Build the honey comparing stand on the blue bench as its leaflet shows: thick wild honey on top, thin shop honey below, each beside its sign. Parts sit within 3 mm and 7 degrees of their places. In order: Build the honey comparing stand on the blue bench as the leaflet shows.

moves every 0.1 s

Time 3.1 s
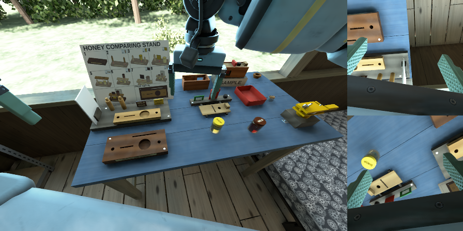C549 R516559320500600500401500515110e582517282 L413551291500600499401500516110e363505234 E508548

hold
B500502502
B501506508
B502512516
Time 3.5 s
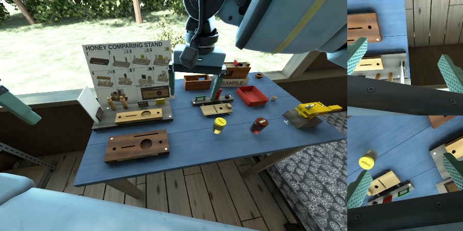C549 R516559320500600500401500515110e582517282 L413550291500600499401500516110e363505235 E508548

B504519524
B504524530
B505529536
B505532540
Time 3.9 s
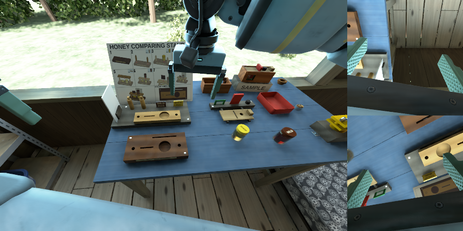C549 R516559320500600500401500515110e584517280 L413551291500600499401500516110e365505235 E508548

B505535544
B505536546
B506536546
B506534544
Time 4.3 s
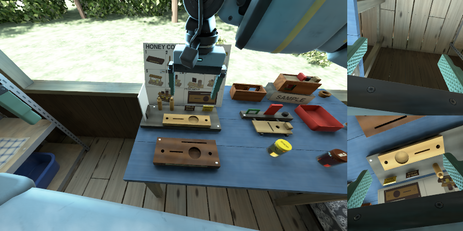C549 R516559320500600500401500515110e585517280 L413551291500600499401500516110e366505235 E508548

B505532541
B504529537
B504526532
B504521526
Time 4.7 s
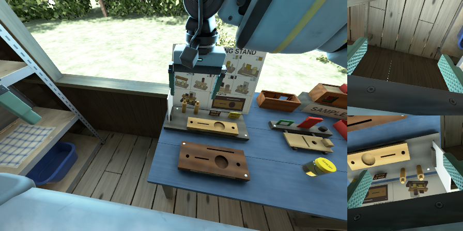C549 R516559320500600500401500515110e582517282 L413551291500600499401500516110e363505234 E509548

B503514519
B501508511
hold
hold
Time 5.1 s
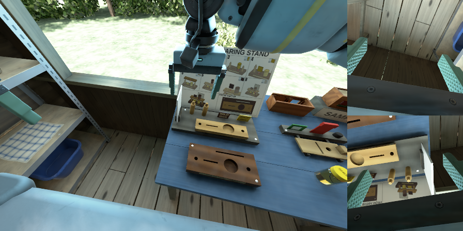C549 R516559320500600500401500515110e582517283 L413551291500600499401500516110e363505234 E508548

hold
hold
hold
hold
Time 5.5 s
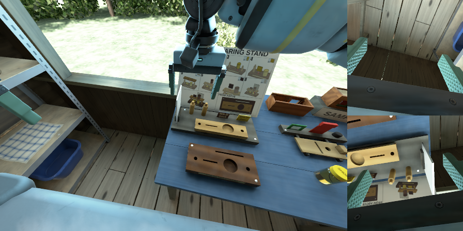C549 R516559320500600500401500515110e582517282 L413551291500600499401500516110e363505234 E508548

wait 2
E495500
E474500
E442500
E409500
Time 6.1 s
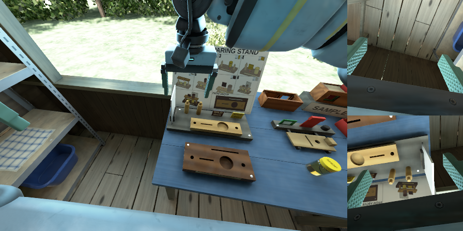C549 R508559321500600500400500506110e577517289 L408551283500600499400500507110e363505222 E503548

E386500
E380500
E393500
E424500
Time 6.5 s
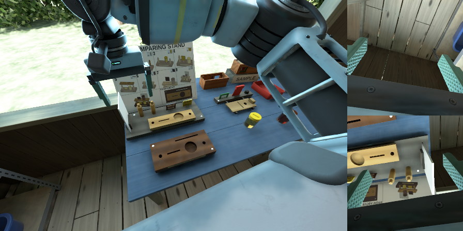C549 R465559314500600500409500459110e541517318 L394551234500600499408500460110e383505159 E476548

hold
hold
hold
hold
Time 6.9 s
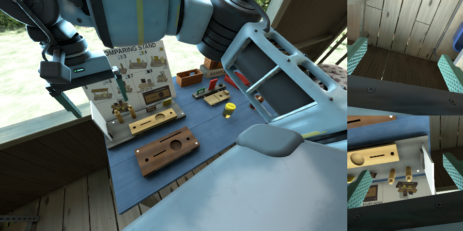C549 R454559308500600500415500447110e528517323 L395551219501600500415500447110e395505143 E467548

hold
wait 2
R499501502500504500460
R498503505500509500460
R496505508500514500460
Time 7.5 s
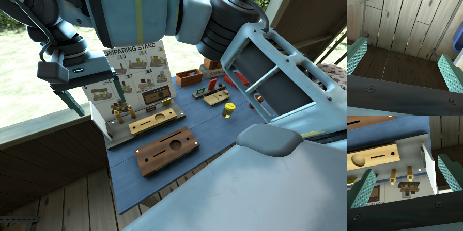C549 R453559309500600500412500452089e528517323 L395551219501600500415500447110e395505142 E467548

R495505510500517500460
R495505511500519500471
R495506511500519500500
R495507512500519500500
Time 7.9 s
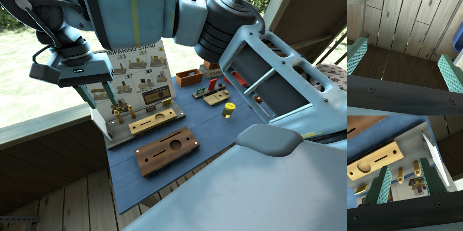C549 R451562314500600500403500477045e526518323 L395551219501600500415500447110e395505142 E467548

R495506512500519500500
R495506511500520500500
R495506511500520501500
R495506511501519501500
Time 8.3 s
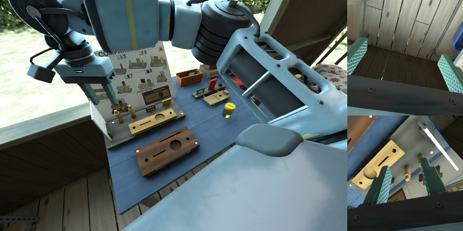C549 R449564318501600499400501503045e525519322 L395551219501600500415500447110e395505142 E467548

R495506512501519500500
R495506511500519500500
R495506511500519500500
R495506512500519500500
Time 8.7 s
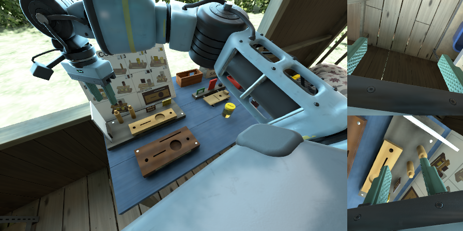C549 R447567324500600500406500534045e523520322 L395551219501600500415500447110e395505142 E467548

R495507511500519500500e495500497
R495508511500519500500
R495508510500518500500
R495509510500518501500
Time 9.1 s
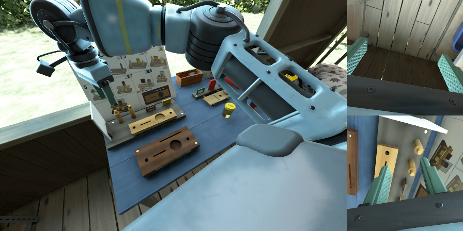C549 R445570328501600499419501559045e521521320 L395551219501600500415500447110e395505142 E467548

R495510511501518501500
R496512510501517500500
R495513510500517500500
R495517510500516500500
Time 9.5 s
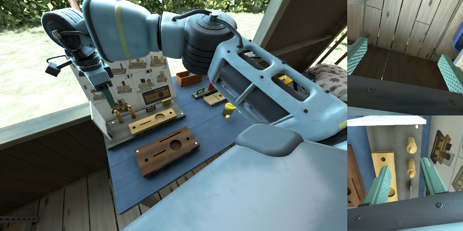C549 R443575333500600500437500578045e518524320 L395551219501600500415500447110e395505142 E467548

R496521509500515500500
R498523506500511500500
R499522504500506500500
R499515501
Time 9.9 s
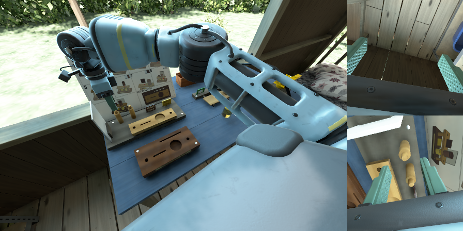C549 R442585335501600500451501587045e517529320 L395551219501600500415500447110e395505142 E467548

R499505500
hold
hold
R499508499501501501500
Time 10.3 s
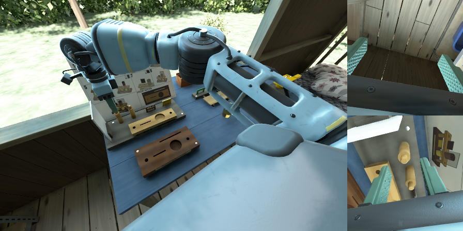C549 R441586335500600500451500587045e517530320 L395551219501600500415500447110e395505142 E467548

R498517498
R499524498
R500524499
R500523500
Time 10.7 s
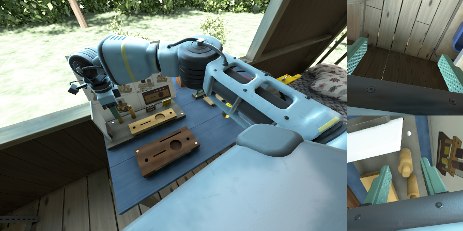C549 R441596335500600500452499588045e517534321 L395551219501600500415500447110e395505142 E467548

R500519501
R500511500
R500503500
hold
R500500500500500500467
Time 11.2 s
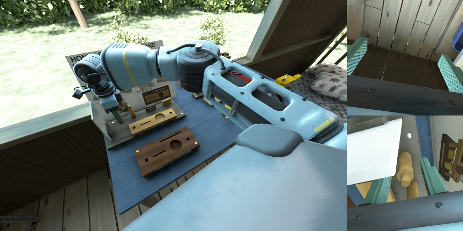C549 R441600335500600500452499588045e517537321 L395551219501600500415500447110e395505142 E467548

hold
hold
hold
hold
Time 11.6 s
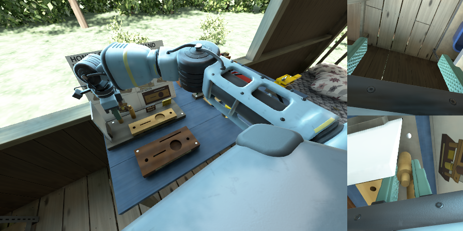C549 R441600335500600500452499588021e517537321 L395551219501600500415500447110e395505142 E467548

hold
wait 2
R500489500
R502478497
R510471487
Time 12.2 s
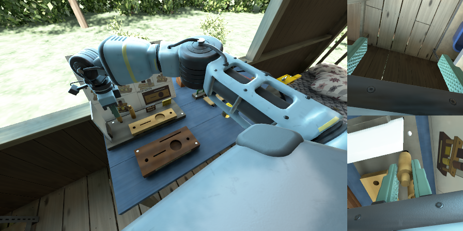C549 R442594334499600501452499588021e517534321 L395551219501600500415500447110e395505142 E467548

R521474475e524477510
R529483465e528478512
R533493459
R534501457498500499500
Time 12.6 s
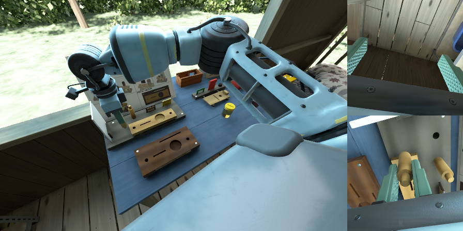C549 R454588319499600501452499588021e529526326 L395551219501600500415500447110e395505142 E467548

R534500457
R535501456
R535501456
R533501457e514491502
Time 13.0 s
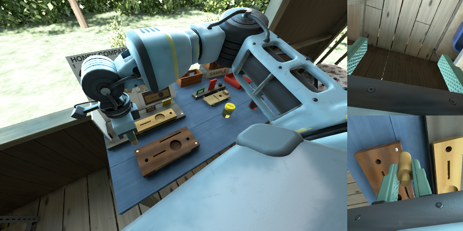C549 R468588300499600500452499588021e538523329 L395551219501600500415500447110e395505142 E467548

R531502461499500499500e510490500
R524507470
R514509482
R506507492
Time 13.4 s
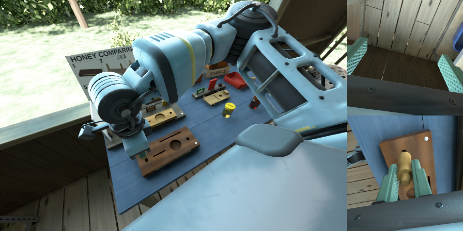C549 R477590289500600500452500588021e541521329 L395551219501600500415500447110e395505142 E467548

R502503497
hold
hold
hold
R500502501
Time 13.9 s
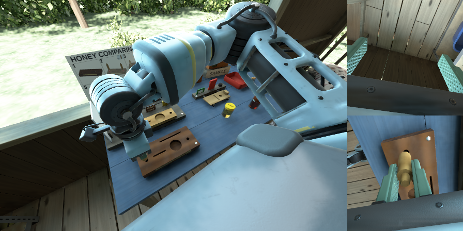C549 R477591289500600499452501588021e541521329 L395551219501600500415500447110e395505142 E467548

R500505501
R501506502
R501506501
R501505501
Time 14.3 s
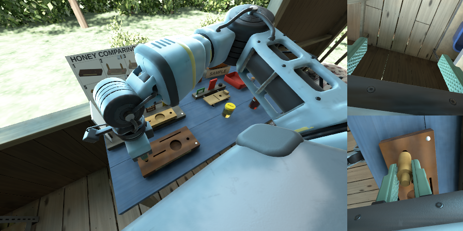C549 R477593289500600499452501588021e541523330 L395551219501600500415500447110e395505142 E467548

R501505500
R500505500
R500506500
R500506501
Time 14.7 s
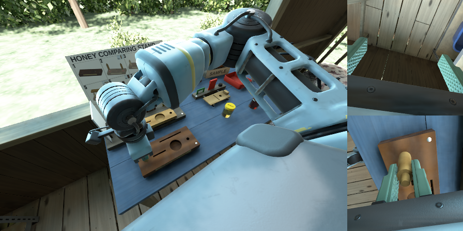C549 R478595289500600499452501588021e541524330 L395551219501600500415500447110e395505142 E467548

R500505500
R500505500
R500505500
R500505500
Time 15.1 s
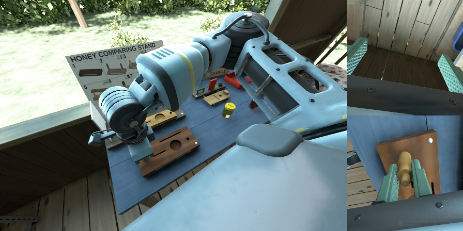C549 R478597289500600499452501588021e541525330 L395551219501600500415500447110e395505142 E467548

hold
hold
R500500500500500500519
hold
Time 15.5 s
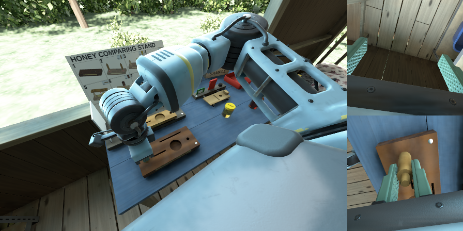C549 R478598289500600500452500588021e541526330 L395551219501600500415500447110e395505142 E467548

hold
hold
hold
hold
R500489500
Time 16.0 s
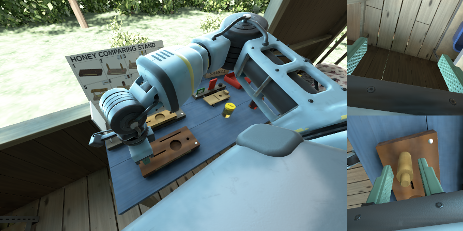C549 R478598289500600500452500588040e541526330 L395551219501600500415500447110e395505142 E467548

R499476502
R495466510
R491465520500500500506
R485477535e505492499
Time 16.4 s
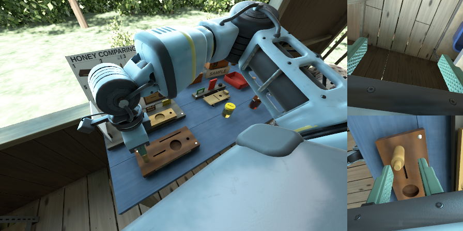C549 R476586294500600500452500588042e543520330 L395551219501600500415500447110e395505142 E467548

R479491546
R477499551
R477501552
R477501552
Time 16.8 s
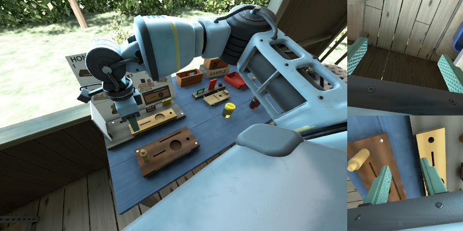C549 R466584314500600499452501588046e542523330 L395551219501600500415500447110e395505142 E467548

R477501551e485507497
R476500551e480504494
R478501548
R483506536502499501500
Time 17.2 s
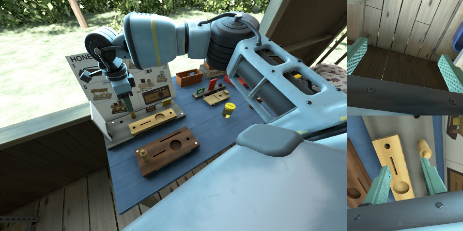C549 R457584336500600499452501588046e533526328 L395551219501600499415500447110e395505142 E467548

R490510523
R495507510
R498503503
hold
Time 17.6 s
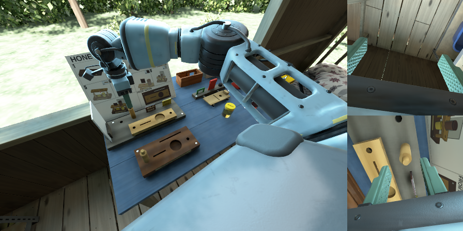C549 R454586342500600500451500587046e530528327 L395551219501600500415500447110e395505142 E467548

R500500500
R500501500
R500508500
R500516500
R499522500
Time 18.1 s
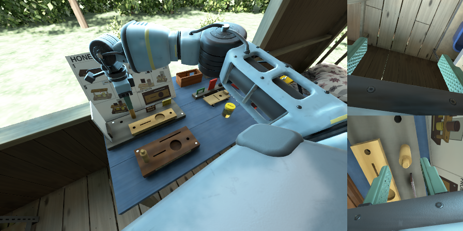C549 R454590342500600500451499587046e530530327 L395551219501600500415500447110e395505142 E467548

R499525500
R500523500
R500519500
R500511500
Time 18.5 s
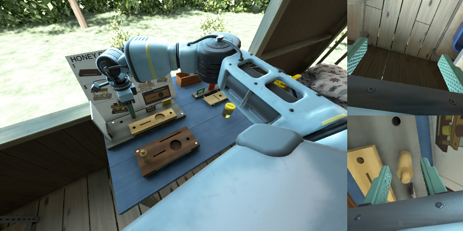C549 R454599342500600500451500587046e529535328 L395551219501600500415500447110e395505142 E467548

hold
hold
R500500500500500500467
hold
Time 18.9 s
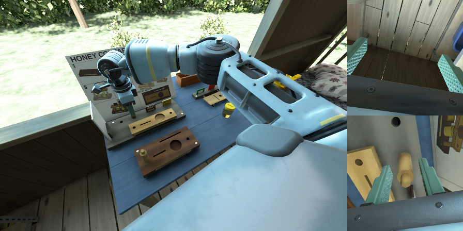C549 R454600342500600500451499587034e529535328 L395551219501600500415500447110e395505142 E467548

hold
hold
hold
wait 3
R500489500
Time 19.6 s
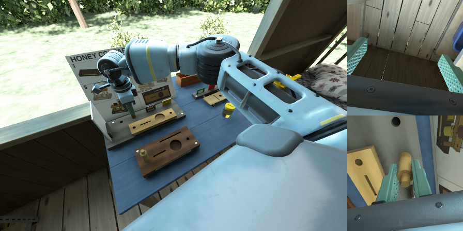C549 R454600342500600500451499587021e529535328 L395551219501600500415500447110e395505142 E467548

R503478498
R515472492
R529474486
R541483481
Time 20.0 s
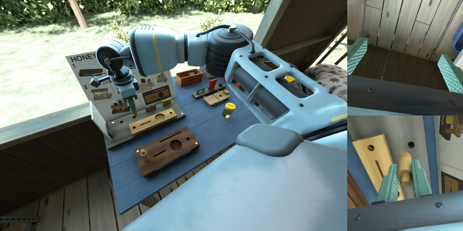C549 R460590339499600501451499587021e537529330 L395551219501600500415500447110e395505142 E467548

R548493478499501499500e548490510
R550500477e548491507
R550502476
R549503476
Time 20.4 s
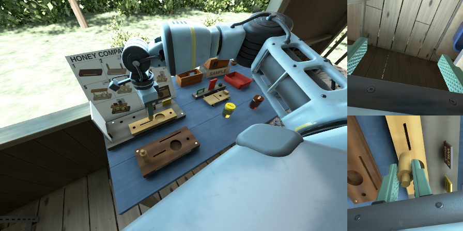C549 R481588329499600501452499588021e557525333 L395551219501600500415500447110e395505142 E467548

R550503476499500499500
R551503476
R550502477
R549502477e545502492
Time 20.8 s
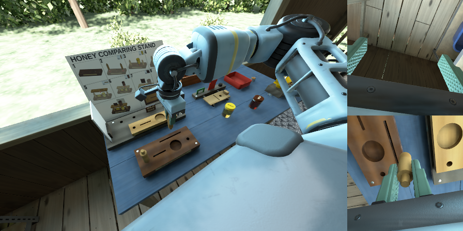C549 R502589319500600500452499588021e577527332 L395551219501600500415500447110e395505142 E467548

R545503478e541501490
R534507483
R521510490
R509508496
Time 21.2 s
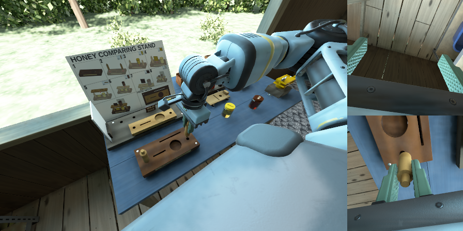C549 R516592311500600500452500588021e591528329 L395551219501600500415500447110e395505142 E467548

hold
hold
hold
R500501500
R500503499
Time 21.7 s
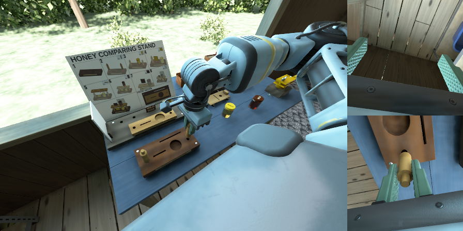C549 R517593311500600500452500588021e591529328 L395551219501600500415500447110e395505142 E467548

R499505498
R499505499
R500505500
R500506500
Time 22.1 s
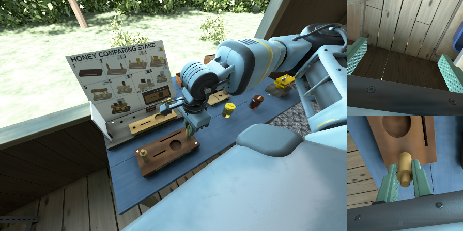C549 R517595311500600500452500588021e591530329 L395551219501600500415500447110e395505142 E467548

R500506500
R500506500
R500505500
R500505500
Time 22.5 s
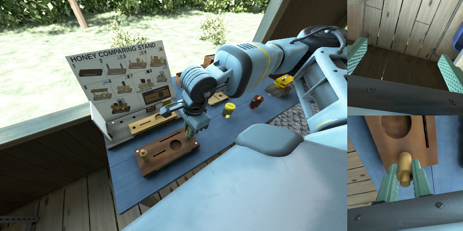C549 R517597311500600500452500588021e590531329 L395551219501600500415500447110e395505142 E467548

R500505500
hold
hold
R500500500500500500519
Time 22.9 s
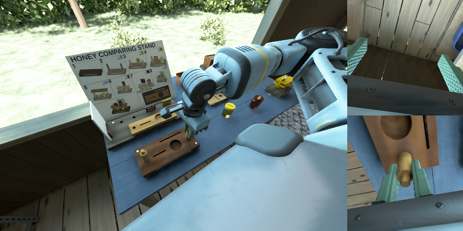C549 R517598311500600500452500588021e590532329 L395551219501600500415500447110e395505142 E467548

hold
hold
hold
hold
hold
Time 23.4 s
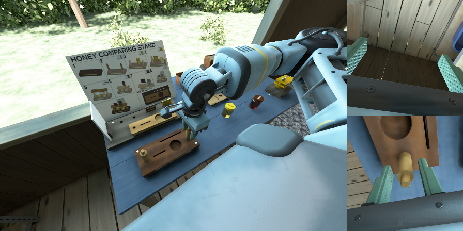C549 R517598311500600500452500588040e590532329 L395551219501600500415500447110e395505142 E467548

R500490500
R502479501
R509472506
R518472512500500500536
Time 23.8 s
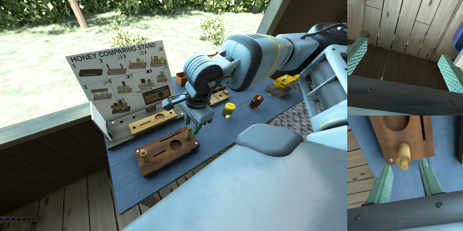C549 R519589312500600500452500588040e593529328 L395551219501600500415500447110e395505142 E467548

R530482521e536500483
R539495528
R544502531
R545503531
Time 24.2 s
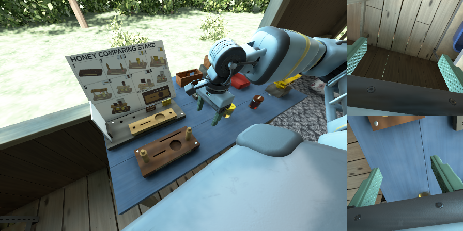C549 R536587324500600500452500588076e610533319 L395551219501600500415500447110e395505142 E467548

R544503531
R543503531
R544503531
R544503530
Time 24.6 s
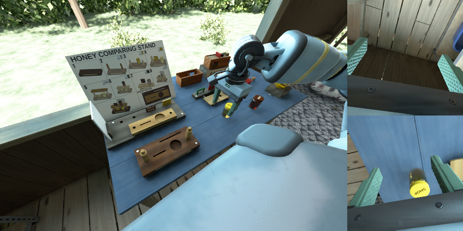C549 R555588337500600500452500588076e624540308 L395551219501600500415500447110e395505142 E467548

R542503530
R540503528
R529507521
R517510512
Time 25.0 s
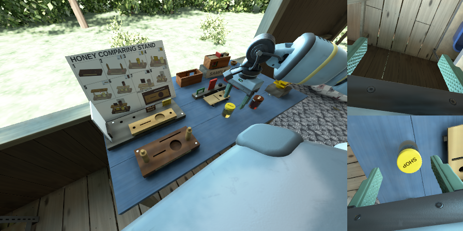C549 R569590347500600500452500588076e630543301 L395551219501600500415500447110e395505142 E467548

R507507506
R502502502
hold
hold
R498508501
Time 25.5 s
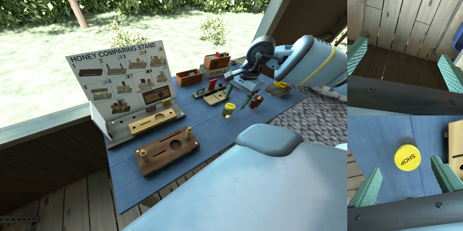C549 R571592348500600500452500588076e630544300 L395551219501600500415500447110e395505142 E467548

R497517502
R498523502
R499525501
R500523500
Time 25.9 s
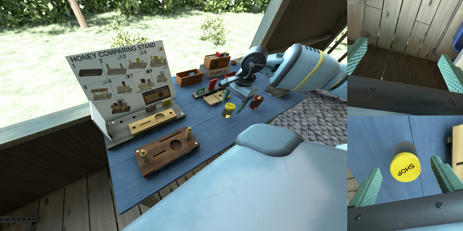C549 R570600348500600500452500588076e630544301 L395551219501600500415500447110e395505142 E467548

R500518500
R500511500
hold
hold
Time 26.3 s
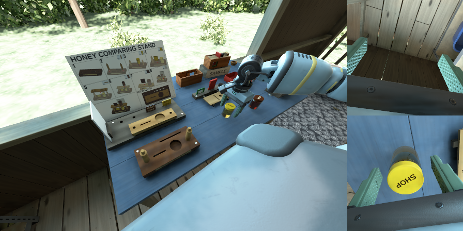C549 R570606348500600500452500588076e630545301 L395551219501600500415500447110e395505142 E467548

R500499500500500500461
hold
hold
hold
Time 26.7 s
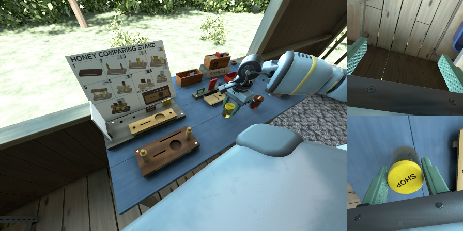C549 R570605348500600500452500588046e630545301 L395551219501600500415500447110e395505142 E467548

hold
hold
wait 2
R500490500
R500478500
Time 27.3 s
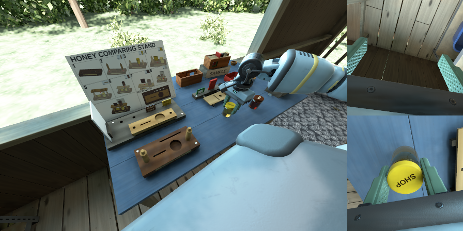C549 R570603348500600500452500588045e630544301 L395551219501600500415500447110e395505142 E467548

R499463499
R495454497
R484455490
R473462482
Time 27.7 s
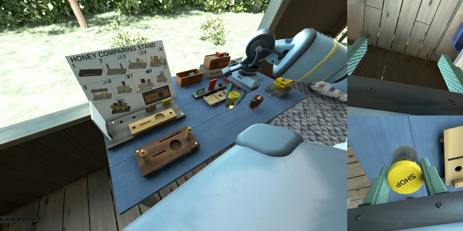C549 R565585345500600500452500588045e629543302 L395551219501600500415500447110e395505142 E467548

R464472475
R459480472
R458488470
R457492469e476485521
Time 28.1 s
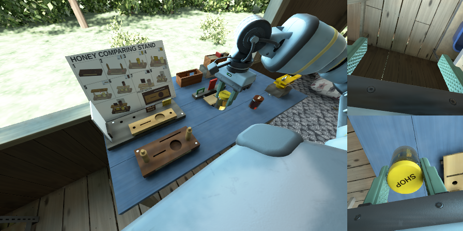C549 R548578334501600500452500588045e621539310 L395551219501600499415500447110e395505142 E467548

R456493469
R456492470
R456493470
R456493470e460482522
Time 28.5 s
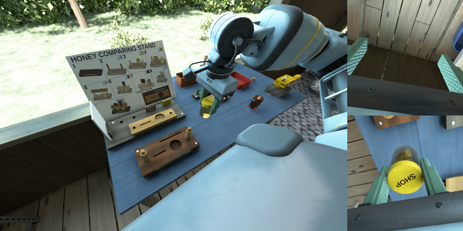C549 R529575321501600500452500588045e607532321 L395551219501600499415500447110e395505142 E467548

R456495470e456481520
R457497470e455483518
R459502472499500501500e454485514
R462509474
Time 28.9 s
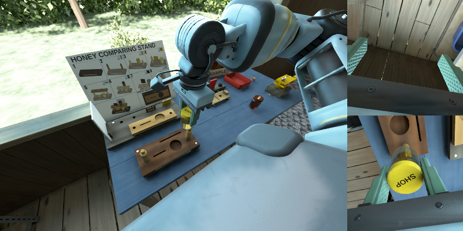C549 R511575309500600500452501588045e588524329 L395551219500600499415500447110e395505142 E467548

R471520480
R480530487
R490536494
R497537498
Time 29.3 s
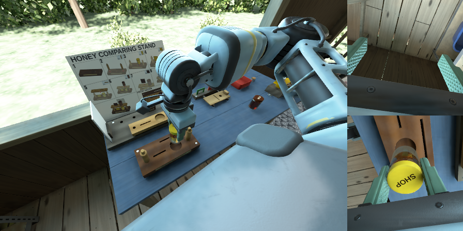C549 R504588304500600499452501588045e575528332 L395551219501600499415500447110e395505142 E467548

R500532500
R501524500e498509501
R501513500
hold
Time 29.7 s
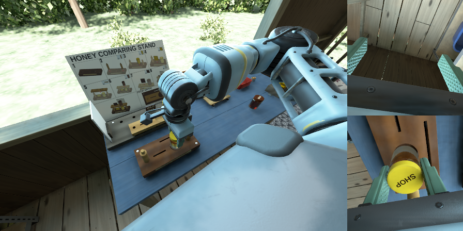C549 R504596303500600499452501588045e575532333 L395550218501600500415500447110e395505142 E467548

hold
hold
R500501501
R500503501
R500505501
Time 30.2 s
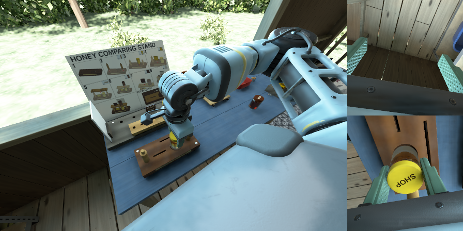C549 R504597304500600499452501588045e575532333 L395550219501600500415500447110e395505142 E467548

R500505500
R500505500
R500505500
R500505500
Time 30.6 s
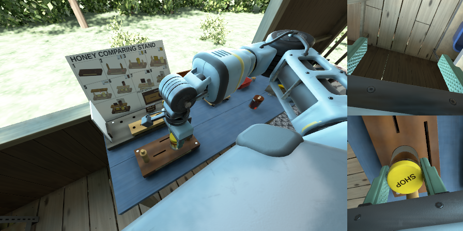C549 R504600304500600499452501588045e575534333 L395550219501600500415500447110e395505142 E467548

R500505500
R500505500
R500505500
R500504500
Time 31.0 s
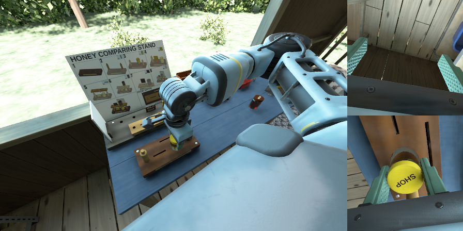C549 R504602304500600499452501588045e575535334 L395550219501600500415500447110e395505142 E467548

R500502500
hold
hold
R500501500500500500519
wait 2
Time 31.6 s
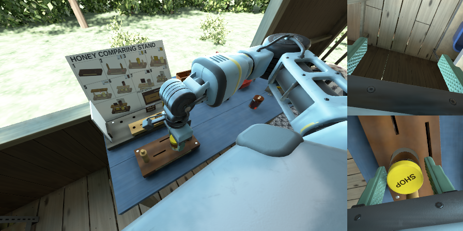C549 R504602304500600499452501588064e574536334 L395550219501600500415500447110e395505142 E467548

hold
hold
hold
R500490499
R500480501
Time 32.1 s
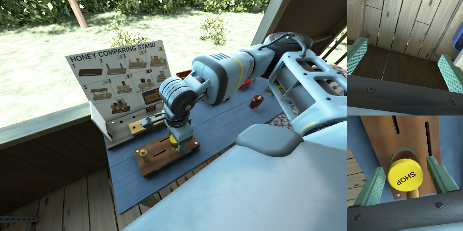C549 R504600304500600499452500588064e575535334 L395550218501600500415500447110e395505142 E467548

R498471509
R497469519
R494480532e507491498
R492494543500500500462e504498499
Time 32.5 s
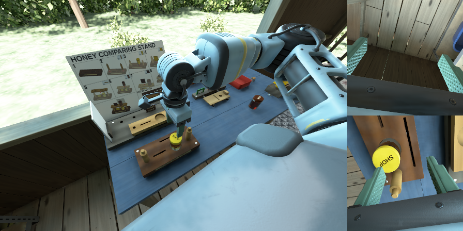C549 R502590314500600499452500588063e577531333 L395551219500600500415500447110e395505143 E467548

R491502549e499502500
R491504550
R491503550
R491504549501500500500
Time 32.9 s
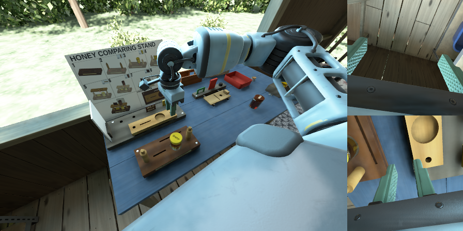C549 R499591335500600499452501588026e576531333 L395550218501600500415500447110e395504142 E467548

R491505549
R491505550e486501502
R491504548
R492505544
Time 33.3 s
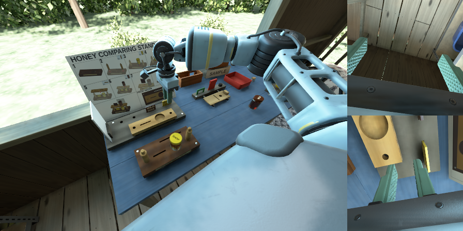C549 R495593356500600499452501588026e570534334 L395551219500600500415500447110e395505142 E467548

R494509532
R496510518
R498507508
R499502502
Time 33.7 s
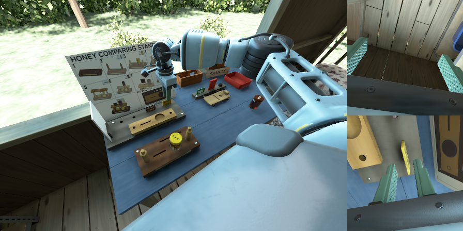C549 R494596363500600499452501588026e565536335 L395551219501600500415500447110e395505142 E467548

R500500500501500500500
hold
R500502500
R498509500
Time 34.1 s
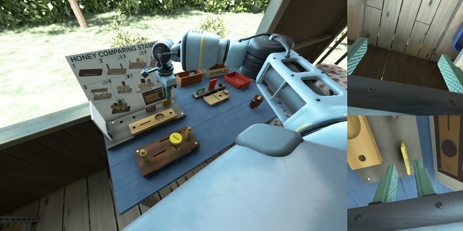C549 R494597363500600500452500588026e565536335 L395551219501600500415500447110e395505142 E467548

R498517501
R498521501
R500520500
R500512500
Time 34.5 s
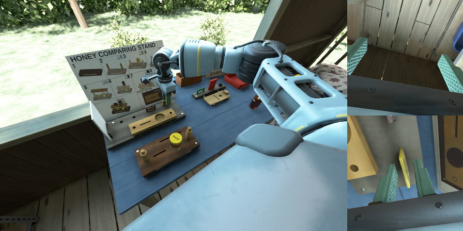C549 R493605363500600500452500588026e564540335 L395551219501600500415500447110e395505142 E467548

R500504500
hold
R500500500500500500474
hold
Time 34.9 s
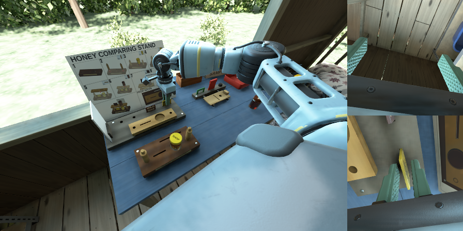C549 R493606363500600500452500588012e564540335 L395551219501600500415500447110e395505142 E467548

hold
hold
hold
hold
R500489500
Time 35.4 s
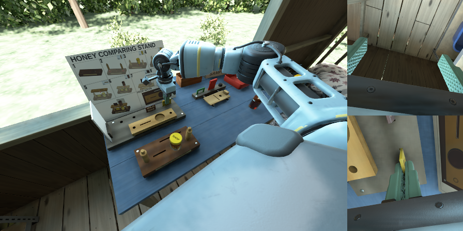C549 R493605363500600500452500588003e564540335 L395551219501600500415500447110e395505142 E467548

R500478497
R499472484
R498474468
R498482456
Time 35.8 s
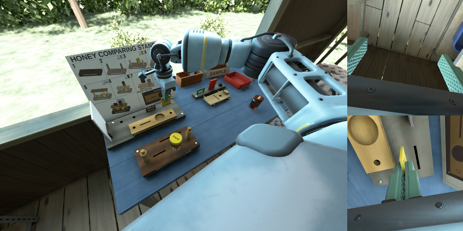C549 R493594354500600501452499588003e566536335 L395551219501600500415500447110e395505142 E467548

R498493449e507491499
R498500447e504494500
R497502446e500496499
R497503446e496498500
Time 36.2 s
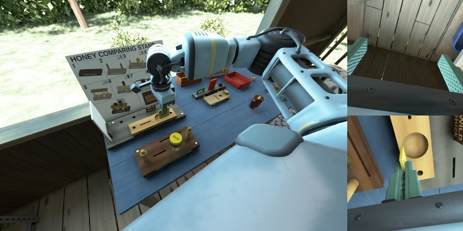C549 R492594332500600501452499588003e568533334 L395551219501600499415500447110e395505142 E467548

R497502445e492497500
R497502445e487497500
R497502446e483497500
R497503447e478497499
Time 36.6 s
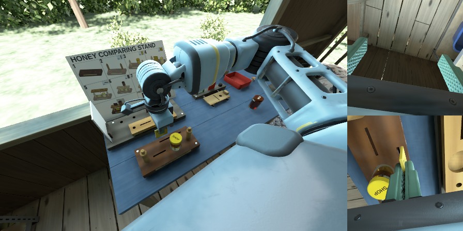C549 R490595311500600501452499588003e563531334 L395551219501600500415500447110e395505142 E467548

R497504451e477498499
R498506463e480501499
R499508478499500500500e488503500
R500507491e495503500
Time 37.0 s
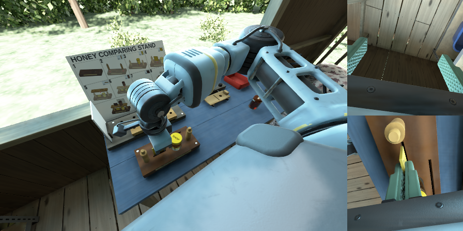C549 R489598295500600500452500588003e555532334 L395551219501600500415500447110e395505143 E467548

hold
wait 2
R499501500
R498503501
R498505502
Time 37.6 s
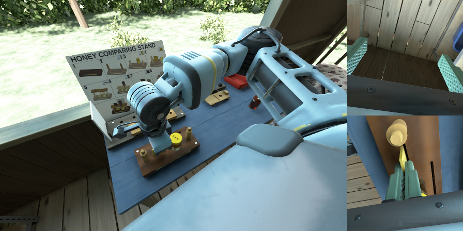C549 R489598295500600500452500588003e554532334 L395551219501600500415500447110e395505142 E467548

R499506502
R500506500
R500505500
R500505500
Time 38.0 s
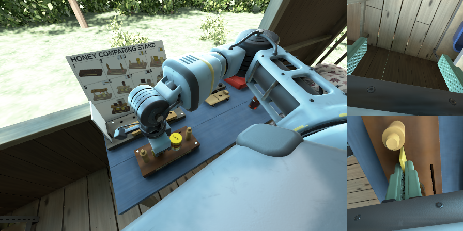C549 R489601295500600500452500588003e554534334 L395551219501600500415500447110e395505142 E467548

R500506500500498500500
R500506500500496500500
R500505500
R500505500
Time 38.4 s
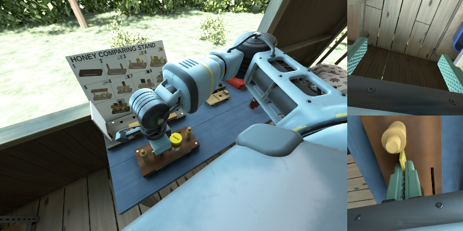C549 R489603295500600500449500586003e554535334 L395551219501600500415500447110e395505142 E467548

R500505500
hold
hold
R500501500500499500517
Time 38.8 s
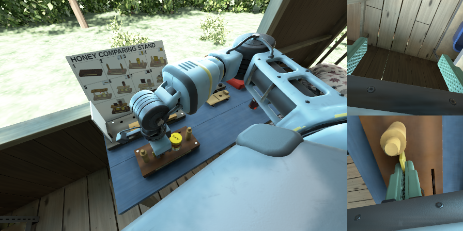C549 R489604295500600500449500586003e554536334 L395551219501600500415500447110e395505142 E467548

hold
hold
hold
hold
hold
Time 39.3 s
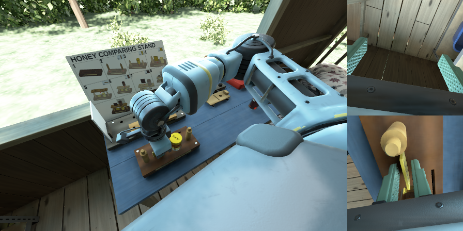C549 R489604295500600500449500586020e554536334 L395551219501600500415500447110e395505142 E467548

R500490500
R499481502
R497477513500501500500
R494478526500501500540
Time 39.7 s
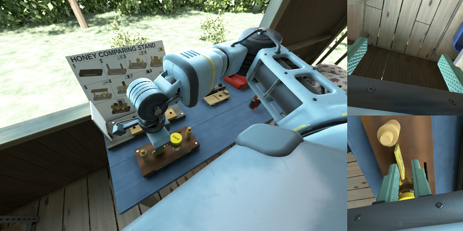C549 R488597299500600500449500586020e555533334 L395551219501600500415500447110e395505143 E467548

R491488537500501500540e510493500
R489498544500501500540
R488504548500501500540
R488505548500501500528
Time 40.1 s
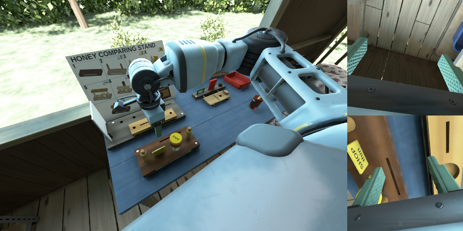C549 R483596318500600499450501587074e558532334 L395551219501600500415500447110e395505142 E467548

R488504545501501500500
R489505542501501500500
R493508530501501500500
R496510517
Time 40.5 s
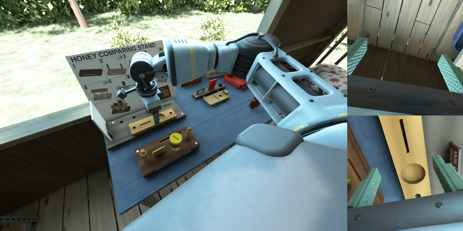C549 R480598333500600500452501588080e556535334 L395551219501600500415500447110e395505142 E467548

R498507507
hold
hold
hold
R500509500
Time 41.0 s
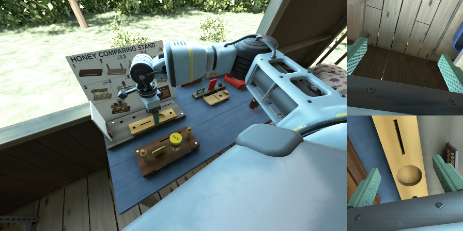C549 R479600334500600500452500588080e556536334 L395551219501600500415500447110e395505142 E467548

R500518500e498504500
R500522500e498507500
R499518501
R500512500
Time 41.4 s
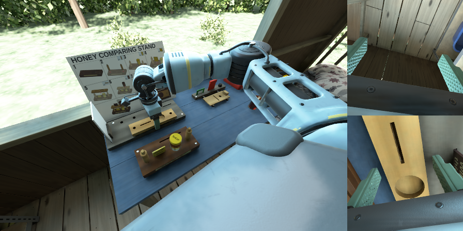C549 R479609334500600500452500588080e555540335 L395552219501600500415500447110e395505143 E467548

hold
hold
R500500500500500500468
hold
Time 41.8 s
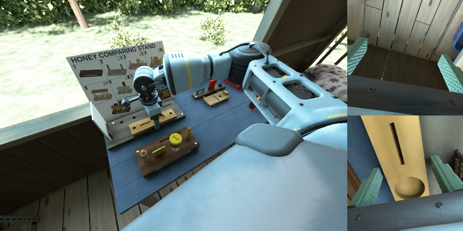C549 R479609334500600500452500588068e555541335 L395552219501600500415500447110e394505143 E467548

hold
hold
hold
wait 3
R500490499
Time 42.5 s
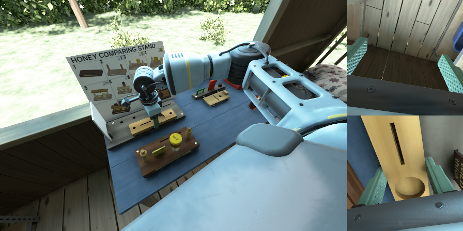C549 R479609334501600500452500588058e555541335 L395551219501600500415500447110e395505143 E467548

R502480497
R506470489
R512465478
R517467468
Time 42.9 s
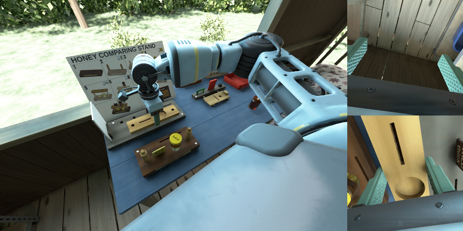C549 R482596328500600501452499588058e558535335 L395551219501600500415500447110e395505143 E467548

R520473463e516483498 Le501500500
R522477460e516484498
R522479458e512484497
R522481459
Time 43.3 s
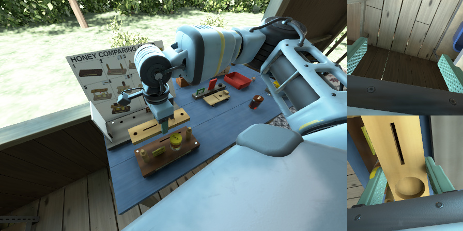C549 R492586310500600501452499587058e564527333 L395551219501600500415500447110e395504142 E467548

R521485462
R515497473
R508508484
R503508493
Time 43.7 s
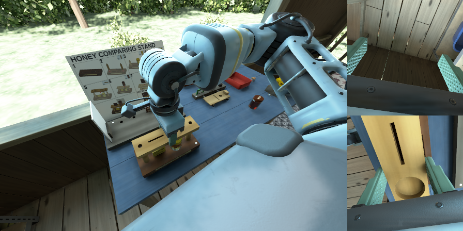C549 R497585300500600500452500588058e566526333 L395551219501600500415500447110e395504142 E467548

R501503498499500500500
hold
hold
hold
R499502500
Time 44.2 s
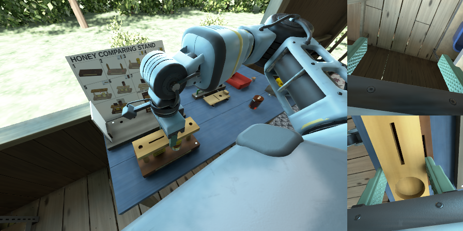C549 R497586300500600500452500588058e567526333 L395551219501600500415500447110e395504142 E467548

R500505500
R500506500
R500505500
R500505499
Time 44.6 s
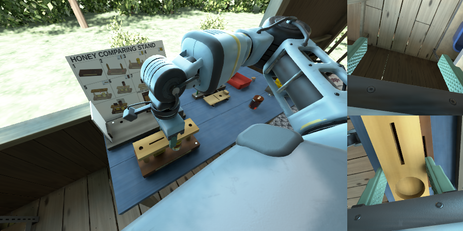C549 R497588300500600500452500588058e566527333 L395551219501600500415500447110e395504142 E467548

R500505499
R500505500
R500505500
R500505500
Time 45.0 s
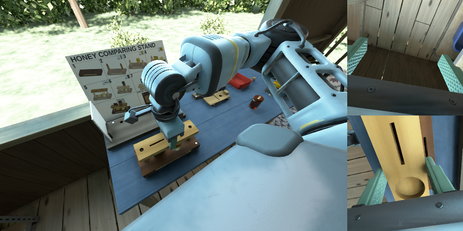C549 R497590300500600500452500588058e566529334 L395551219501600500415500447110e395504142 E467548

R500505500
hold
hold
hold
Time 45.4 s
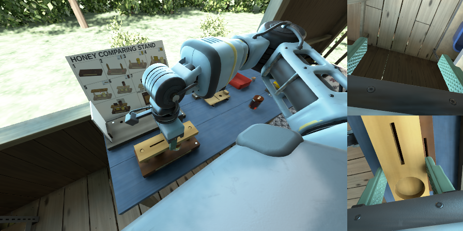C549 R497591300500600500452500588058e566529334 L395551219501600500415500447110e395504142 E467548

R500501500500500500518
hold
hold
hold
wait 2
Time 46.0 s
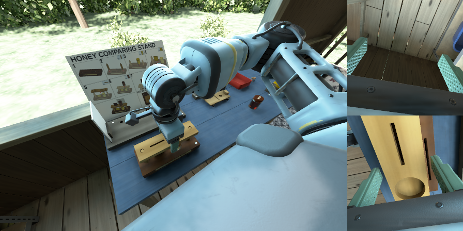C549 R497592300500600500452500587076e566530334 L395551219501600500415500447110e395504142 E467548

R502490501
R507481504e511488497
R522483512e531492496
R537492520e549502494
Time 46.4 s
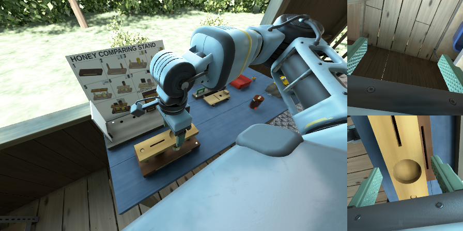C549 R504586303500600500452500587076e572526333 L395550219501600500415500447110e395504142 E467548

R546497525e559508490
R548500526e559511485
R547501526e557513481
R547501526e555515477
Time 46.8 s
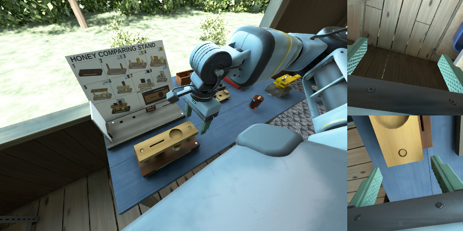C549 R524586314500600500452500587076e597531326 L395551219501600500415500447110e395505142 E467548

R548500527e551514473
R549501527e547514470
R548501527
R547501526
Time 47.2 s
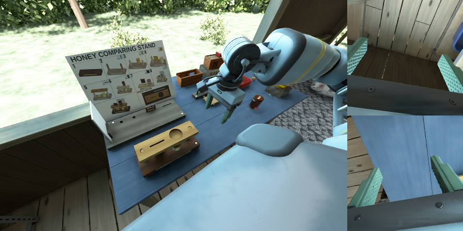C549 R545586326500600500452500587076e618538313 L395551219501600500415500447110e395505142 E467548

R548501526
R548501526
R548501527
R547501526
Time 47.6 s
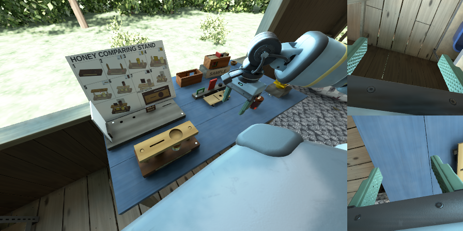C549 R565586337500600499452500588076e630543300 L395551219501600500415500447110e395504142 E467548

R548500527
R548500526e512508480
R547501526e509507484
R547501526e505506488
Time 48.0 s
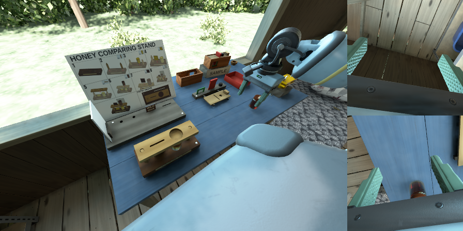C549 R586586347500600499452500588076e635546292 L395550218501600500415500447110e395504142 E467548

R547500527e504504492
R547501527
R546503526
R543505524
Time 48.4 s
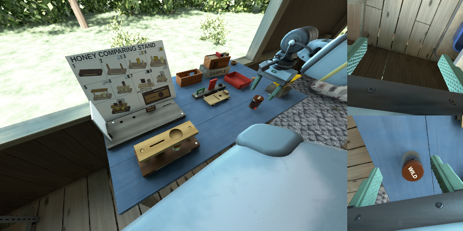C549 R604587357500600499452501588076e636547290 L395551219501600500415500447110e395504142 E467548

R530511517
R515515510
R505511504
R501503501501500500500
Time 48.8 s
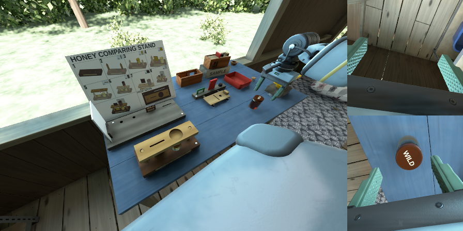C549 R613592362500600499452500588076e636546290 L395551219501600500415500447110e395504142 E467548

hold
hold
R499500501
hold
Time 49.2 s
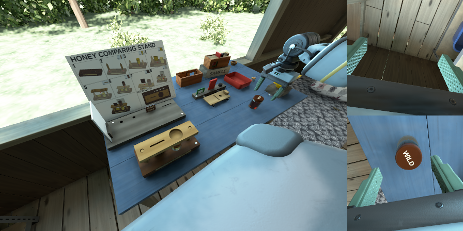C549 R612592362500600500452500588076e637547289 L395551219501600500415500447110e395504142 E467548

R498505501
R496512502
R495519503
R497524503
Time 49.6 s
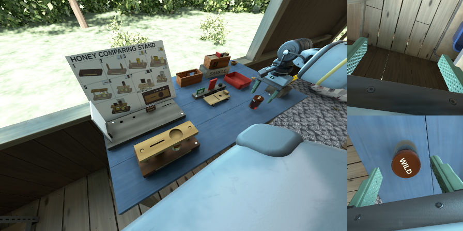C549 R611598363500600500452500587076e636546290 L395551219501600500415500447110e395504142 E467548

R499524501
R500521500e499504499
R500515500
hold
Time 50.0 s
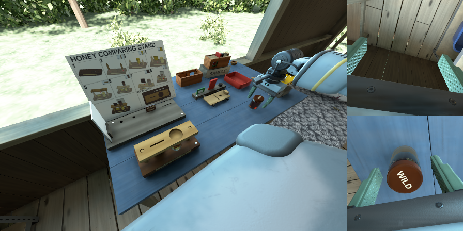C549 R611605363500600500452500588076e636547291 L395550219501600500415500447110e395504142 E467548

hold
hold
R500500500500500500461
hold
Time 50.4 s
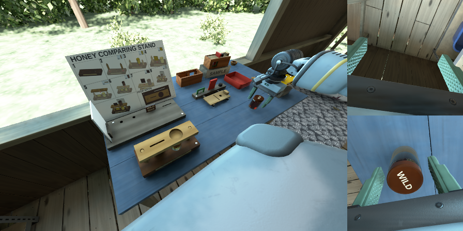C549 R611605363500600500452500588060e636547290 L395550219501600500415500447110e395504142 E467548

hold
hold
hold
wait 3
R500489500
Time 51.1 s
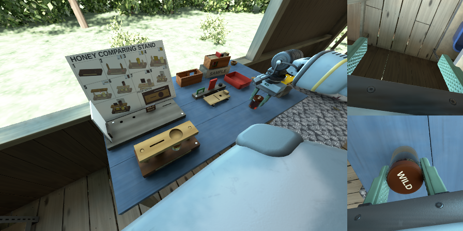C549 R611605363500600500452500588045e636547290 L395550219501600500415500447110e395504142 E467548

R500476499
R497461498
R493452496
R480455489
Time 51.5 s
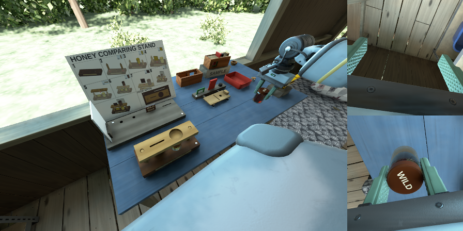C549 R610591362500600500452500588045e636546291 L395550219501600500415500447110e395504142 E467548

R466465482
R457478477
R453486474e496500505
R451492472e495499507
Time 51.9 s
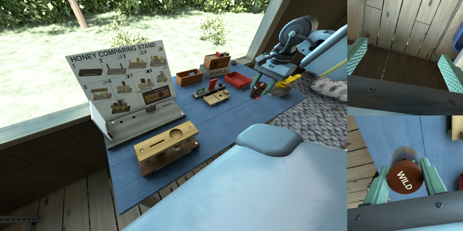C549 R593580353500600501452500588045e635545292 L395550218501600499415500447110e395504142 E467548

R450495472e494497510
R451497472e492494513
R450498472e489493516
R450497472
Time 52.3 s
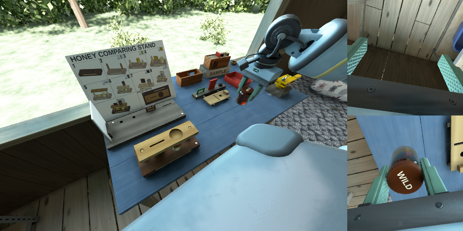C549 R572578342500600501452500588045e632543297 L395550219500600500415500447110e395504142 E467548

R450497472499500500500
R450497472
R450497473e474486528
R450497472e470482528
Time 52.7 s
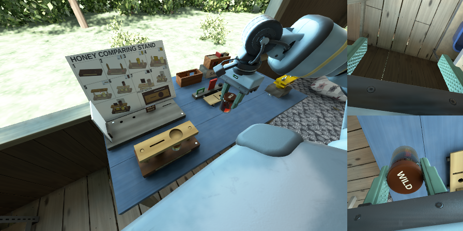C549 R551577330501600500452500588045e623539309 L395551219501600499415500447110e395504142 E467548

R450497472
R450497472
R450496472
R450497472e451482526
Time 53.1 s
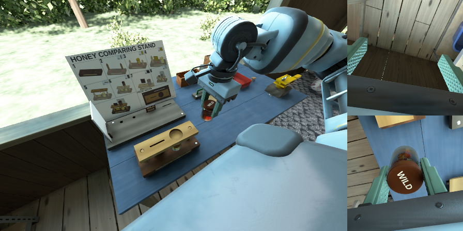C549 R530576319501600500452500588045e606531322 L395551219500600499415500447110e395504142 E467548

R450497471e446479522
R451497472e445481518
R454497474e447485514
R466502480e459492509
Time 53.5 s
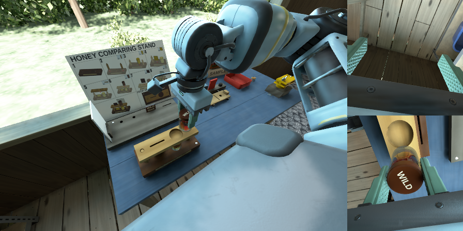C549 R510575307501600500452500588045e583523330 L395550219500600499415500447110e395504142 E467548

R479507489e476498505
R490507495e488500502
hold
hold
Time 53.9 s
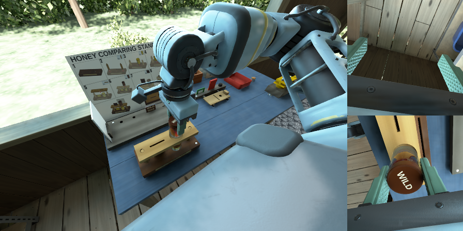C549 R504577304500600500452500588045e576523331 L395551219501600499415500447110e395504142 E467548

hold
R501500500
R501503500
R501505500
R500505500
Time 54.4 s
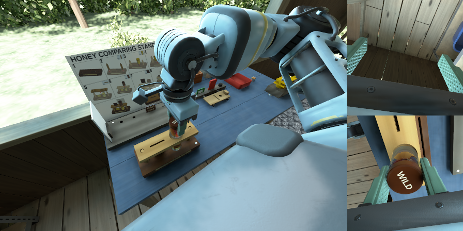C549 R504578304500600500452500587045e576523331 L395551219501600500415500447110e395504142 E467548

R500504500
R500504500
R500503500
R500503500
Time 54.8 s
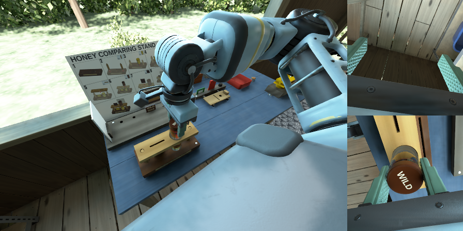C549 R504580304500600500452500588045e576524332 L395551219501600500415500447110e395504142 E467548

R500504500
R500504500
R500503500
hold
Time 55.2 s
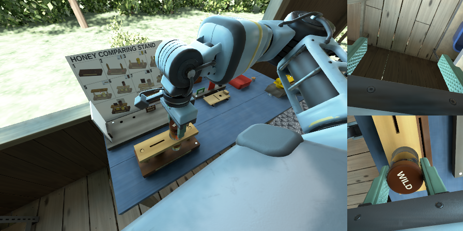C549 R504582304500600500452500587045e576525332 L395551219501600500415500447110e395504142 E467548

hold
R500501500500500500519
hold
hold
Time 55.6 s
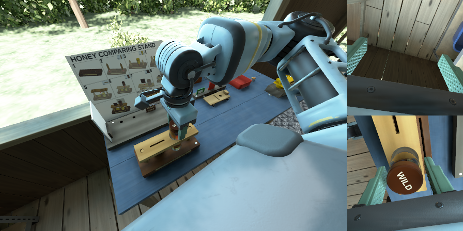C549 R504582304500600500452500587064e576525332 L395551219501600500415500447110e395504142 E467548

hold
hold
hold
R500488500
R499476501
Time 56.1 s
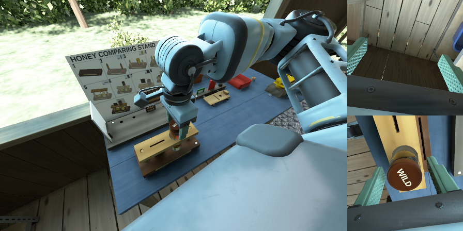C549 R504578304500600500452500588064e576525332 L395551219501600500415500447110e395504142 E467548

R494467508
R488467518e494483496
R480482531
R474501540500500500462
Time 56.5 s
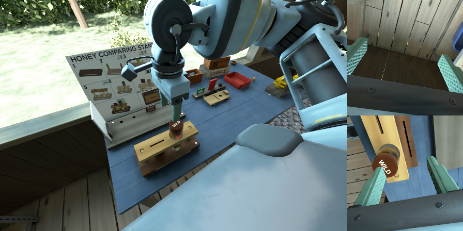C549 R498569314500600500452500588064e573519331 L395551219501600500415500447110e395504143 E467548

R472515545
R472520545
R472522544e476512504
R472523544e474511503
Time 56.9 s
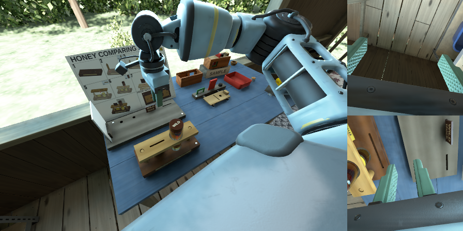C549 R486577333500600499452501588026e564525333 L395551219500600500415500447110e395504142 E467548

R472524544e472513502
R474525541e470514501
R477530536e474516500
R480532530
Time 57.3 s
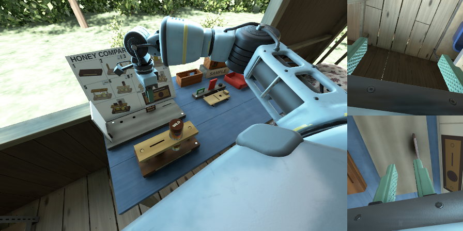C549 R476588349500600499452501588026e552530333 L395551219500600500415500447110e395504142 E467548

R488531519
R495526508
R499515502
R499506500
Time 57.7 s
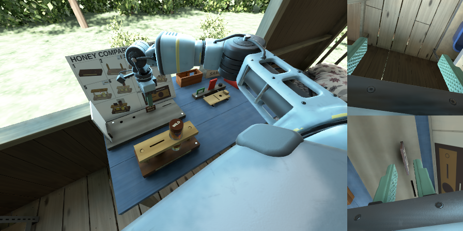C549 R473596353500600499452501588026e548536333 L395551219501600500415500447110e395504142 E467548

R499501500501500500500
hold
R500501500
R501509500
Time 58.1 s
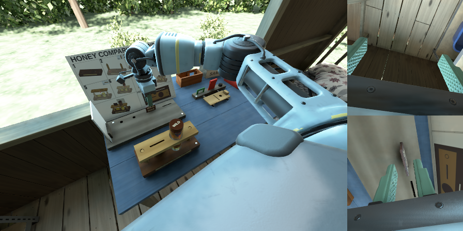C549 R473597353500600500452500588026e547536333 L395551219501600500415500447110e395504142 E467548

R501518500
R501521500
R501519500
R500512500
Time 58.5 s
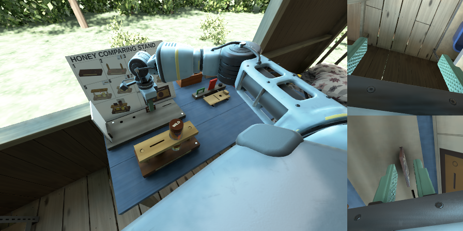C549 R474605353500600500452500588026e547540334 L395551219501600500415500447110e395504142 E467548

hold
hold
R500500500500500500474
hold
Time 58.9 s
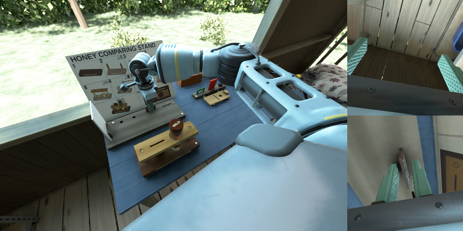C549 R474606353500600500452500588014e547541334 L395551219501600500415500447110e395504142 E467548

hold
hold
hold
hold
R500490500
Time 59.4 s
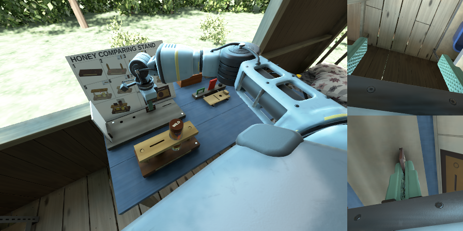C549 R474606353500600500452500588003e547541334 L395551219501600500415500447110e395504142 E467548

R501480497
R504474485
R508473472
R511476462
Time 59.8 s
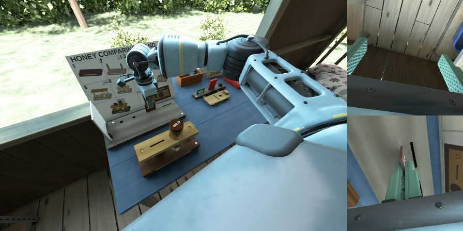C549 R475596347500600501452500588003e551535334 L395551219501600500415500447110e395504142 E467548

R512479456e515484500 Le500500501
R513481454e513484499
R513481454e512487499
R512481454e508486498
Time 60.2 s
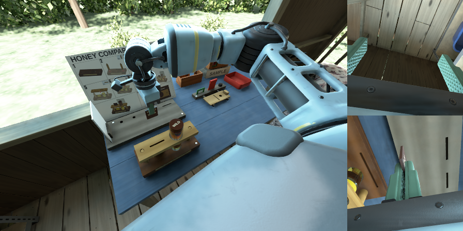C549 R480587328500600501452499587003e557529334 L395551219501600500415500447110e395504142 E467548

R512481455
R512481454
R512481454
R513483455
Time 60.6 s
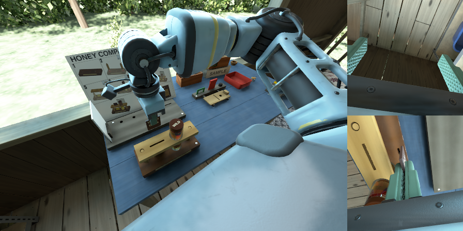C549 R486579308500600501452499588003e558523332 L395550218501600500415500447110e395504142 E467548

R511487459
R508498470
R504508483498500499500e496500500
R501509493e499501501
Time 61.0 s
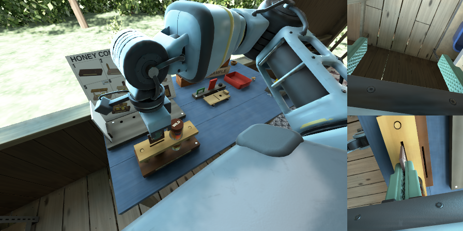C549 R489577295501600500452500588003e557521332 L395550219501600500415500447110e395504142 E467548

hold
hold
hold
R500501501
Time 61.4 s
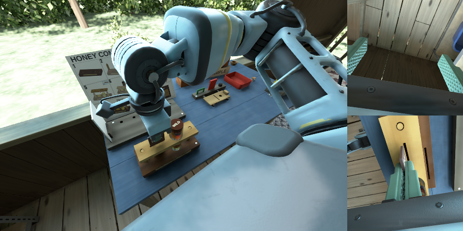C549 R489578295501600499452501588003e556521332 L395551219501600500415500447110e395504142 E467548

R499503502
R498505502
R498505501
R499504500
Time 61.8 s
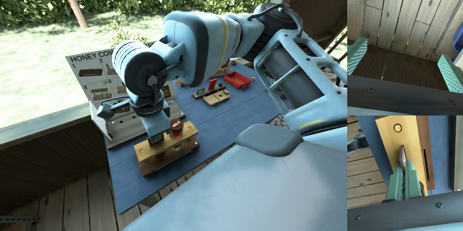C549 R489580295501600499452501588003e556522332 L395551219501600500415500447110e395504142 E467548

R500504500
R500504500
R500504500500498500500
R500504500500496500500
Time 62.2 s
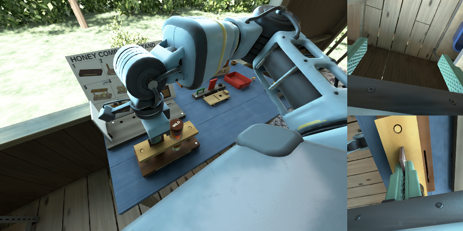C549 R489582295501600499450501587003e556523332 L395551219501600500415500447110e395504142 E467548

R500505500
R500505500
hold
hold
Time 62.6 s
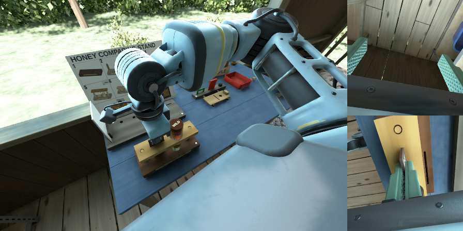C549 R489583295501600499449501586003e556524332 L395551219501600500415500447110e395504142 E467548

R500501500500499500517
hold
hold
hold
hold
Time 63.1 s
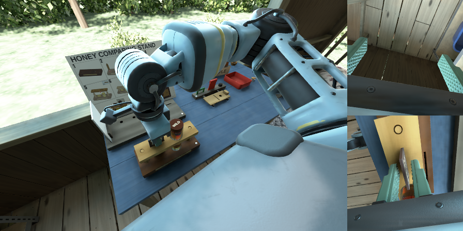C549 R489583295501600499448501586020e556524332 L395551219501600500415500447110e395504142 E467548

hold
R500489500
R499479500500499500500
R492475502500494500500
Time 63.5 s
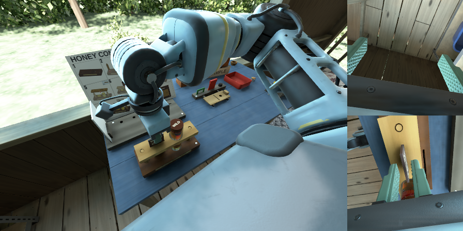C549 R488578296501600499447501585020e556522332 L395551219501600500415500447110e395504142 E467548

R484477505500487500500
R480484506500483500500
R479491506500482500510e484497497
R478495507500482500500e483499497
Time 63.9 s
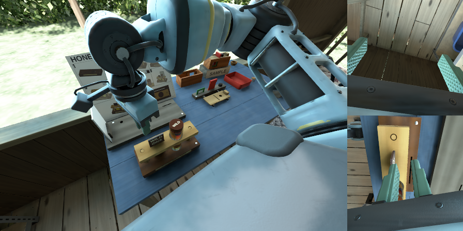C549 R480571298501600499428501569026e550520331 L395551219501600500415500447110e395504142 E467548

R478497507500482500500e482502497
R478498507500482500500e482503497
R477497507500482501500
R477497507500482501500
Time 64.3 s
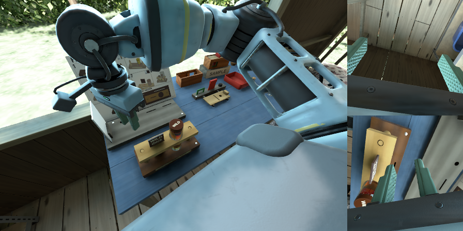C549 R470570301501600499412501547030e542521329 L395551219500600500415500447110e395504142 E467548

R478498507501481500500
R478498507501481500500
R478497506500482501500
R478497507500482501500
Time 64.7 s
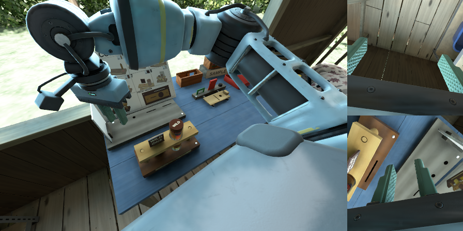C549 R460569304500600499402500521030e534522327 L395551219501600499415500447110e395504142 E467548

R478497507500482500500
R478497506500482500500
R478497506500482500500
R478498507501482501500
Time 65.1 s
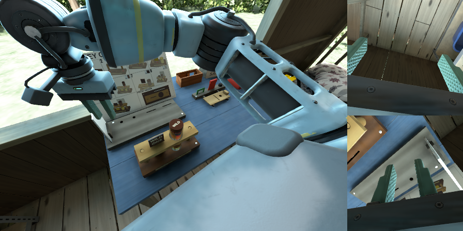C549 R451568307501600499400501494030e526523324 L395551219501600500415500447110e395504142 E467548

R478498507501481501500
R478497507500481500500
R478497507500482500500
R479498507501483501500
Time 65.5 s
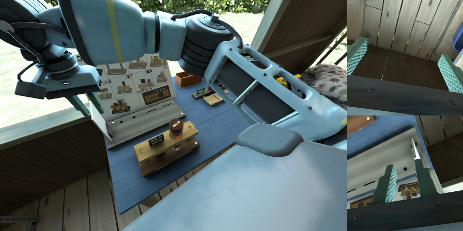C549 R442567311500600500405500468030e518524319 L395551219501600499415500447110e395504142 E467548

R480499506501483501500
R485503504500487500500
R490506503500492500500
R495506502
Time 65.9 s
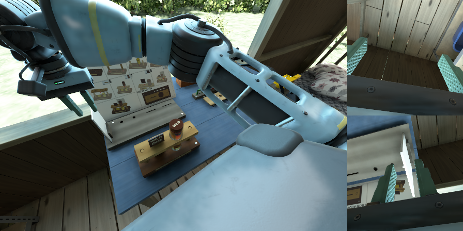C549 R436568312500600500412500452030e512525316 L395551219501600499415500447110e395504142 E467548

hold
hold
hold
R501509500500499500500
R502518501
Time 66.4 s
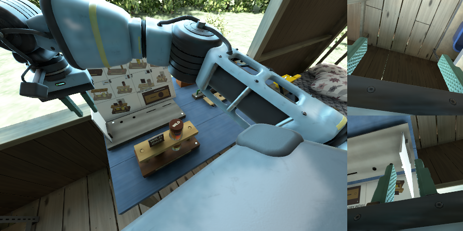C549 R436570312500600500412500452030e512526316 L395551219501600500415500447110e395505142 E467548

R502522501
R501520500
R500512500
R500504500
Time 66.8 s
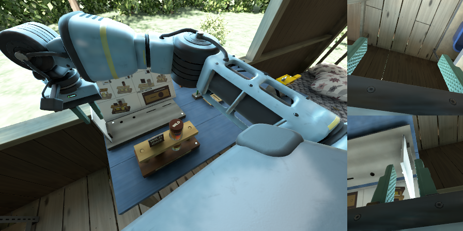C549 R436578312500600500413500452030e513531317 L395551219501600500415500447110e395504142 E467548

hold
R500500499500500500470
hold
R500500500
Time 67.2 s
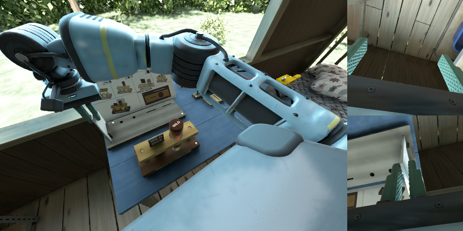C549 R436578312500600500413500452012e513531317 L395551219501600500415500447110e395505142 E467548

hold
hold
R500500500
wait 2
R500490500
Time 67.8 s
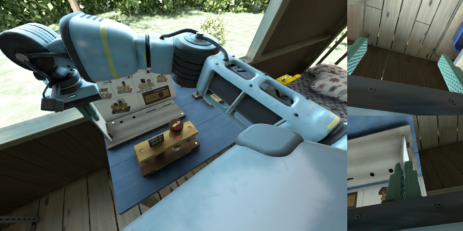C549 R436578312500600500413500452003e513531318 L395551219501600500415500447110e395504142 E467548

R500477500
R501463499500501500500
R505458499500504500500
R512468499500510500500
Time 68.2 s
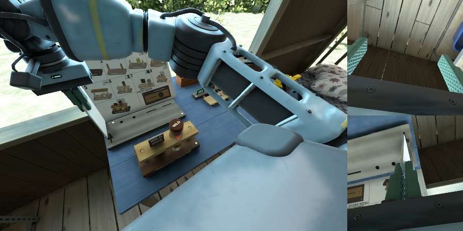C549 R438562312500600500411499455003e513524316 L395551219501600500415500447110e395504143 E467548

R520484501501516500500e518487509
R523495500500518500500e521491512
R523500499500518500500
R523503498500518499500
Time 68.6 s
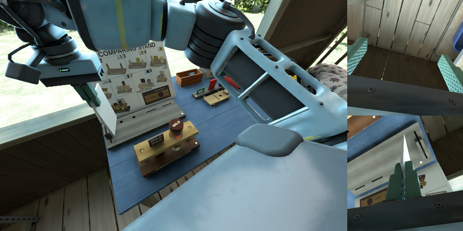C549 R447560312500600501402500480003e521520320 L395550218501600500415500447110e395504142 E467548

R523503499500518500500
R523503499499518500500
R523503499499518500500
R523503499500519499500
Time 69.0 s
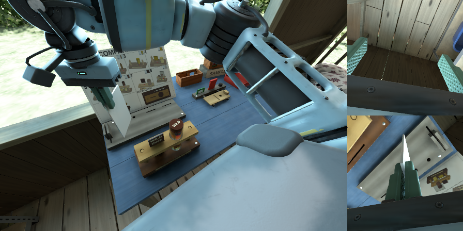C549 R457562311500600500400500507003e530520325 L395550219501600500415500447110e395504142 E467548

R523503499500519499500
R523504499500518500500
R523504499500518500500
R523503499500518500500
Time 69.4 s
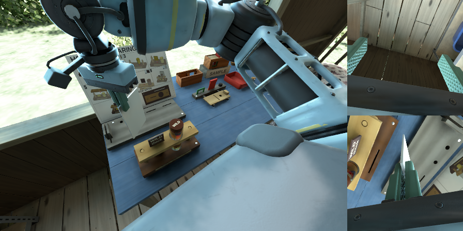C549 R467563310500600500406500534003e540520328 L395550219501600500415500447110e395504142 E467548

R522503499500518500500
R523503499500519500500
R523503499500518499500
R523503499500518499500
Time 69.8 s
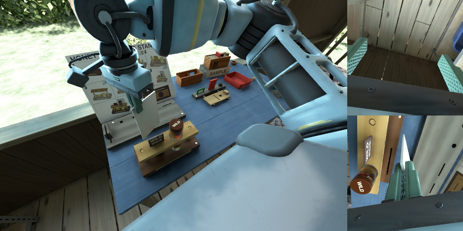C549 R477565310501600500419500558003e549519330 L395550219501600500415500447110e395504142 E467548

R522504499500518500500e522496502
R523504499500518500500
R523503499500518500500
R522503499499518500500
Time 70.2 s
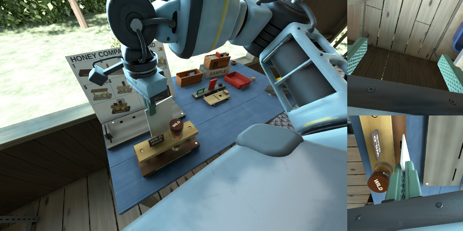C549 R487567309500600500438500578003e559519331 L395551219501600500415500447110e395504142 E467548

R521504499499517500500
R516507499500512499500
R510509499500508499500
R504507500
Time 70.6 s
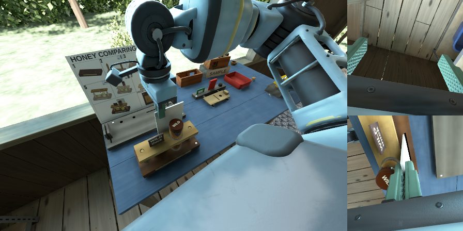C549 R493570309501600499452501588003e565520332 L395551219501600500415500447110e395504142 E467548

R501503500500501500500
hold
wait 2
R499502502
R498504503
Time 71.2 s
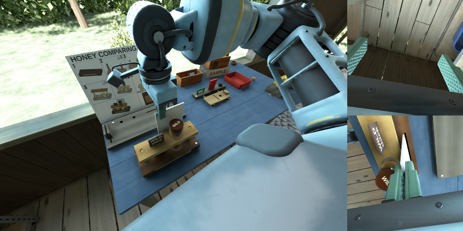C549 R493570309501600500452501588003e566521332 L395551219501600500415500447110e395504142 E467548

R498505502
R499505501
R500505500
R500505500
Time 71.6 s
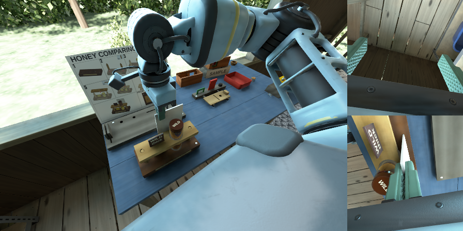C549 R492573310501600500452501588003e565522332 L395551219501600500415500447110e395504142 E467548

R500505500
R500505500
R500505500
R500505500
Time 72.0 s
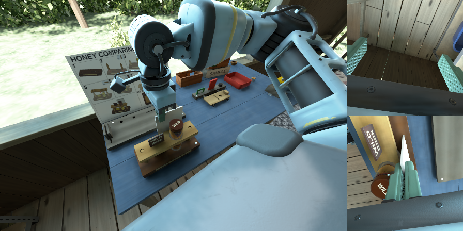C549 R492575310501600499452501587003e565523332 L395551219501600500415500447110e395504142 E467548

R501504500500499500500
R501503500500497500500
R500502500500496500500
hold
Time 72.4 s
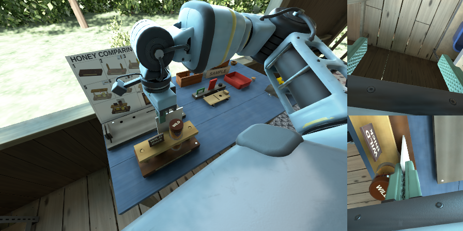C549 R492576310501600499450501586003e565524333 L395551219501600500415500447110e395504142 E467548

hold
R500501500500498500510
R500501500500498500509
hold
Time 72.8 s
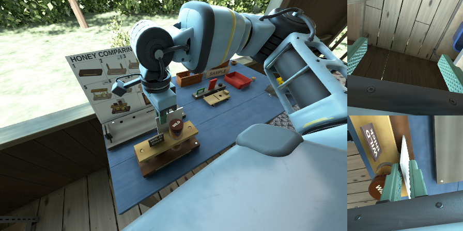C549 R492576310501600499449501586012e565524333 L395551219501600500415500447110e395504142 E467548

hold
hold
hold
R500489500
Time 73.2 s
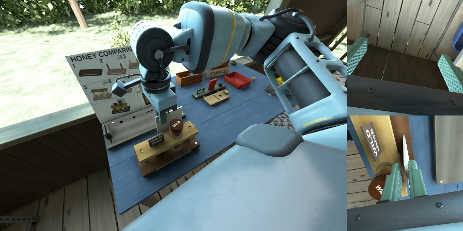C549 R492576310501600499448501585012e565524333 L395551219501600500415500447110e395504142 E467548

R502478501e502486496
R512472508
R524475516500500500540
R537484523500500500540
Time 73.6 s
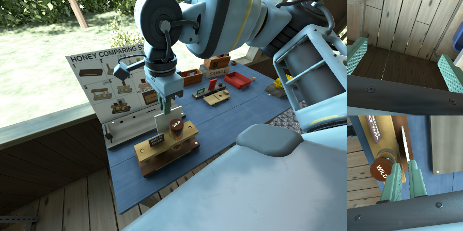C549 R497566313501600500448501585016e571520331 L395551219501600500415500447110e395504143 E467548

R544494528500500500540
R546498530500500500540
R546499529e546510488
R546499529
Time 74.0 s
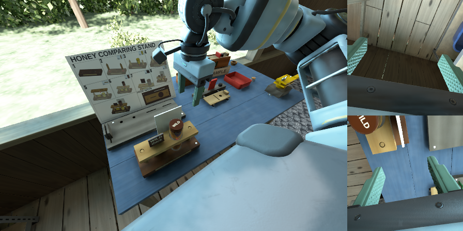C549 R517564325500600499448501585070e592525327 L395551219501600500415500447110e395505142 E467548

R543499527
R534499522
R524499516
R512500508
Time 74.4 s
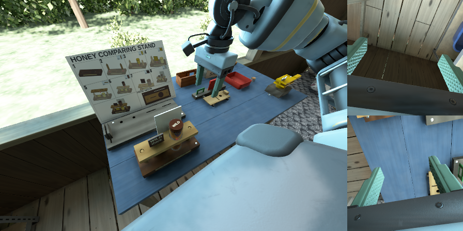C549 R531564335500600499448501585070e604529322 L395551219501600500415500447110e395505142 E467548

hold
hold
hold
R491500495500500500462
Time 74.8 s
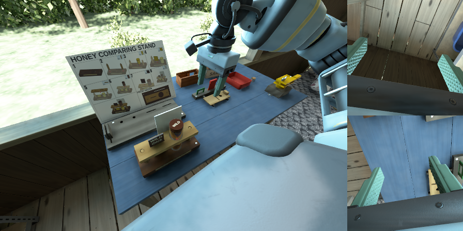C549 R533564335501600500448501585070e605530322 L395551219501600500415500447110e395504142 E467548

R482500489
R471500481500501500500e476490510
R463500476e468487512
R458501473500501500500e463487513
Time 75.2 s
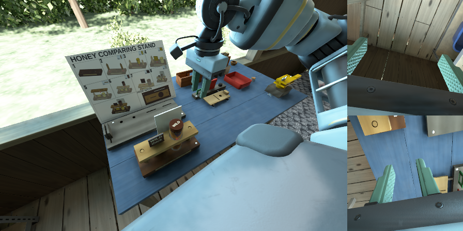C549 R521564328501600500449501586032e596526326 L395551219501600499415500447110e395504142 E467548

R457501472500502501500e461487511
R457501472e457487509
R457501473500501500500e454487507
R459504474500501500500
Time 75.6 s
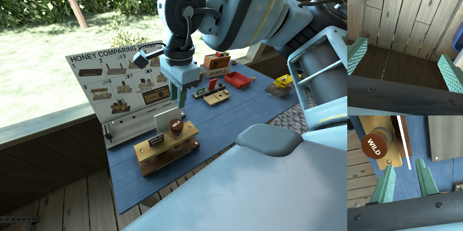C549 R503564316501600500450500587032e577520330 L395550219500600499415500447110e395504142 E467548

R465509477500501501500
R477516485500501501500
R491522495
R498523499
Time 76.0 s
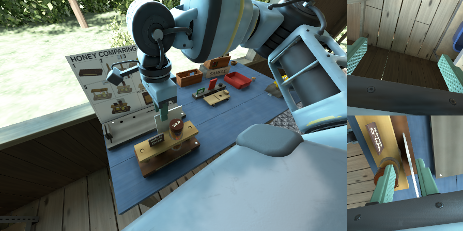C549 R493569310501600500452500588032e566521332 L395551219501600499415500447110e395504142 E467548

R500519500
R500511500
hold
hold
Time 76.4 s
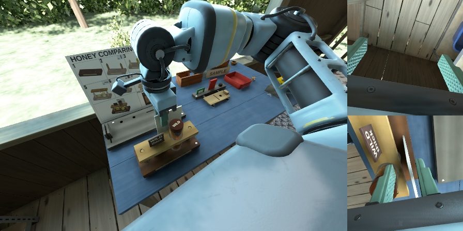C549 R492576310500600500452500588032e566523332 L395550219501600500415500447110e395504142 E467548

R500500500500500500468
hold
hold
hold
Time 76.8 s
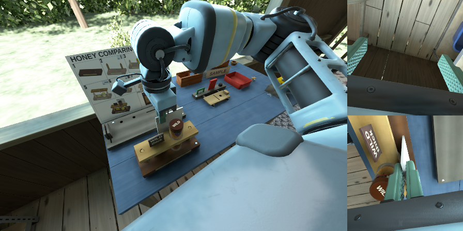C549 R492576310500600500452500588004e565524333 L395550219501600500415500447110e395504142 E467548

hold
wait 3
R500498500
R500496500
R500496500
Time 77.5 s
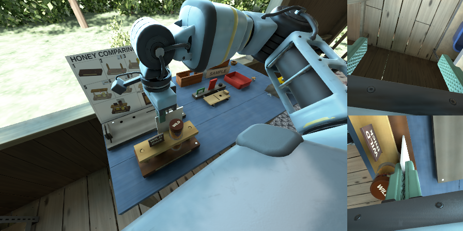C549 R492575310500600500452500588003e565523332 L395550219501600500415500447110e395504142 E467548

R500499500
R500502501500499500500
R500503501500496500500
R500502500500496500500
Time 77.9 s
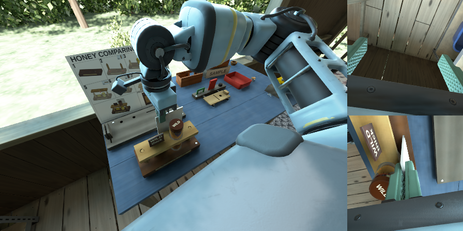C549 R492576310500600499450501586003e565524333 L395550219501600500415500447110e395504142 E467548

R500502500501497500500
hold
hold
hold
R500501501500498501510
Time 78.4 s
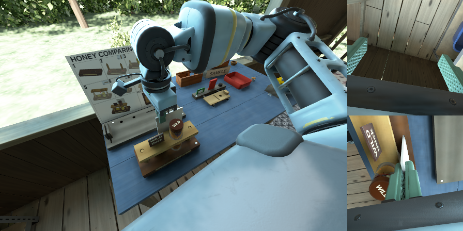C549 R492576310501600500449500586003e565524333 L395550219501600500415500447110e395504142 E467548

R500501501500498501509
hold
hold
hold
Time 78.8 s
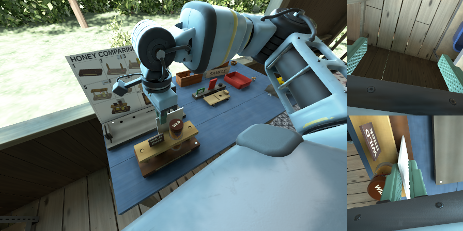C549 R492576310500600500448500585012e566524333 L395550219501600500415500447110e395504142 E467548

hold
R500489499e500492498
R502478501e502486496
R512473508
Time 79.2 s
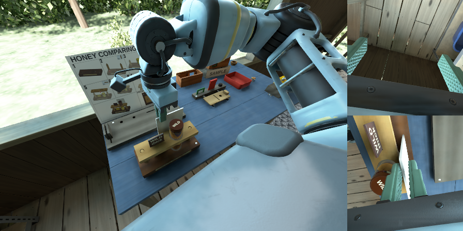C549 R493572310500600500448500585012e566521332 L395551219501600500415500447110e395504142 E467548

R525475516500500500540
R536484523500500500540
R544493528500500499540
R547498530500500499540e548511491
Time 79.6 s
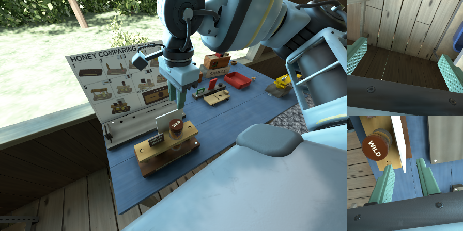C549 R504565317500600500448500585035e582522330 L395551219501600500415500447110e395504142 E467548

R546499529500500500528e547509487
R546499529
R543499527
R534499522
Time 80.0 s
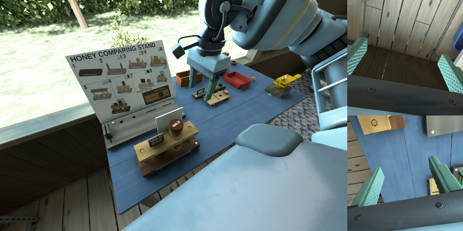C549 R526564331499600500448500585070e601527324 L395550219501600500415500447110e395504142 E467548

R523499515
R512499508
hold
hold
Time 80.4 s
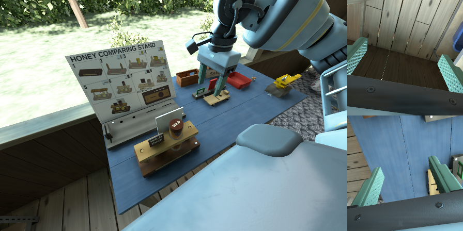C549 R533564335500600500448500585070e606529321 L395550219501600500415500447110e395504142 E467548

hold
hold
hold
hold
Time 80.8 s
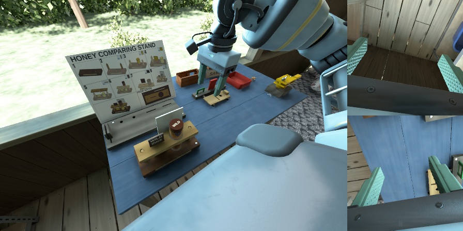C549 R533564335500600500448500585070e605529321 L395550219501600500415500447110e395504142 E467548

hold
hold
hold
hold
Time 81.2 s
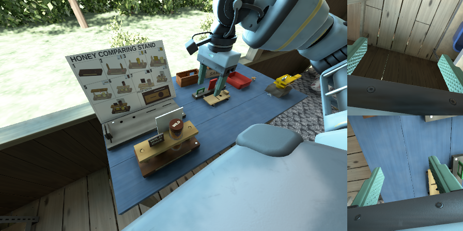C549 R533564335500600500448500585070e605529321 L395550219501600500415500447110e395504142 E467548

done
